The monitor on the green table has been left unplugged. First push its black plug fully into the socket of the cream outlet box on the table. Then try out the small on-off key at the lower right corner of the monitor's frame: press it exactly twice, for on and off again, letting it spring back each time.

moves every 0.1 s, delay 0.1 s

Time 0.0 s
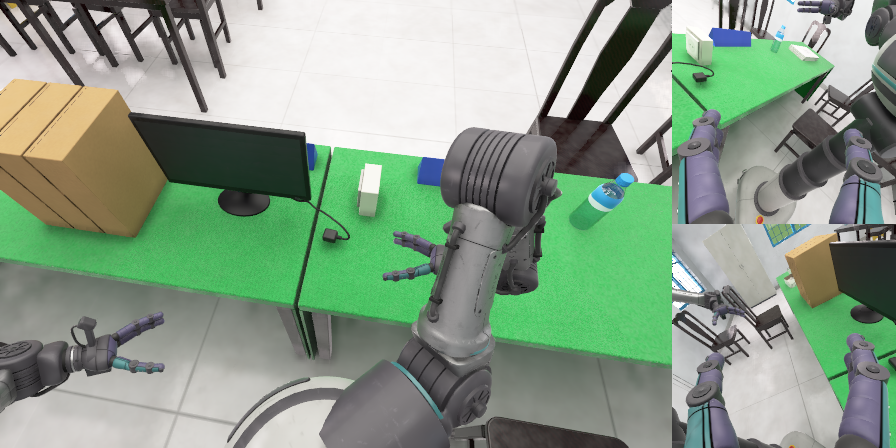C557 R524623315405522523530536588083t500450596i508549597m492549597e539563306 L429639286591529529538464415083t500550596i508451597m492451597e402591232

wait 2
R499501500499498499500
R497504501497496499500e501500500
R495507501495494498500e502500499
R494509502494492496500e502500499
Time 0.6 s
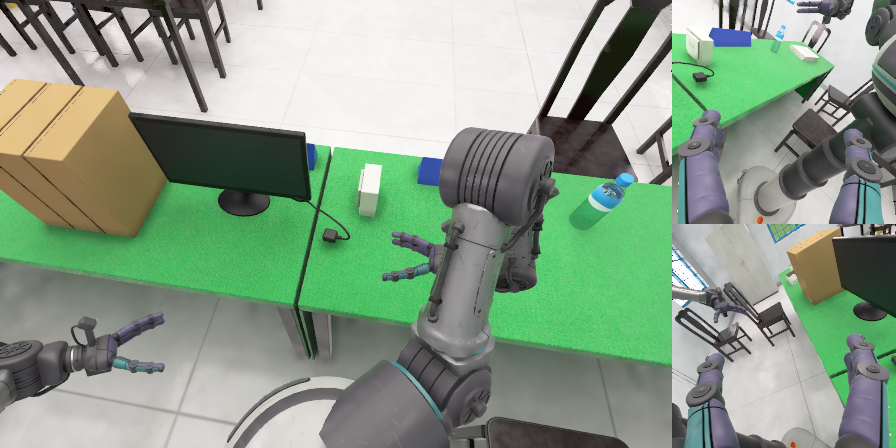C557 R523624315405524519527538588083t500450596i508549597m492549597e539563306 L429640286591529529538464415083t500550596i508451597m492451597e402591233

R492511504493490494500e501500500
R489513506492488492500e501500500
R487514510493488491500e502500500
R485513514495488489500e502500499
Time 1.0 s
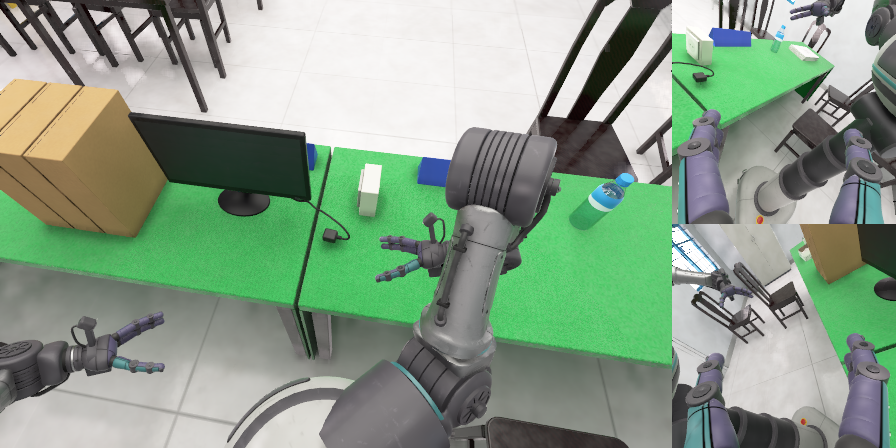C557 R519629316406533502518545587083t500450596i508549597m492549597e540563306 L429640286591529529538464415083t500550596i508451597m492451597e402591233

R482511519497489487500e502499498
R477508524500492485500e501498498
R471503531505496486500e501498498
R466497536509499487500e502498498
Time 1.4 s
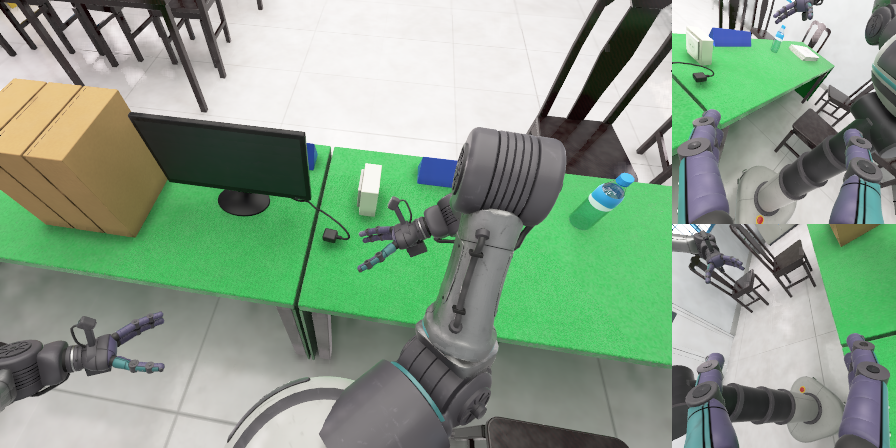C557 R511634324414550485512547587083t500450596i508549597m492549597e540563305 L429639286591529529538464415083t500550596i508451597m492451597e402591233

R462493537515500487500e502499498
R462495532523498488500e502501500
R466501525529495488500e501504504
R470503522533494488500e500505506
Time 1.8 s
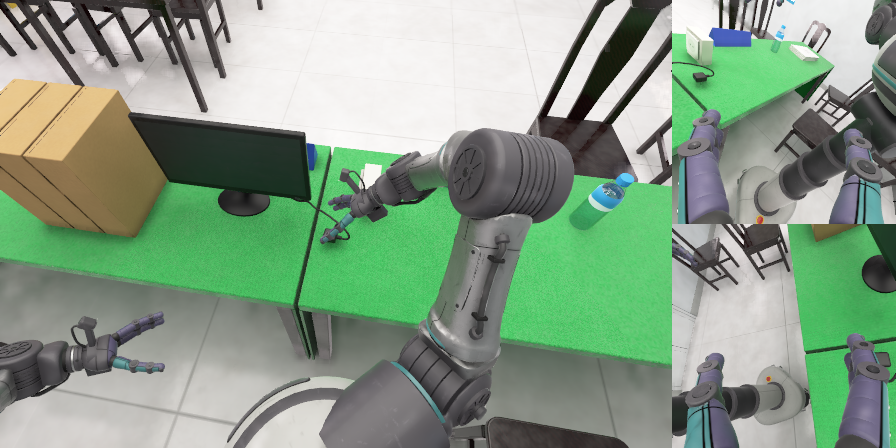C557 R496633339426567496517523596083t500450596i508549597m492549597e541563305 L429640286591529529538464415083t500550596i508451597m492451597e402591233

R472499524533499490500e499505507
R474491528527509494500e497505506
R478484530519522500500e494504505
R484480530512533506500e492502504
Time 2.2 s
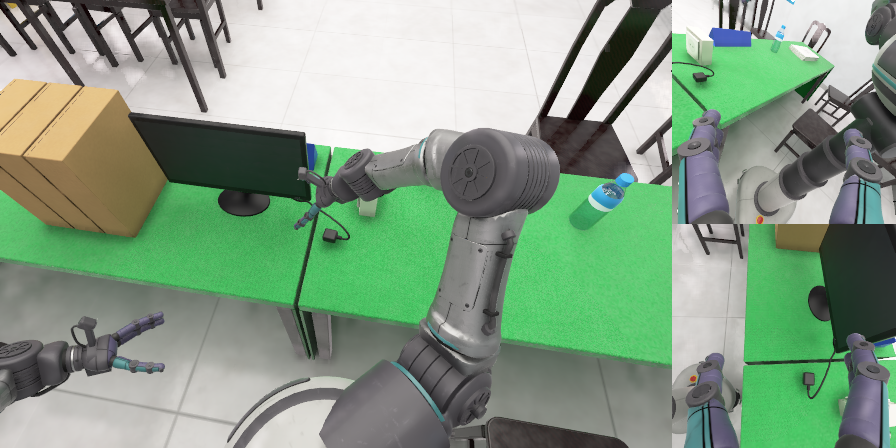C557 R484633349436573524515481597083t500450596i508549597m492549597e540565308 L429640286591529529538464415083t500550596i508451597m492451597e402591233

R492480527507539509500e491502504
R498480522505540512500e491502504
R502481516505539513500e491502503
R505481510505537513500e490502503
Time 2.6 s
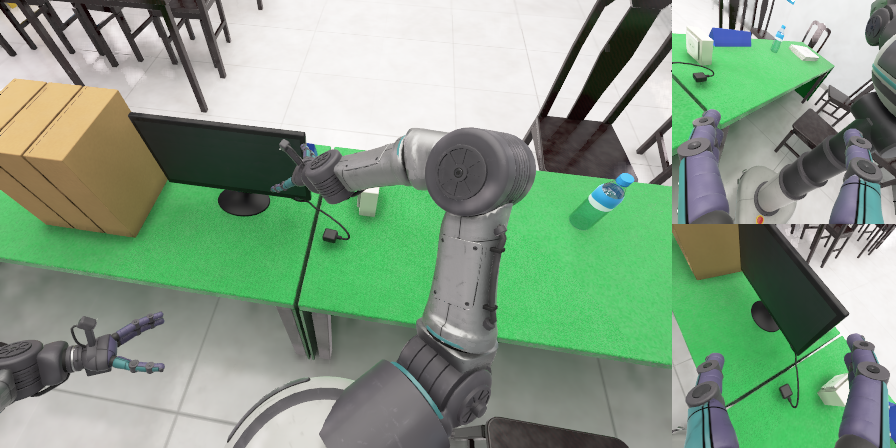C557 R479625362453562563560470574083t500450596i508549597m492549597e536566309 L429640286591529529538464415083t500550596i508451597m492451597e402591233

R508483504504535512500e491502502
R510485500504532512500e491502502
R510487497504529511500e492502502
R511488494504526509500e492502502
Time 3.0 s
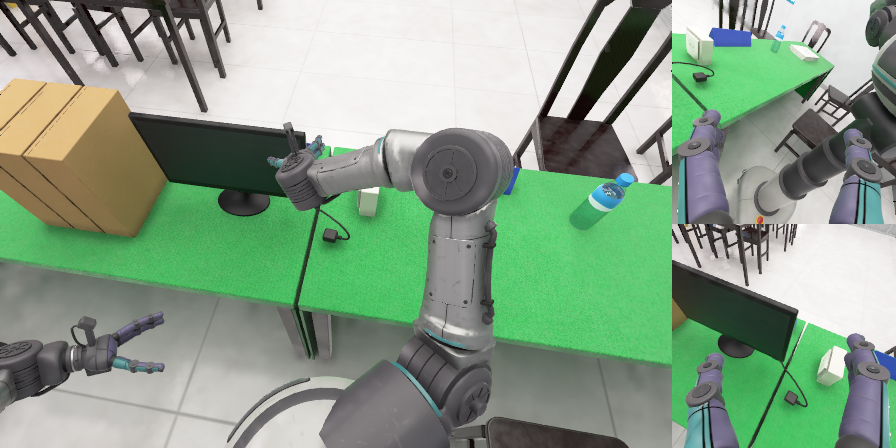C557 R482617366484551584594482529083t500450596i508549597m492549597e532567310 L429639286591529529538464415083t500550596i508451597m492451597e402591233

R511489492504523508500e493502502
R510491491504520507500e494501501
R508493491504517505500e494502501
R507493492503514504500e495502501
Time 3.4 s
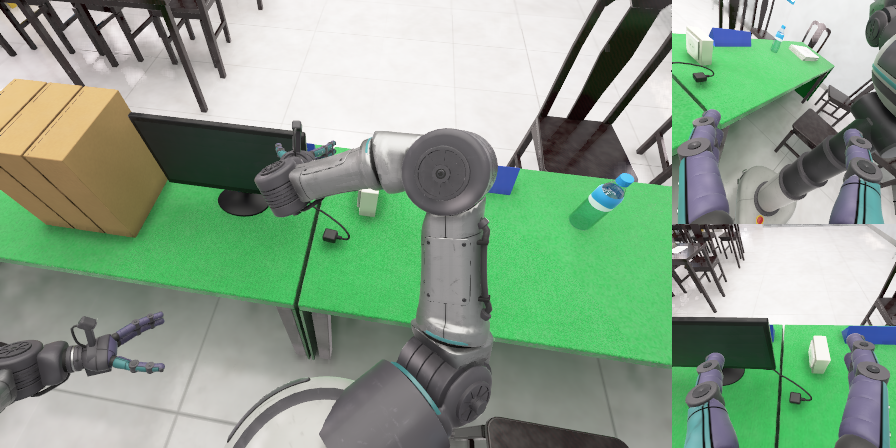C557 R487612363510545589600494492083t500450596i508549597m492549597e530568311 L429640286591529529538464415083t500550596i508451597m492451597e402591233

R506494493502511503500e497501501
R504497495501507502500e497500501
R502498497501504501500e498500500
hold
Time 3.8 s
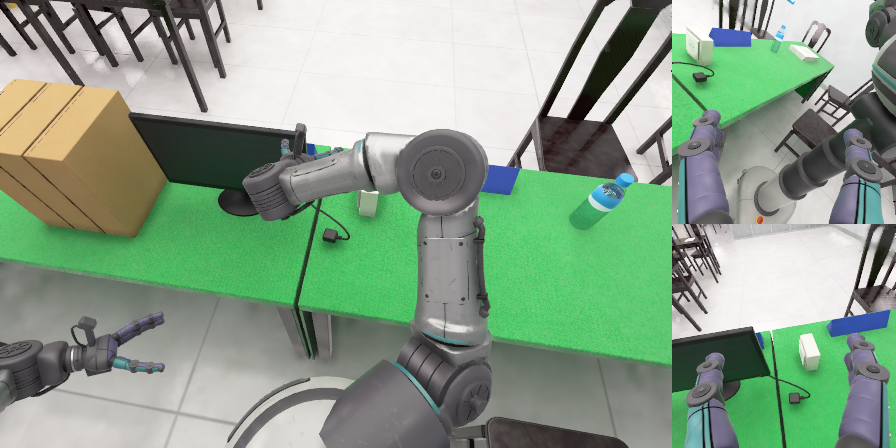C557 R490610360525543587596501472083t500450596i508549597m492549597e528568312 L429640286591529529538464415083t500550596i508451597m492451597e402591233

hold
hold
R500501500
R500503500e500503500 L500503500e500503500
R501506499e500507500 L500506500e500507500
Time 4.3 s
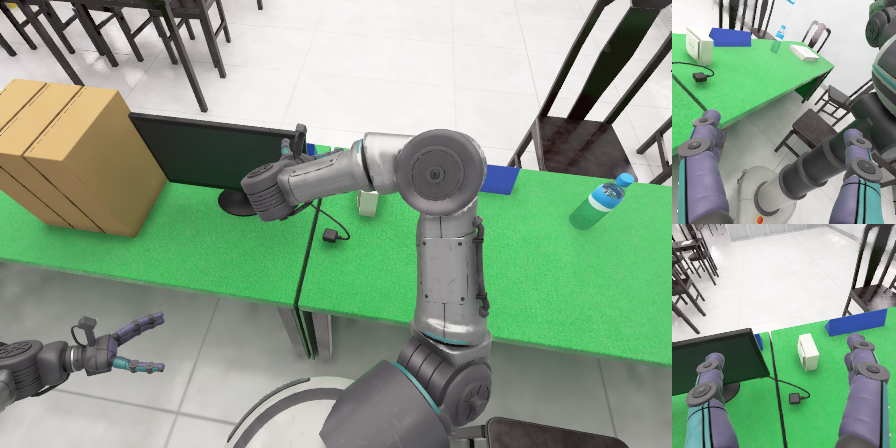C557 R490609360526542587595501470083t500450596i508549597m492549597e528568312 L429640286591529529538464415083t500550596i508451597m492451597e402591233

R501509499e500511500 L500509499e500510499
R500513500e500514500 L500512499e500513499
R500516500e500517500 L500516500e500516500
R500519500e500519500 L500519500e500519500
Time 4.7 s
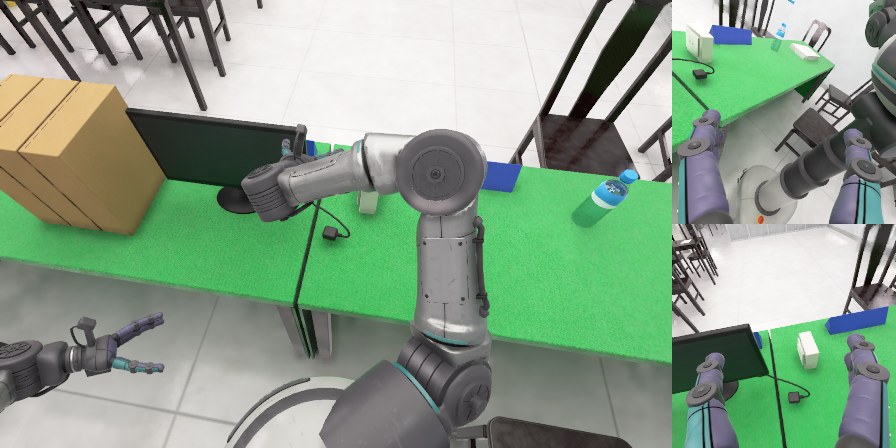C557 R490609360526542587595501470083t500450596i508549597m492549597e528568312 L429639286591529529538464415083t500550596i508451597m492451597e402591232

R500522500e499521501 L501522500e500521501
R500524500e498522501 L501525500e499523501
R500524500e499522501 L500525500e499523501
R500523500e499521501 L500522500e500522501
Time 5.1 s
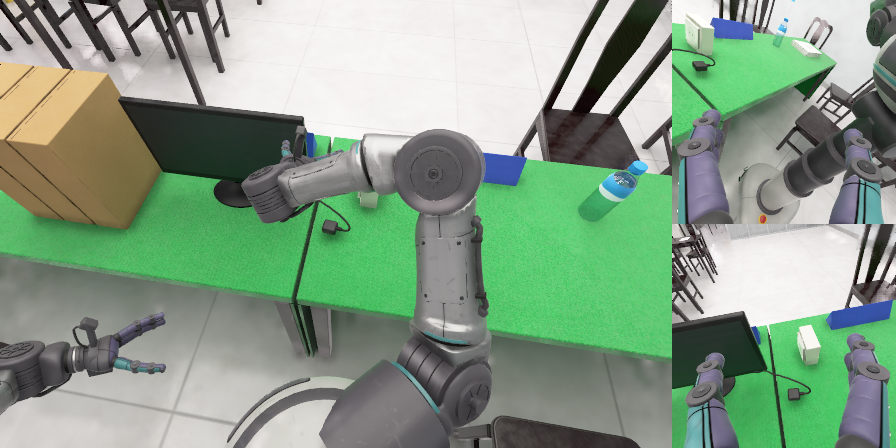C557 R490610360526542587595501470083t500450596i508549597m492549597e528568312 L430641286591529529538464415083t500550596i508451597m492451597e402592233

R501520500e500520500 L500520500e500520500
R501519499e500520500 L500519500e500520500
R500520499e500520500 L500520499e500520500
R500519500e500520500 L500519499e500519499
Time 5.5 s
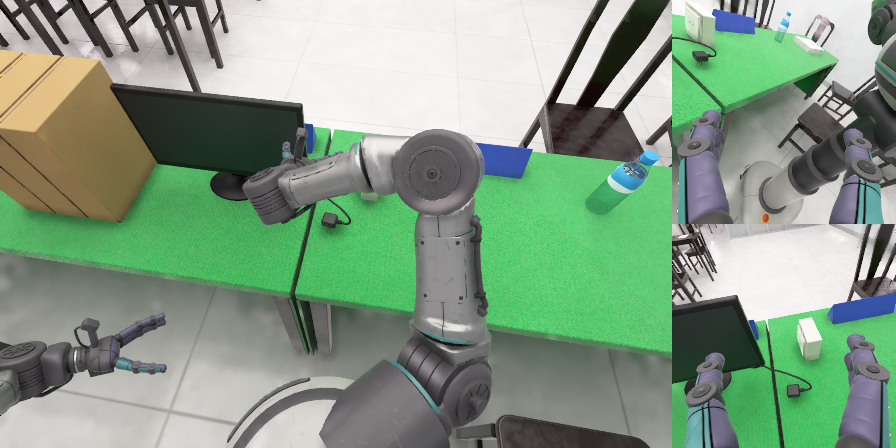C557 R490611359526542587595501470083t500450596i508549597m492549597e528569312 L429641286591529529538464415083t500550596i508451597m492451597e402593233

R500519500e500520500 L500519500e500520500
R500519500e500520500 L501519500e500520500
R500519500e500520500 L501519500e500519500
R500520500e500520500 L500520500e500520500
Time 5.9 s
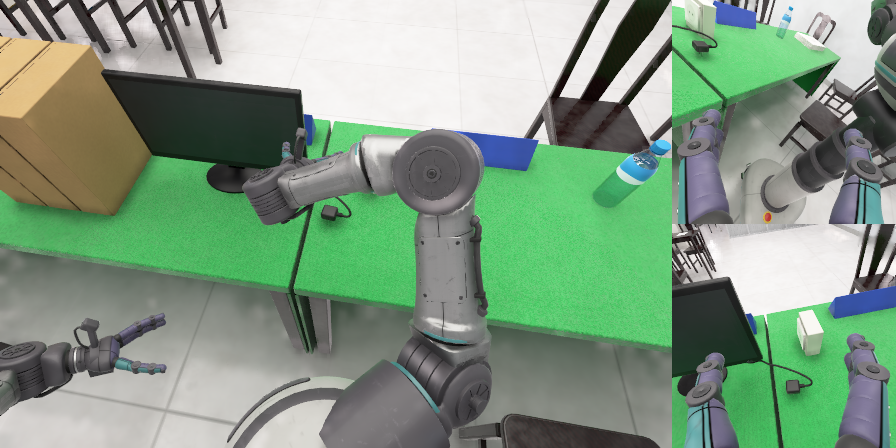C557 R490611360526542587595501470083t500450596i508549597m492549597e528569312 L429641286591529529538464415083t500550596i508451597m492451597e402592233

R501520500e500520500 L500520500e500520500
R500519500e500520500 L500519500e500520500
R500519499e500520500 L500519500e500519500
R500519499e500520500 L500519499e500519500
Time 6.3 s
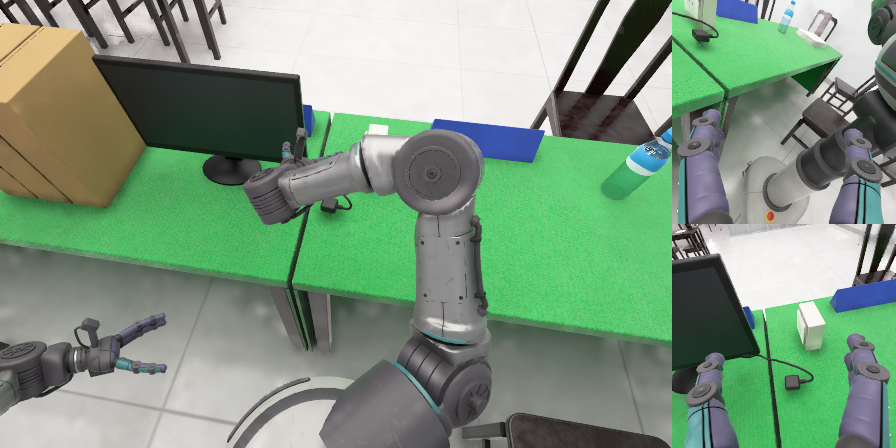C557 R490611360526542587595501470083t500450596i508549597m492549597e528569312 L429641286591529529538464415083t500550596i508451597m492451597e402592233

R500519500e500520500 L500519499e500520500
R500519500e500520499 L500519500e500520500
R501521500e500521500 L500521500e500521500
R501521500e500521500 L500521500e500521500
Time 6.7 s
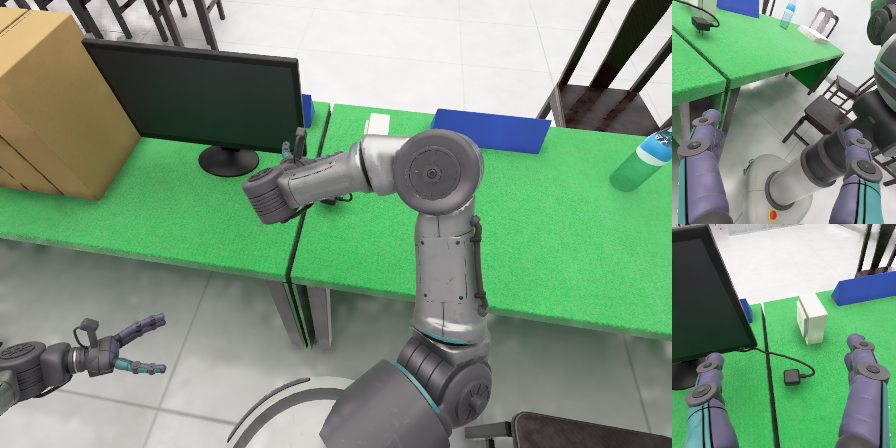C557 R490611360526542587595501470083t500450596i508549597m492549597e528569312 L429641286591529529538464415083t500550596i508451597m492451597e402592233

R500521500e499521500 L500522500e500522500
R500520500e499521500 L500521500e500521500
R500519500e500521500 L500519500e500520499
R500520500e500521500 L501520500e500520500
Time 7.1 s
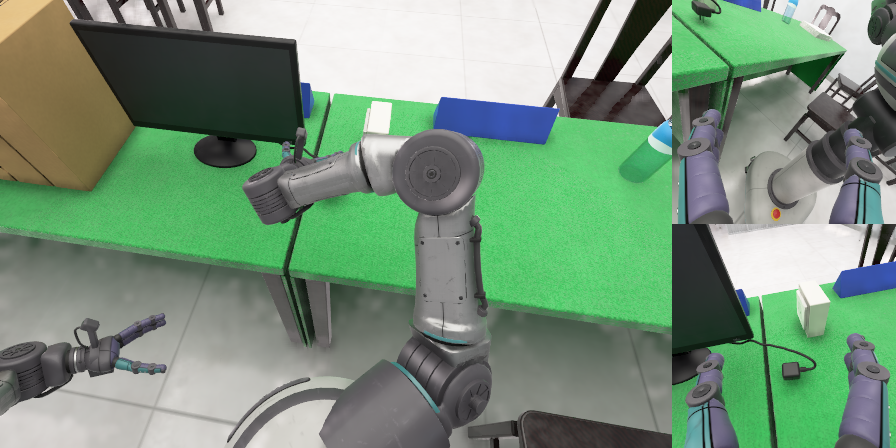C557 R490611360526542587595501470083t500450596i508549597m492549597e528569312 L429641286591529529538464415083t500550596i508451597m492451597e402592233

R500521499e500521500 L501521500e500521500
R500522499e500521500 L500521500e500521500
R500521500e500521500 L500521499e500521500
R500520500e500521500 L500521499e500521500
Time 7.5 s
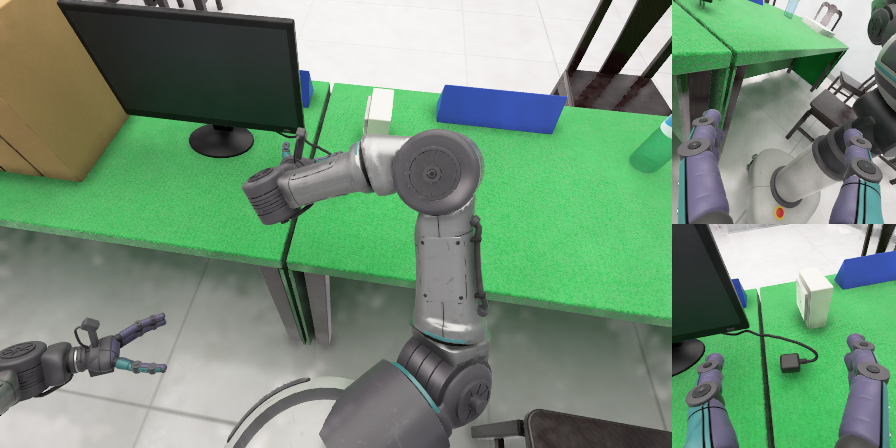C557 R490611359526542587595501470083t500450596i508549597m492549597e528569312 L429641286591529529538464415083t500550596i508451597m492451597e402592233

R501520500e500521500 L500520500e500521500
R501521500e500521500 L500520500e500521500
R500521500e500521500 L500521500e500521500
R500520500e500521500 L500520500e500521500
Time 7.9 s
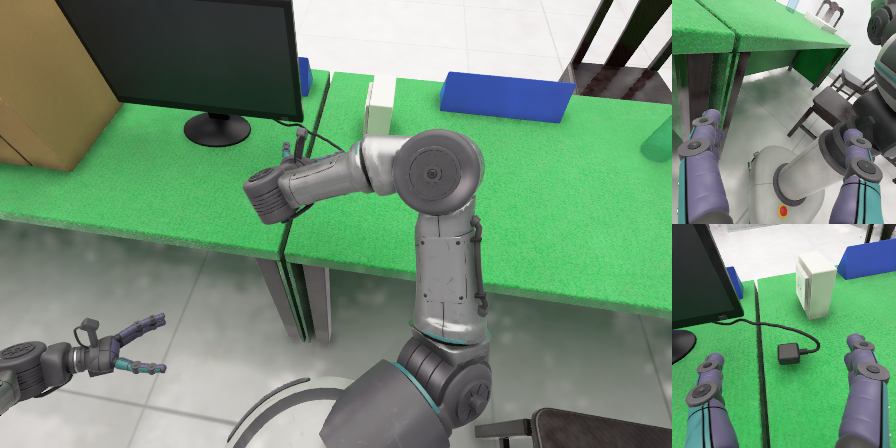C557 R490611360526542587595501470083t500450596i508549597m492549597e528569312 L429641286591529529538464415083t500550596i508451597m492451597e402592233

R500520500e500521500 L500520500e500521500
R500521500e500521500 L500521500e500521500
R500520499e500521500 L500520500e500521500
R500519499e500520500 L500519500e500520499
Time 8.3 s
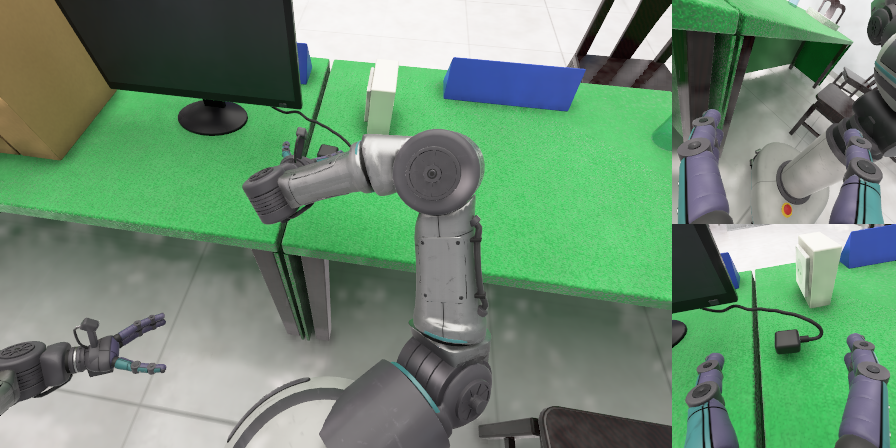C557 R490611360526542587595501470083t500450596i508549597m492549597e528569312 L429641286591529529538464415083t500550596i508451597m492451597e402592233

R500517500e501519499 L501517500e500518499
R500514500e501518498 L500514500e501516498
R500510500e501514499 L500511499e501512499
R500507500e500508500 L500507499e500508500
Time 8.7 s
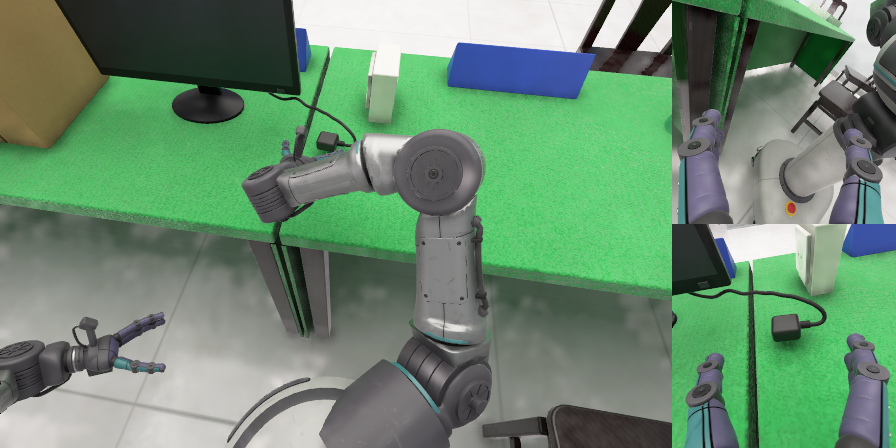C557 R490610360526542587595501470083t500450596i508549597m492549597e528568312 L429640286591529529538464415083t500550596i508451597m492451597e402591233

R501504500e500504500 L500504500
hold
hold
hold
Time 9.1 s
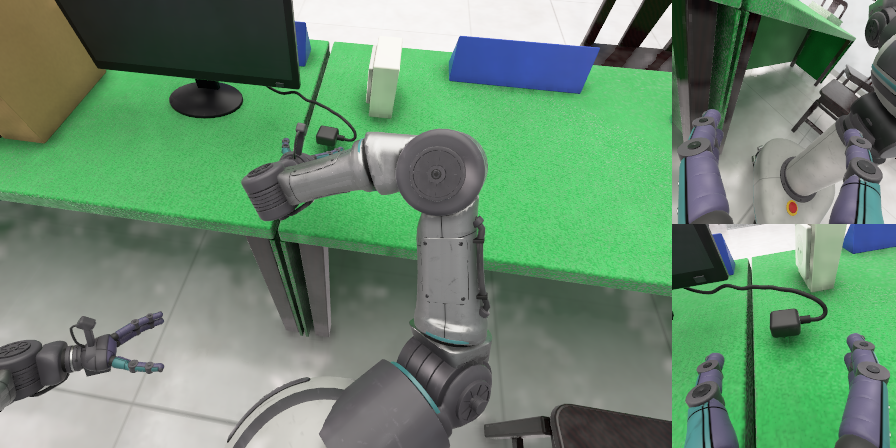C557 R490609360526542587595501470083t500450596i508549597m492549597e528568311 L429639286591529529538464415083t500550596i508451597m492451597e402591232

hold
R501503502502500499500t500503500i500497500m500497500
R502506505504500498500t500507500i500493500m500493500
R503510510507500497500t500510500i500490500m500490500
R504514514510500495500t500511500i500490500m500490500
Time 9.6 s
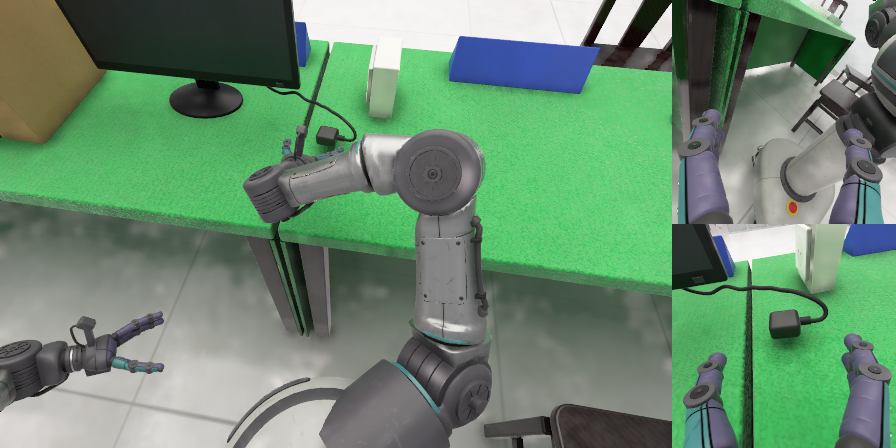C557 R490610361527539588595501470081t500453596i508546597m492546597e528569312 L429639286591529529538464415083t500550596i508451597m492451597e402591232

R505516516511500495500t500507501i500498501m500498501
R505516516511500495500t500517501i500487501m500487501
R505513516508500496500t500496499i500499499m500499499
R505509515505500498500t500497499i500499499m500499499
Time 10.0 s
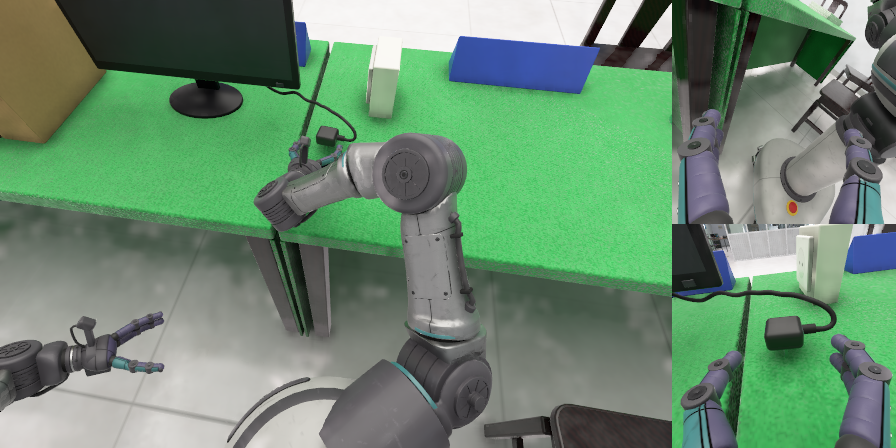C557 R492616367529523593595498470060t500465597i508537598m492537598e523573315 L429639286591529529538464415083t500550596i508451597m492451597e402591232

R505505513503500499500t500496499i500502499m500502499
R504503512t500513499i500489499m500489499
R503502510t500500499i500499500m500499500
R503501508t500499500
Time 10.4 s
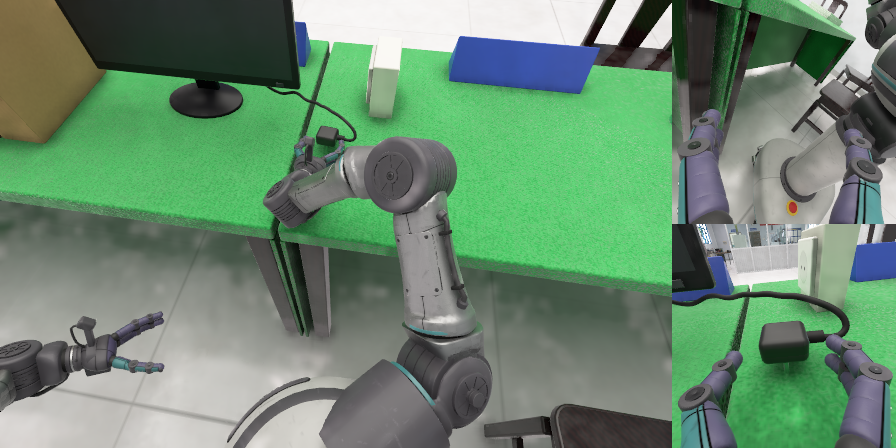C557 R494619373530518594595498470055t500466597i508533597m492533597e522576317 L429639286591529529538464415083t500550596i508451597m492451597e402591232

R502500505t500495500i500505500m500505500
R501500503t500498500
hold
hold
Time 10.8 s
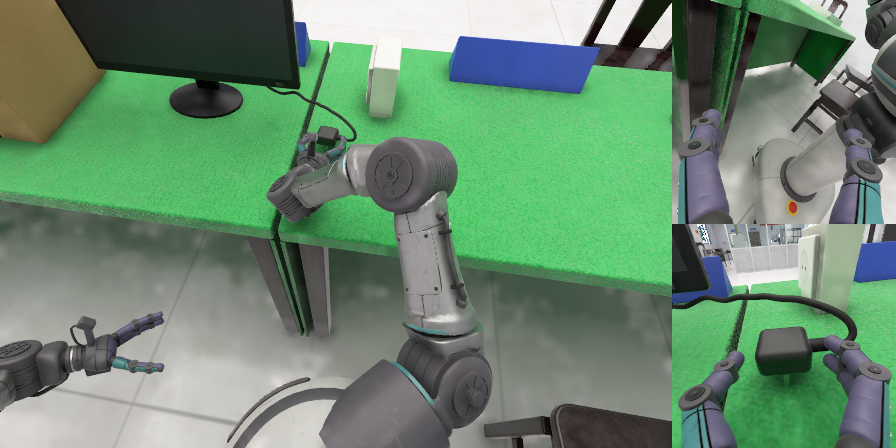C557 R495619376530518594595498470057t500465596i508534597m492534597e522577318 L429639286591529529538464415083t500550596i508451597m492451597e402591232

R500500500
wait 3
R500499500t500503500i500499500m500499500
Rt500507500i500495500m500495500
Rt500506500
Rt500503500i500495500m500495500
Ri500495500m500495500
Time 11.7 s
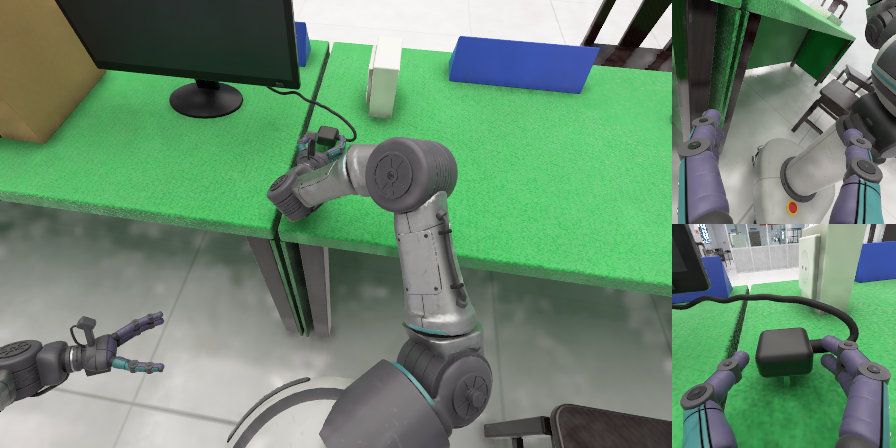C557 R495619376530518594595498470050t500470596i508531597m492531597e522577318 L429639286591529529538464415083t500550596i508451597m492451597e402591232

Ri500495500m500495500
Rt500501500i500495500m500495500
Rt500503500i500495500m500495500
Rt500504500i500495500m500495500
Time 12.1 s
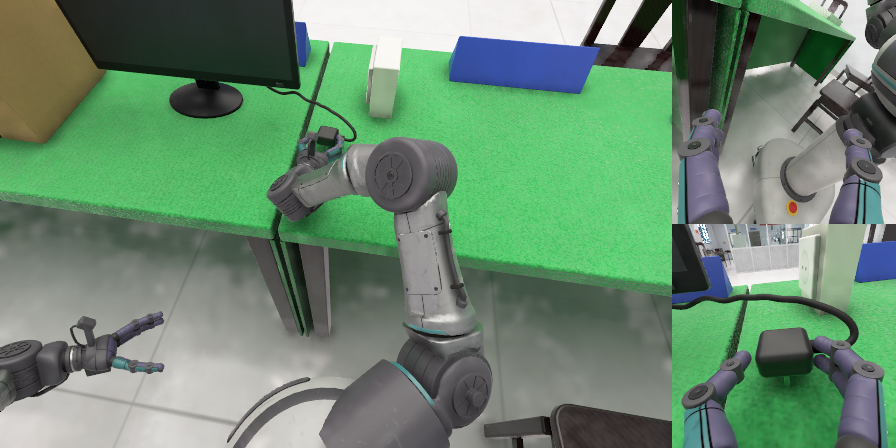C557 R495619376530518594595498470044t500470596i508526597m492526597e522577318 L429639286591529529538464415083t500550596i508451597m492451597e402591232

Rt500504500i500495500m500495500
Rt500505500i500495500m500495500
Rt500507499i500495499m500495499
Rt500523493i500483495m500483495
Rt500535482i500473488m500473488
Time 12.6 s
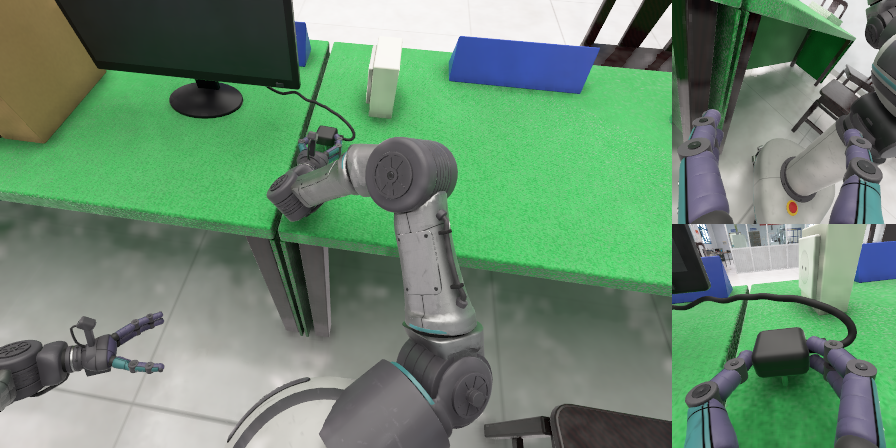C557 R495619376530518594595498470037t500473596i508521597m492522597e522577318 L429639286591529529538464415083t500550596i508451597m492451597e402591232

R500499499t500538477i500470485m500470485
R500495499t500538477i500468484m500468484
R500489500t500537478
R500485500
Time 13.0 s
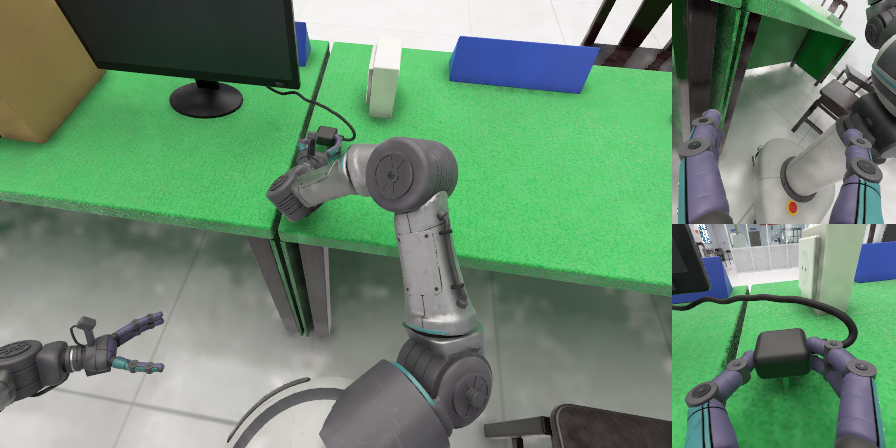C557 R495619376530518594595498470033t500476595i508521597m492521597e523577318 L429639286591529529538464415083t500550596i508451597m492451597e402591232

R501484500
R501490500
hold
hold
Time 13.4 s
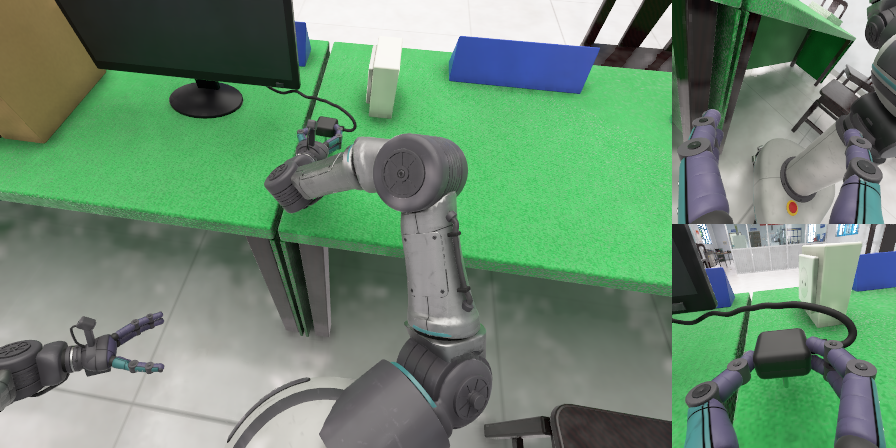C557 R495613376530518594595498470033t500476595i508521597m492521597e524574316 L429639286591529529538464415083t500550596i508451597m492451597e402591232

R501499501500500498500
R501499503499500495500
R502499506498499492500
R503499509497499489500
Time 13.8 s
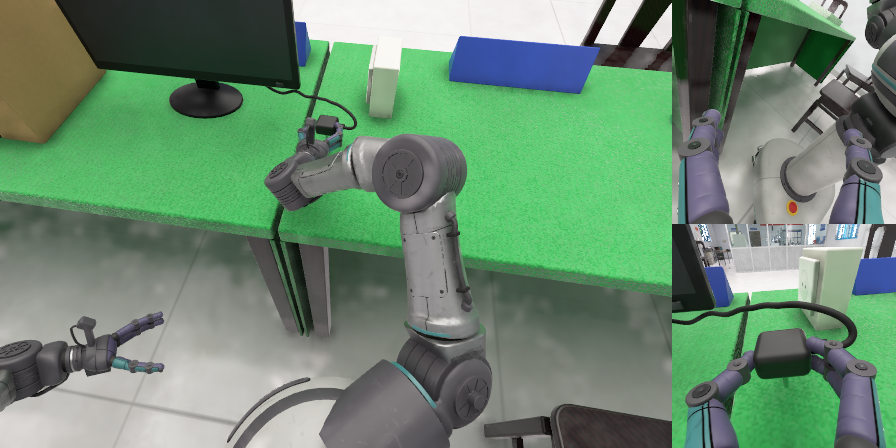C557 R496613377531517594595493470033t500476595i508521597m492521597e524574316 L429639286591529529538464415083t500550596i508451597m492451597e402591232

R504499511496499486500
R504499512496499483500
R504499513496499483500
R504499514496499483500
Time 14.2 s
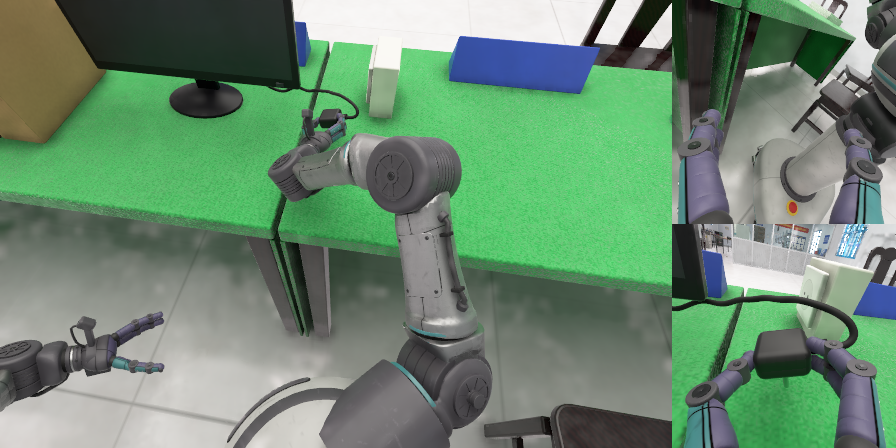C557 R497613382533516593592470473033t500476595i508521597m492521597e522575316 L429639286591529529538464415083t500550596i508451597m492451597e402591232

R505499514496499482500
R505499513496499482500
R504499513496499483500
R504499513496499483500
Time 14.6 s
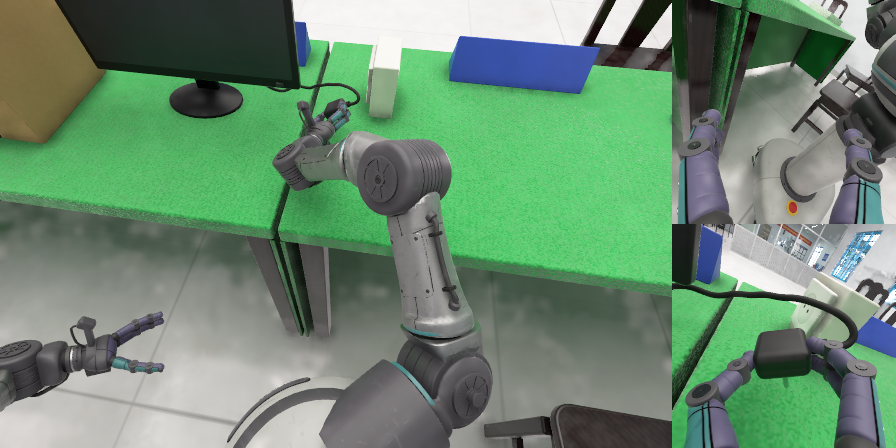C557 R499612388535513593581446477033t500476595i508521597m492521597e520577317 L429639286591529529538464415083t500550596i508451597m492451597e402591232

R505499514496499483500
R505499514496499483500
R504499513496499483500
R504499513496499483500
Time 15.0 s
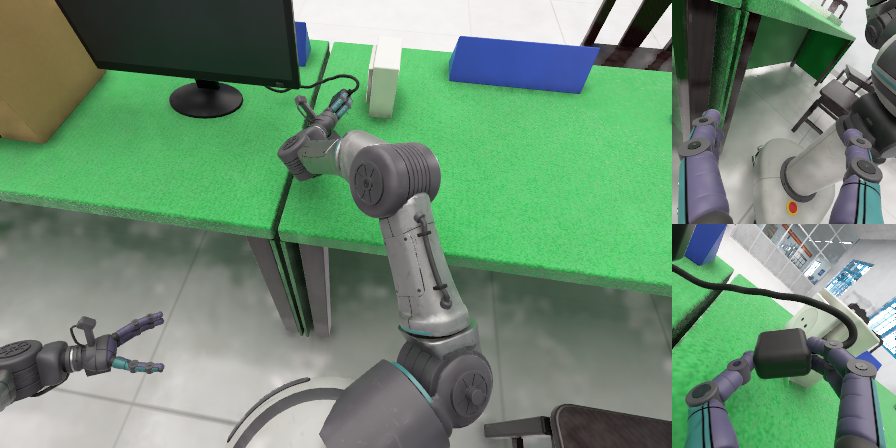C557 R501612394536510593567428481033t500476595i508521597m492521597e518579318 L429639286591529529538464415083t500550596i508451597m492451597e402591232

R504499513496499483500
R505499514496499483500
R505499514496499483500
R505500515496499484500
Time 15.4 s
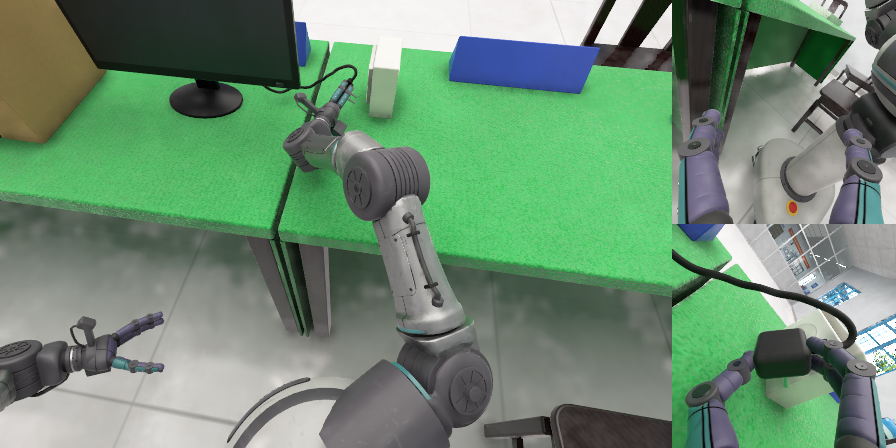C557 R503612401537506593543411488033t500476595i508521597m492521597e515583320 L429639286591529529538464415083t500550596i508451597m492451597e402591232

R505499516497499485500
R505499517497499485500
R505500518496499485500
R506500518496499486500
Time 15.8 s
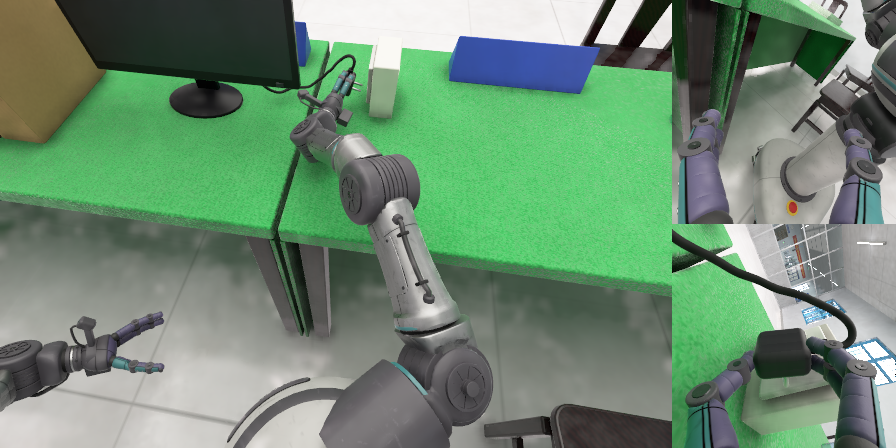C557 R505612408536502593522403494033t500476595i508521597m492521597e514589322 L429639286591529529538464415083t500550596i508451597m492451597e402591232

R505500516497499488500
R504499513498499489500
R503499509499500492500
R502500506499500495500
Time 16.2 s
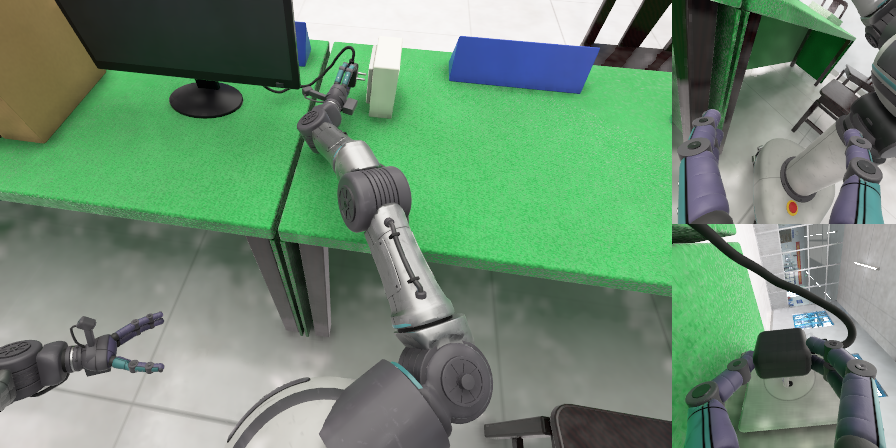C557 R508612414535500594504400498033t500476595i508521597m492521597e513597324 L429639286591529529538464415083t500550596i508451597m492451597e402591232

hold
hold
hold
R500498499501499500500
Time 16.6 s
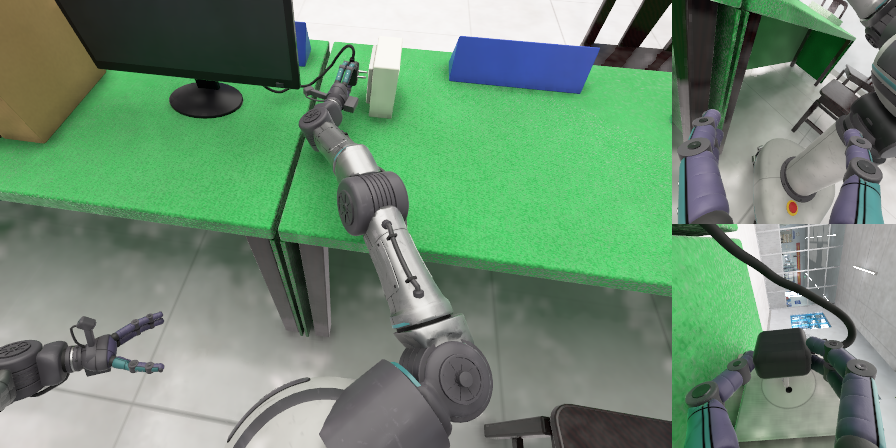C557 R508612415535500594501400499033t500476595i508521597m492521597e513601325 L429639286591529529538464415083t500550596i508451597m492451597e402591232

R500498499501498500500
R501499499500498500500
R502499499
R503499499
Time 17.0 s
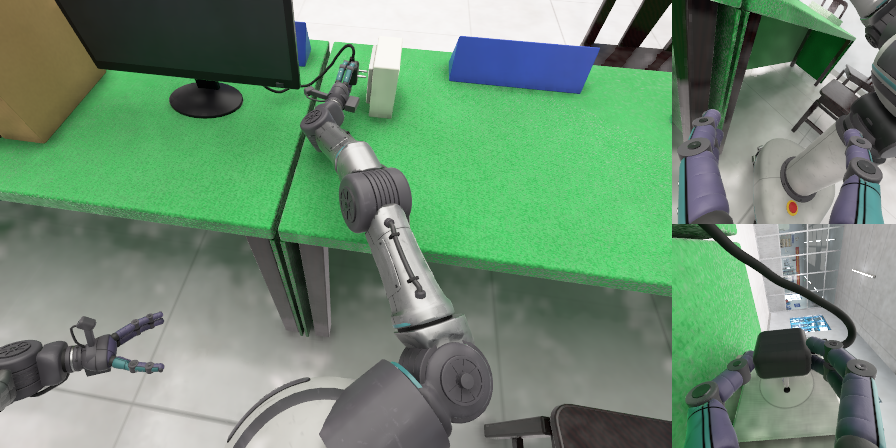C557 R508612415533499594501400499033t500476595i508521597m492521597e514598325 L429639286591529529538464415083t500550596i508451597m492451597e402591232

R503500499
R504500499
R504499499
R504499499
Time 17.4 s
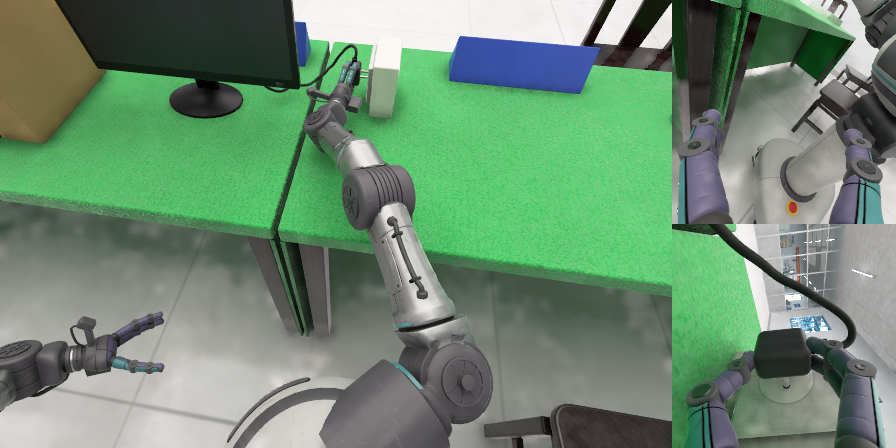C557 R509612415533499594501400499033t500476595i508521597m492521597e515597325 L429639286591529529538464415083t500550596i508451597m492451597e402591232

R504500499
R503500500
hold
hold
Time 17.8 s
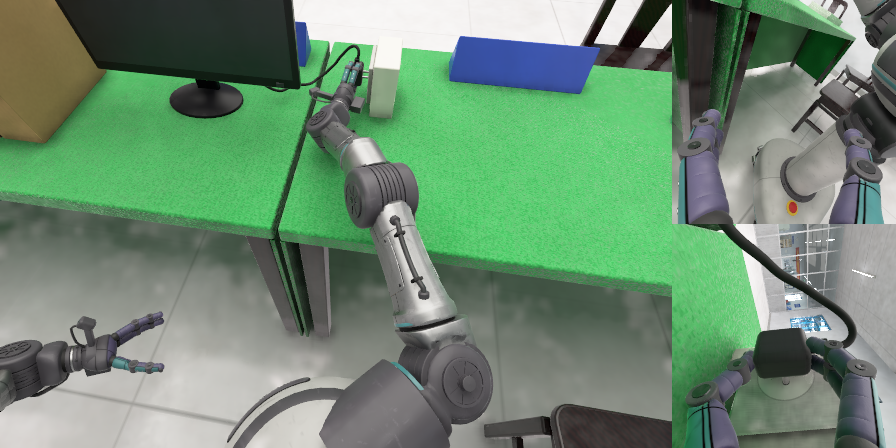C557 R511612415533499594501400499033t500476595i508521597m492521597e516595325 L429639286591529529538464415083t500550596i508451597m492451597e402591232

R504499500
R508499500
R510500500
R511500501
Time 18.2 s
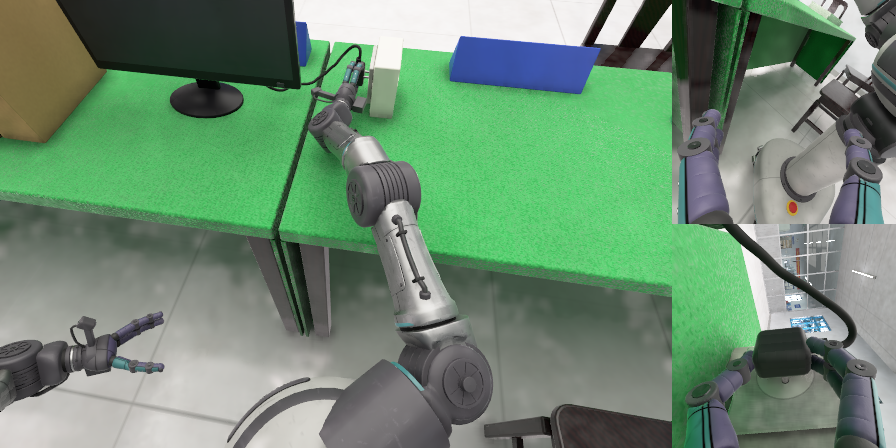C557 R512612415533499594501400499033t500476595i508521597m492521597e517595324 L430639286591529529538464415083t500550596i508451597m492451597e402591232

R510499501
R510499501
R511500502
R513500502
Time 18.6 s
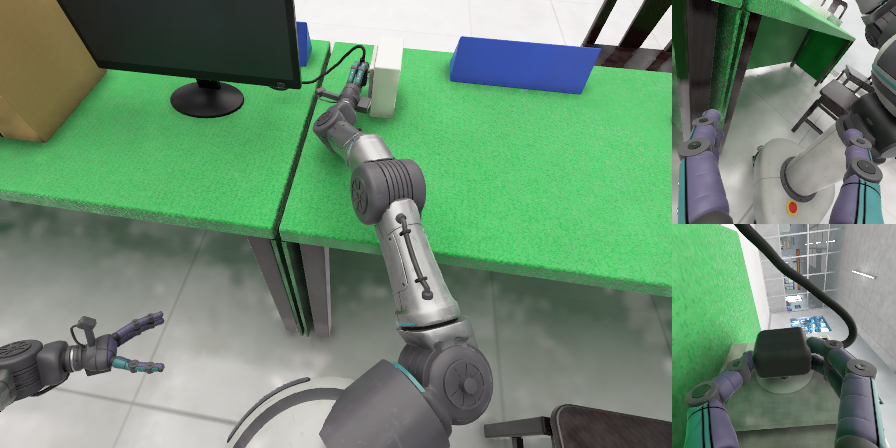C557 R514612414532499595501400499033t500476595i508521597m492521596e518593325 L430639286591529529538464415083t500550596i508451597m492451597e403591233

R515500501
R515500501
hold
hold
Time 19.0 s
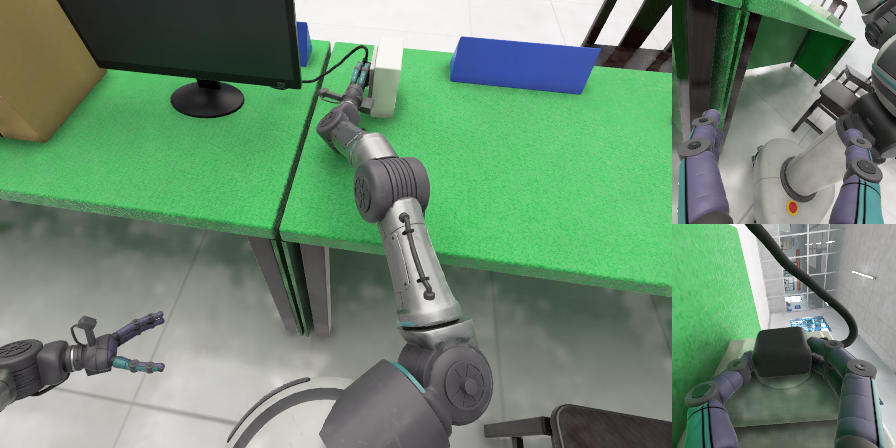C557 R515612414532499595501400499033t500476595i508521597m492521596e519592324 L430640286591529529538464415083t500550596i508451597m492451597e403591233

R505500502
R499500501
R496500501
R495500501
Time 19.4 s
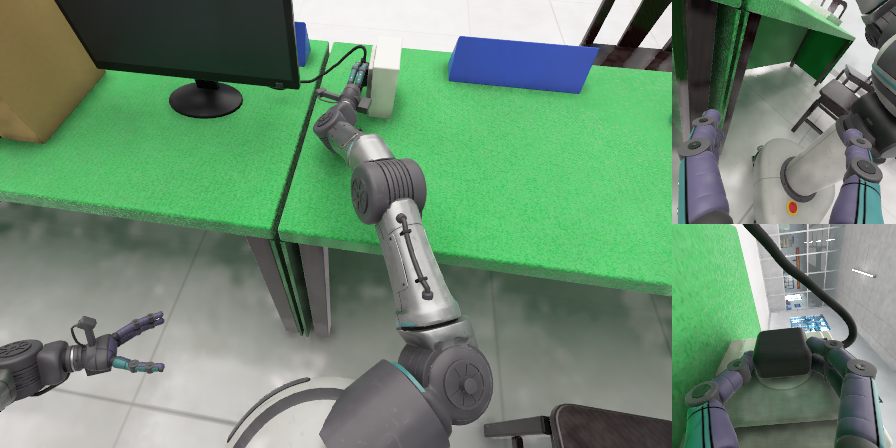C557 R514612414533499594501400499033t500476595i508521597m492521596e518593324 L429639286591529529538464415083t500550596i508451597m492451597e402591233

R495500500
R495500500
L500500500
hold
Rt500530486i500475490m500475490
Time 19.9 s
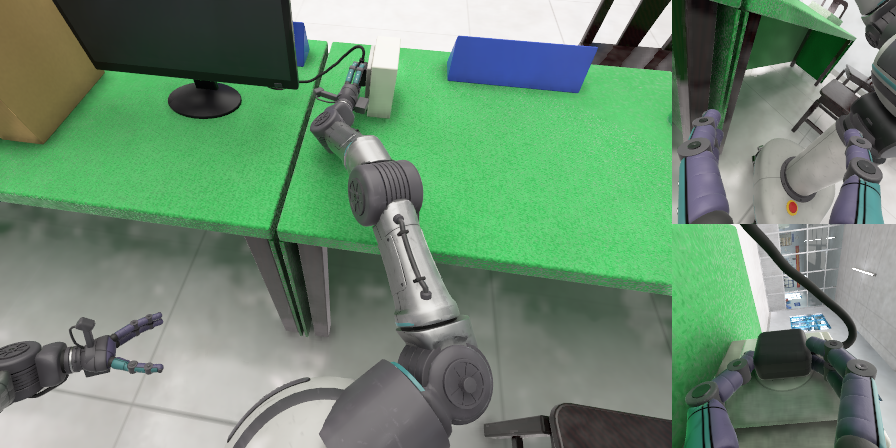C557 R513612414534499594502400499033t500476595i508521597m492521597e516594325 L429639286591529529539464415083t500550596i508451597m492451597e402591232

R497500500t500511497i500491498m500491498 L499500500
R498499500t500499500i500500501m500500501
R499500500i500501500m500501500
R500500500
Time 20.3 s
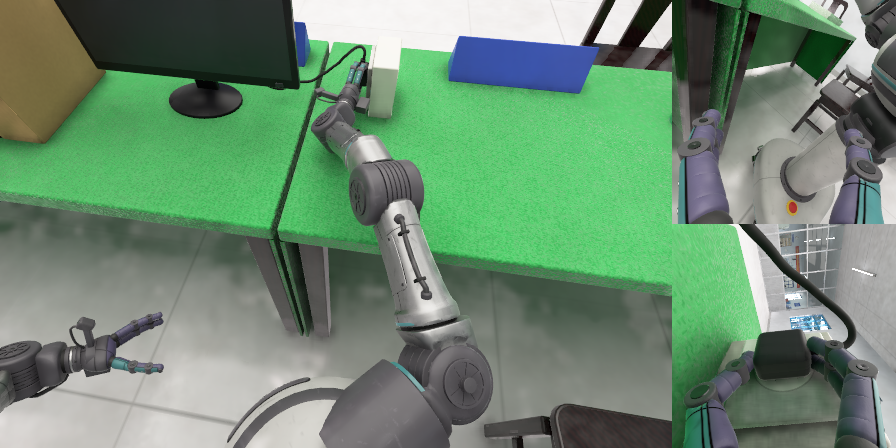C557 R513612414533499594501400499036t500475595i508522597m492522597e517594325 L429639286591529529539464415083t500550596i508451597m492451597e402591232

Rt500501500i500500499m500500499
R500500500t500498500i500502500m500502500
R501500499t500494500i500508500m500507500
Rt500489500i500511500m500510500
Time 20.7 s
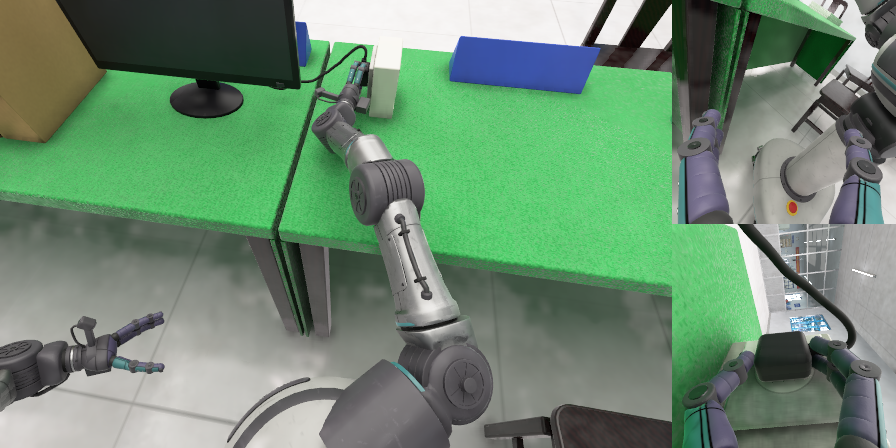C557 R513612414533499594501400499040t500473595i508524597m492525597e517594324 L430639286591529529538464415083t500550596i508451597m492451597e402591232

Rt500493501i500508500m500508500
R499499500t500497501
Rt500501500
R499500498t500501500
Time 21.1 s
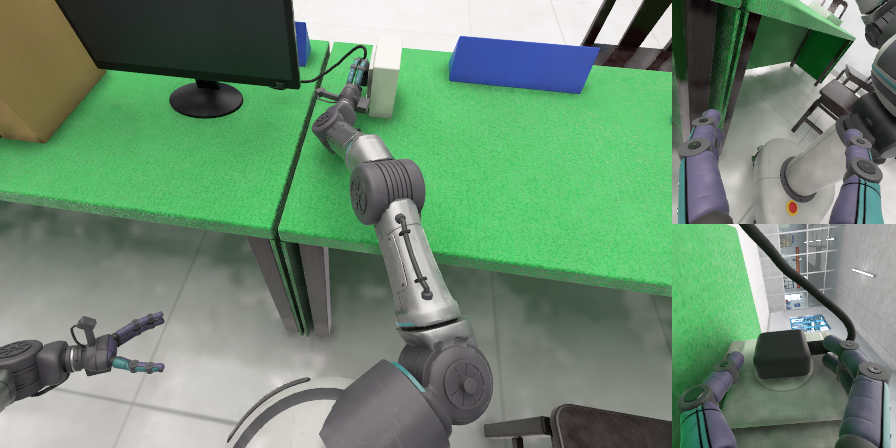C557 R513612414533499594501400499057t500465596i508533597m492533597e517593324 L429639286591529529538464415083t500550596i508451597m492451597e402591232

R498500495
R497499490500500501500
R495499486500500502500t500498500i500502500m500502500
R493499483501500504500t500495500i500506500m500505500
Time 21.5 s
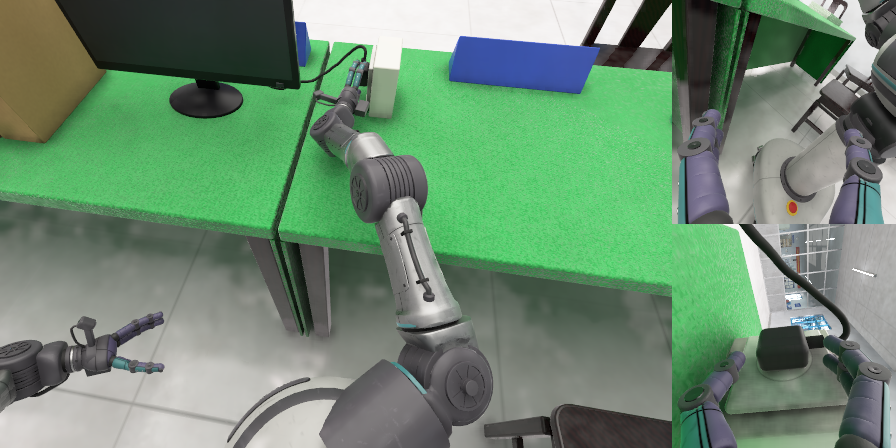C557 R512612411533500594502400499056t500466596i508533597m492533597e517591324 L429639286591529529538464415083t500550596i508451597m492451597e402591232

R492499482501501507500t500491500i500509500m500509500
R491498482501501512500t500489500i500511500m500511500
R490497483501501515500t500489500i500511500m500511500
R490497483501501517500t500492500m500508500
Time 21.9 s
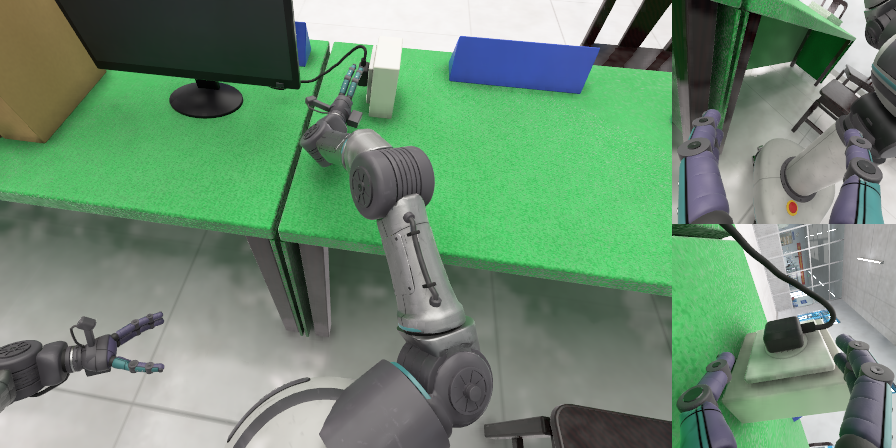C557 R508611403534503594516401497076t500456596i508544597m492543597e517584321 L429639286591529529538464415083t500550596i508451597m492451597e402591232

R490497483501502518500
R490497483501502518500m500501500
R490498483501501518500
R490498484501501518500
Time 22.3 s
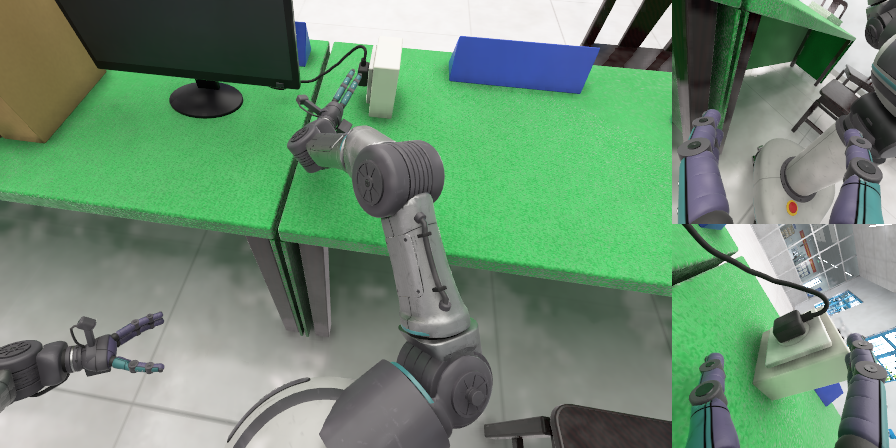C557 R504610396534510593541409495083t500450596i508549597m492549597e518578318 L429639286591529529538464415083t500550596i508451597m492451597e402591232

R490497485501502518500
R489497487502502518500
R489498491502501518500
R489499496501501518500
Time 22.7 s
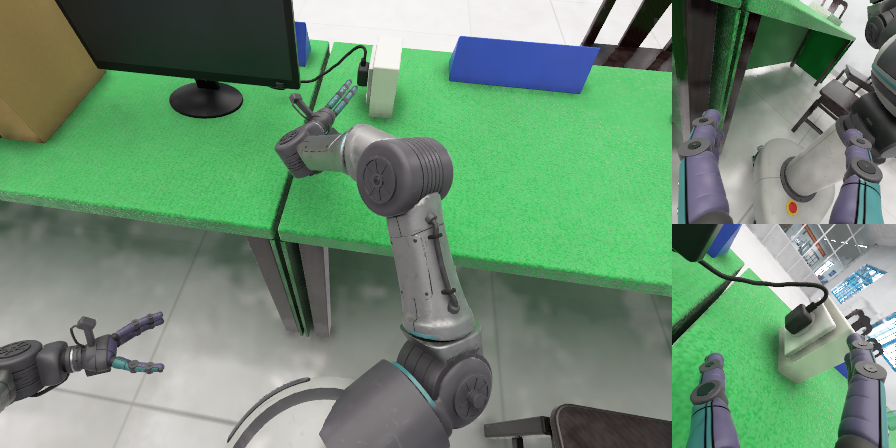C557 R499609390533517593564424492083t500450596i508549597m492549597e520575316 L429639286591529529538464415083t500550596i508451597m492451597e402591232

R489499500501502518500
R489500503501502517500
R488500504501501517500
R488500505502501518500
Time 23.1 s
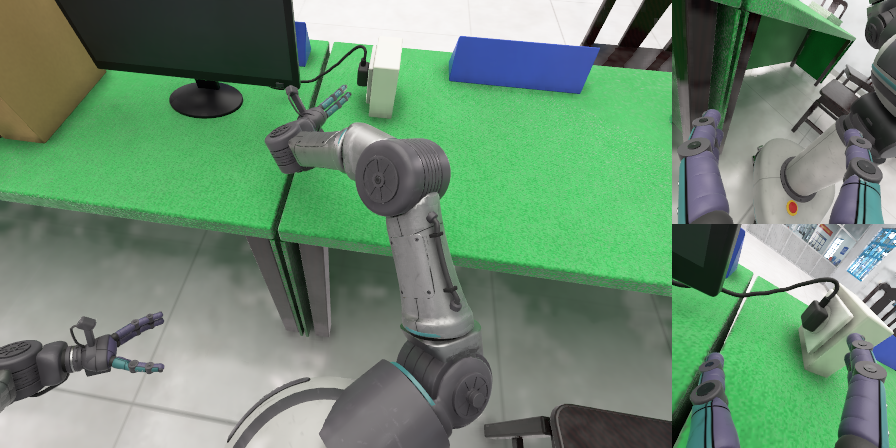C557 R494609390530524592582443489083t500450596i508549597m492549597e519576316 L429639286591529529538464415083t500550596i508451597m492451597e402591232

R488500505502501518500
R489500505501501518500
R489499505501501518500
R488500505502501518500
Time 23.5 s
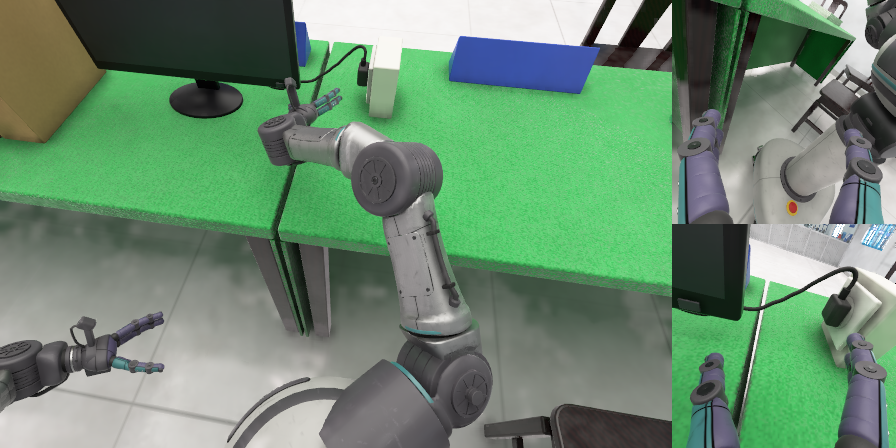C557 R489610393524530592594468486083t500450596i508549597m492549597e518578318 L429639286591529529538464415083t500550596i508451597m492451597e402591232

R488500504502502517500
R489500504501501516500
R491500504501501514500
R494500503501501510500
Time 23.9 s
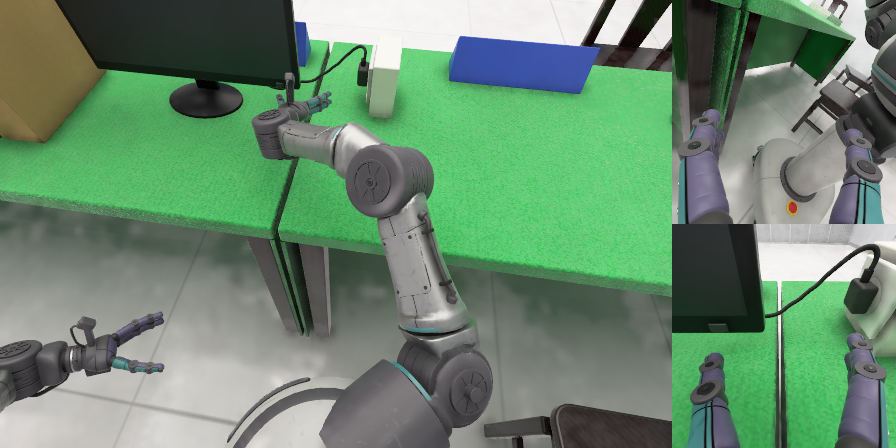C557 R484610395518533593598492483083t500450596i508549597m492549597e517581319 L429639286591529529538464415083t500550596i508451597m492451597e402591232

R496499501500500506500
hold
hold
R500500500
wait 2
R501500504500501500500
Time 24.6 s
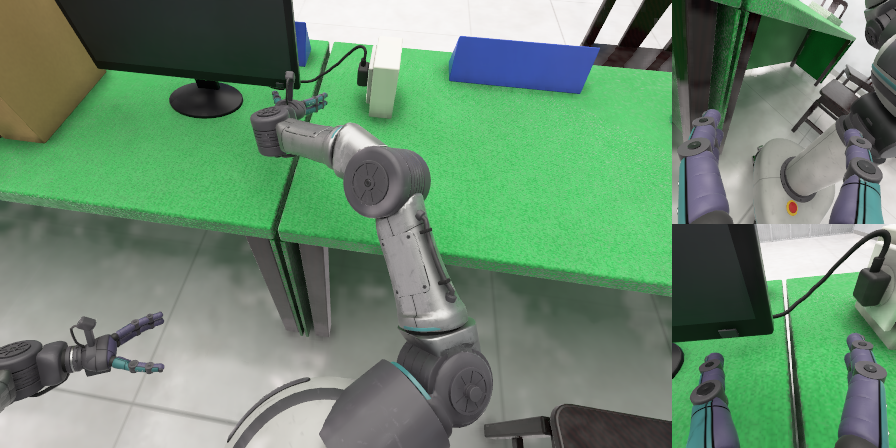C557 R482610395516534593599500483083t500450596i508549597m492549597e516582319 L429639286591529529538464415083t500550596i508451597m492451597e402591232

R502500509
R502500511500501500500
R502500510
R502499508
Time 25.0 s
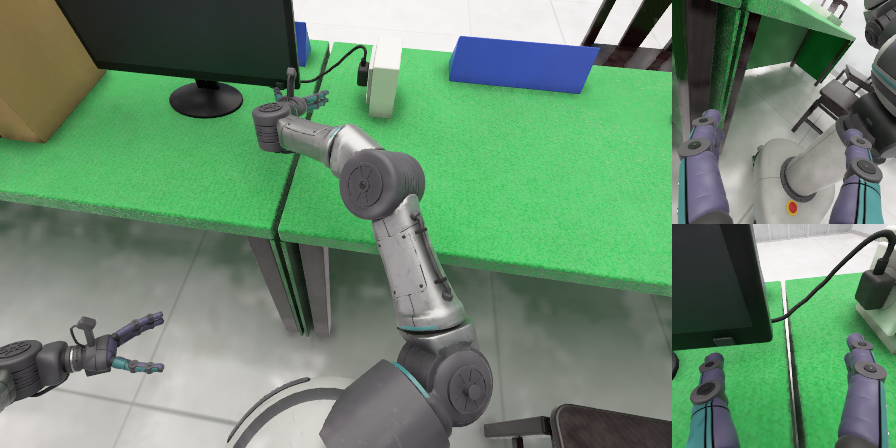C557 R483610398517534592598500482083t500450596i508549597m492549597e515585320 L429639286591529529538464415083t500550596i508451597m492451597e402591232

R502499507
R501499506
R501500504
R501500503
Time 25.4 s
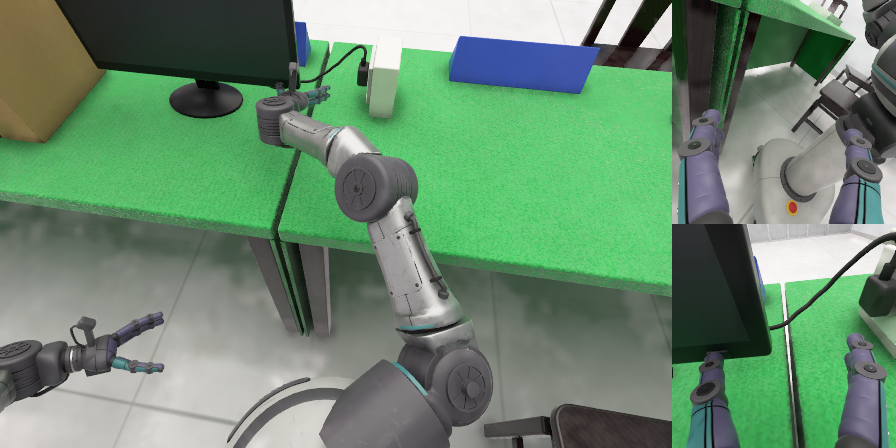C557 R484610402517534592598500482083t500449596i508549597m492549597e513587321 L429639286591529529538464415083t500550596i508451597m492451597e402591232

R501500503t500501500
hold
hold
Rt500501500
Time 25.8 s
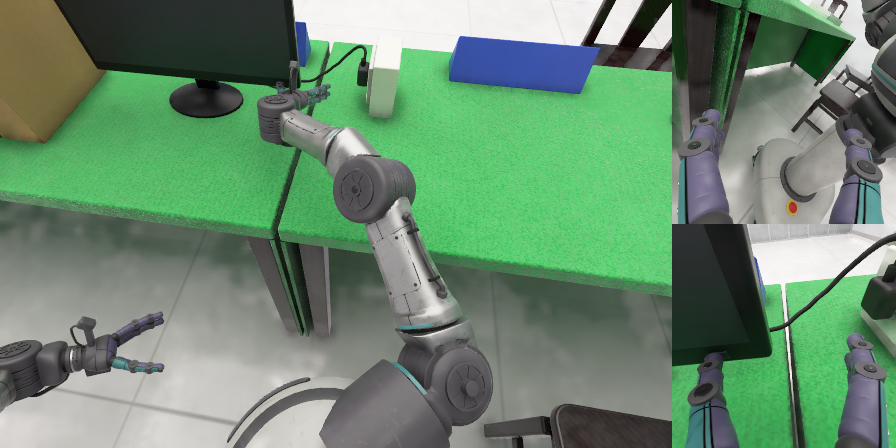C557 R484610403517534592598500482083t500449596i508549597m492549597e513588321 L429639286591529529538464415083t500550596i508451597m492451597e402591232

hold
Rt500502500
R499500496
R499500492
R499499492
R499499493t500500501
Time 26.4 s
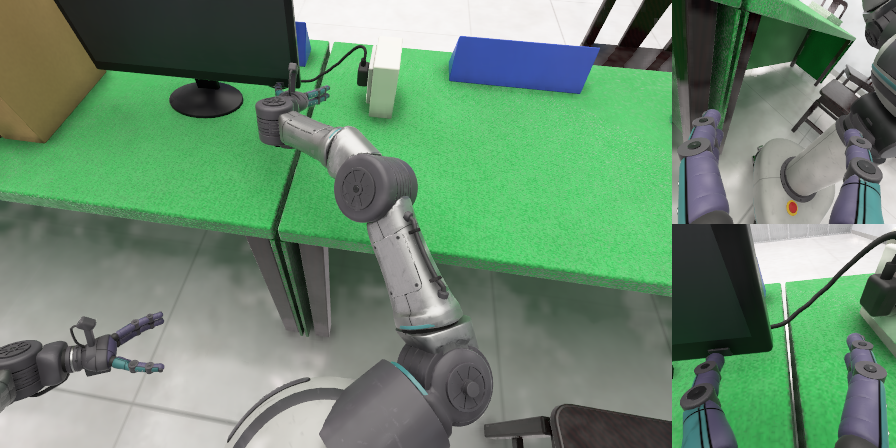C557 R483610401517534592598500482083t500451596i508549597m492549597e514587321 L429639286591529529538464415083t500550596i508451597m492451597e402591232

hold
R500500500t500499500
R501500504
R501500506
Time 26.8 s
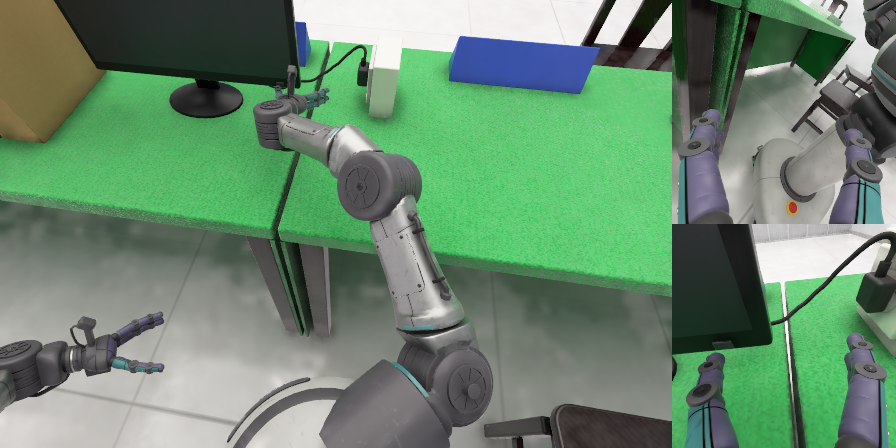C557 R483610399517534592598500481083t500451596i508549597m492549597e514585320 L429639286591529529538464415083t500550596i508451597m492451597e402591232

R501499506
R501499505
R501500504
R501500504
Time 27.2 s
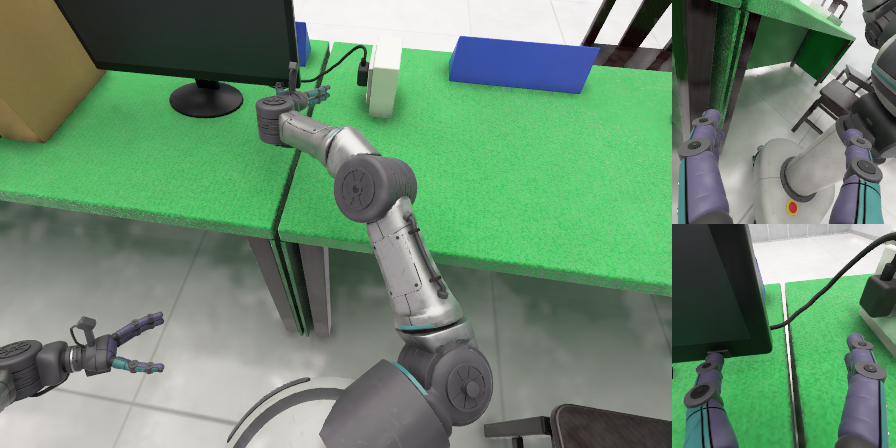C557 R484610402517534592598500482083t500450596i508549597m492549597e513588321 L429639286591529529538464415083t500550596i508451597m492451597e402591232

hold
hold
hold
R500500498t500501501
R500500496
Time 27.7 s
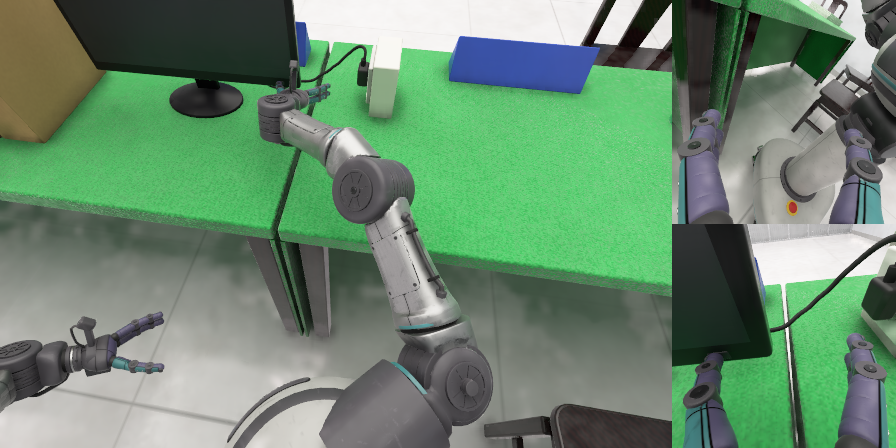C557 R484610403517534592598500482083t500450596i508549597m492549597e513589321 L429639286591529529538464415083t500550596i508451597m492451597e402591232

R499499492
R498499488
R497496483
R496492479
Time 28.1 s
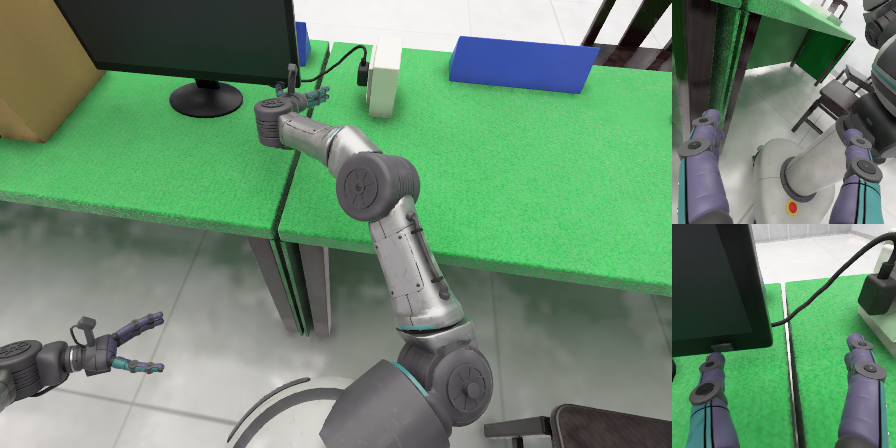C557 R483610399517534592598500482083t500450597i508549597m492549597e514585321 L429639286591529529538464415083t500550596i508451597m492451597e402591232

R496488474
R495485470
R495484470
R495485472
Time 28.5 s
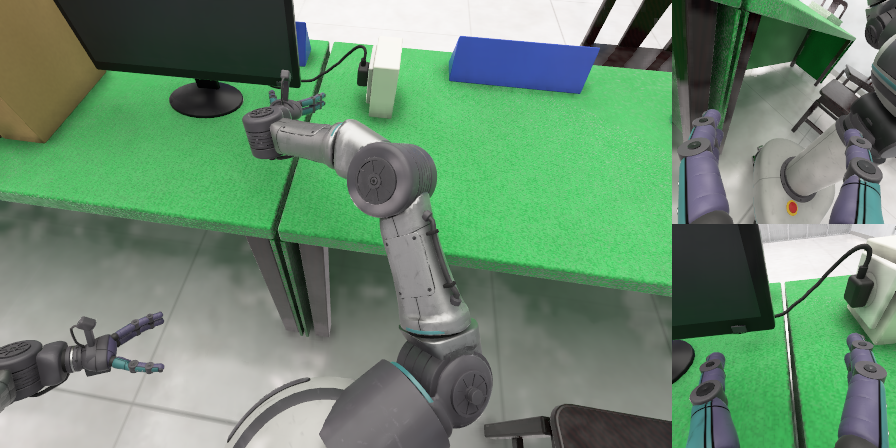C557 R481605389517534592598500482083t500451597i508549597m492549597e517577317 L429639286591529529538464415083t500550596i508451597m492451597e402591232

R496489479
R498493487
R499497494
hold
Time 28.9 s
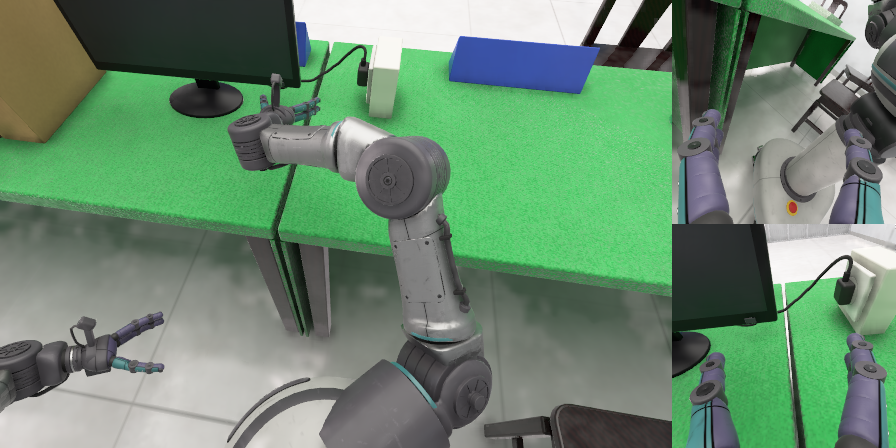C557 R479600379517534592598500482083t500451597i508549597m492549597e519571313 L429639286591529529538464415083t500550596i508451597m492451597e402591232

hold
R500499500
hold
hold
hold
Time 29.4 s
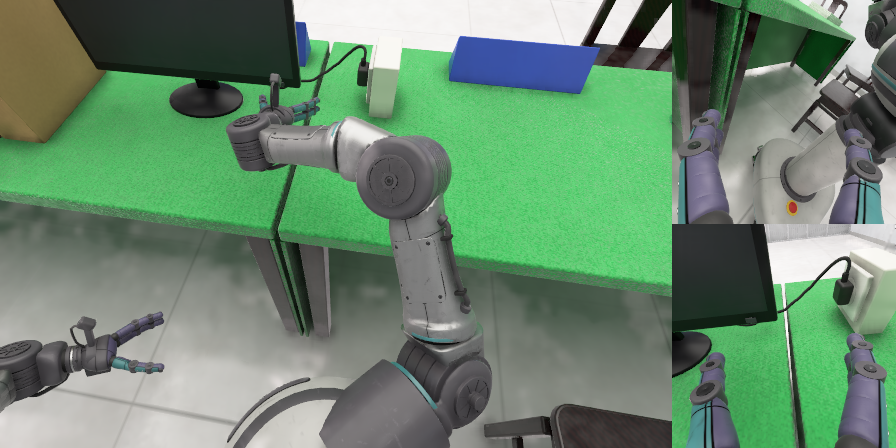C557 R479600379517534592598500482083t500451597i508549597m492549597e519571313 L429639286591529529538464415083t500550596i508451597m492451597e402591232

hold
hold
hold
hold
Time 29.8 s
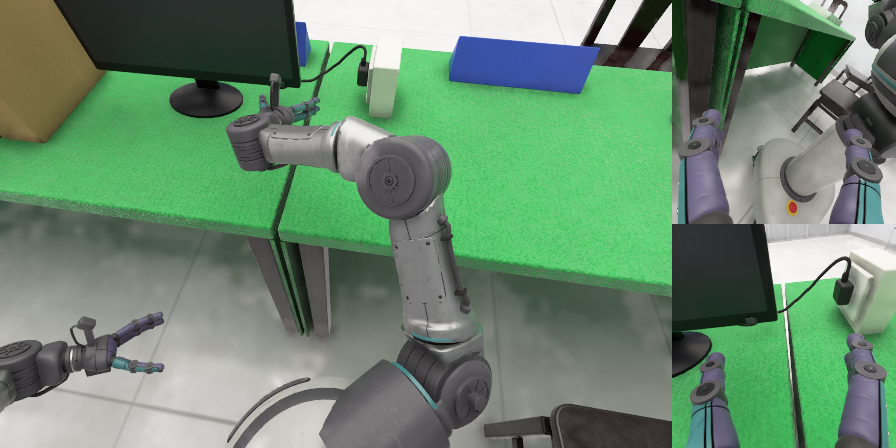C557 R479600379517534592598500482083t500451597i508549597m492549597e519571313 L429639286591529529538464415083t500550596i508451597m492451597e402591232

hold
hold
hold
hold
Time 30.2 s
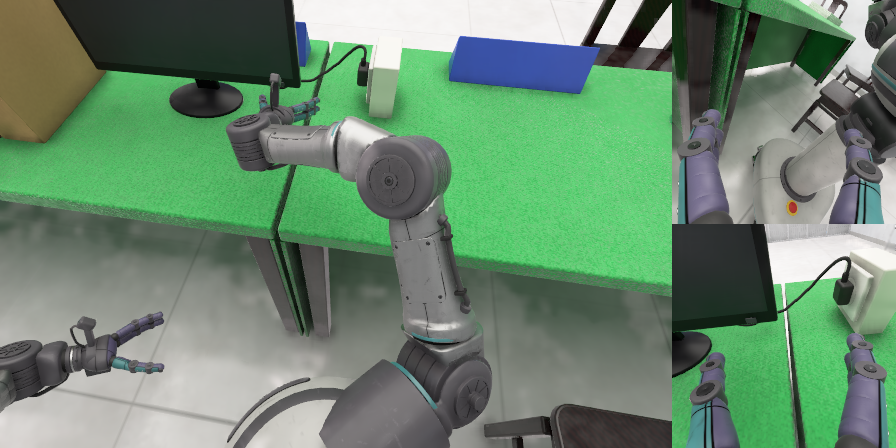C557 R479600379517534592598500482083t500451597i508549597m492549597e519571313 L429639286591529529538464415083t500550596i508451597m492451597e402591232

done
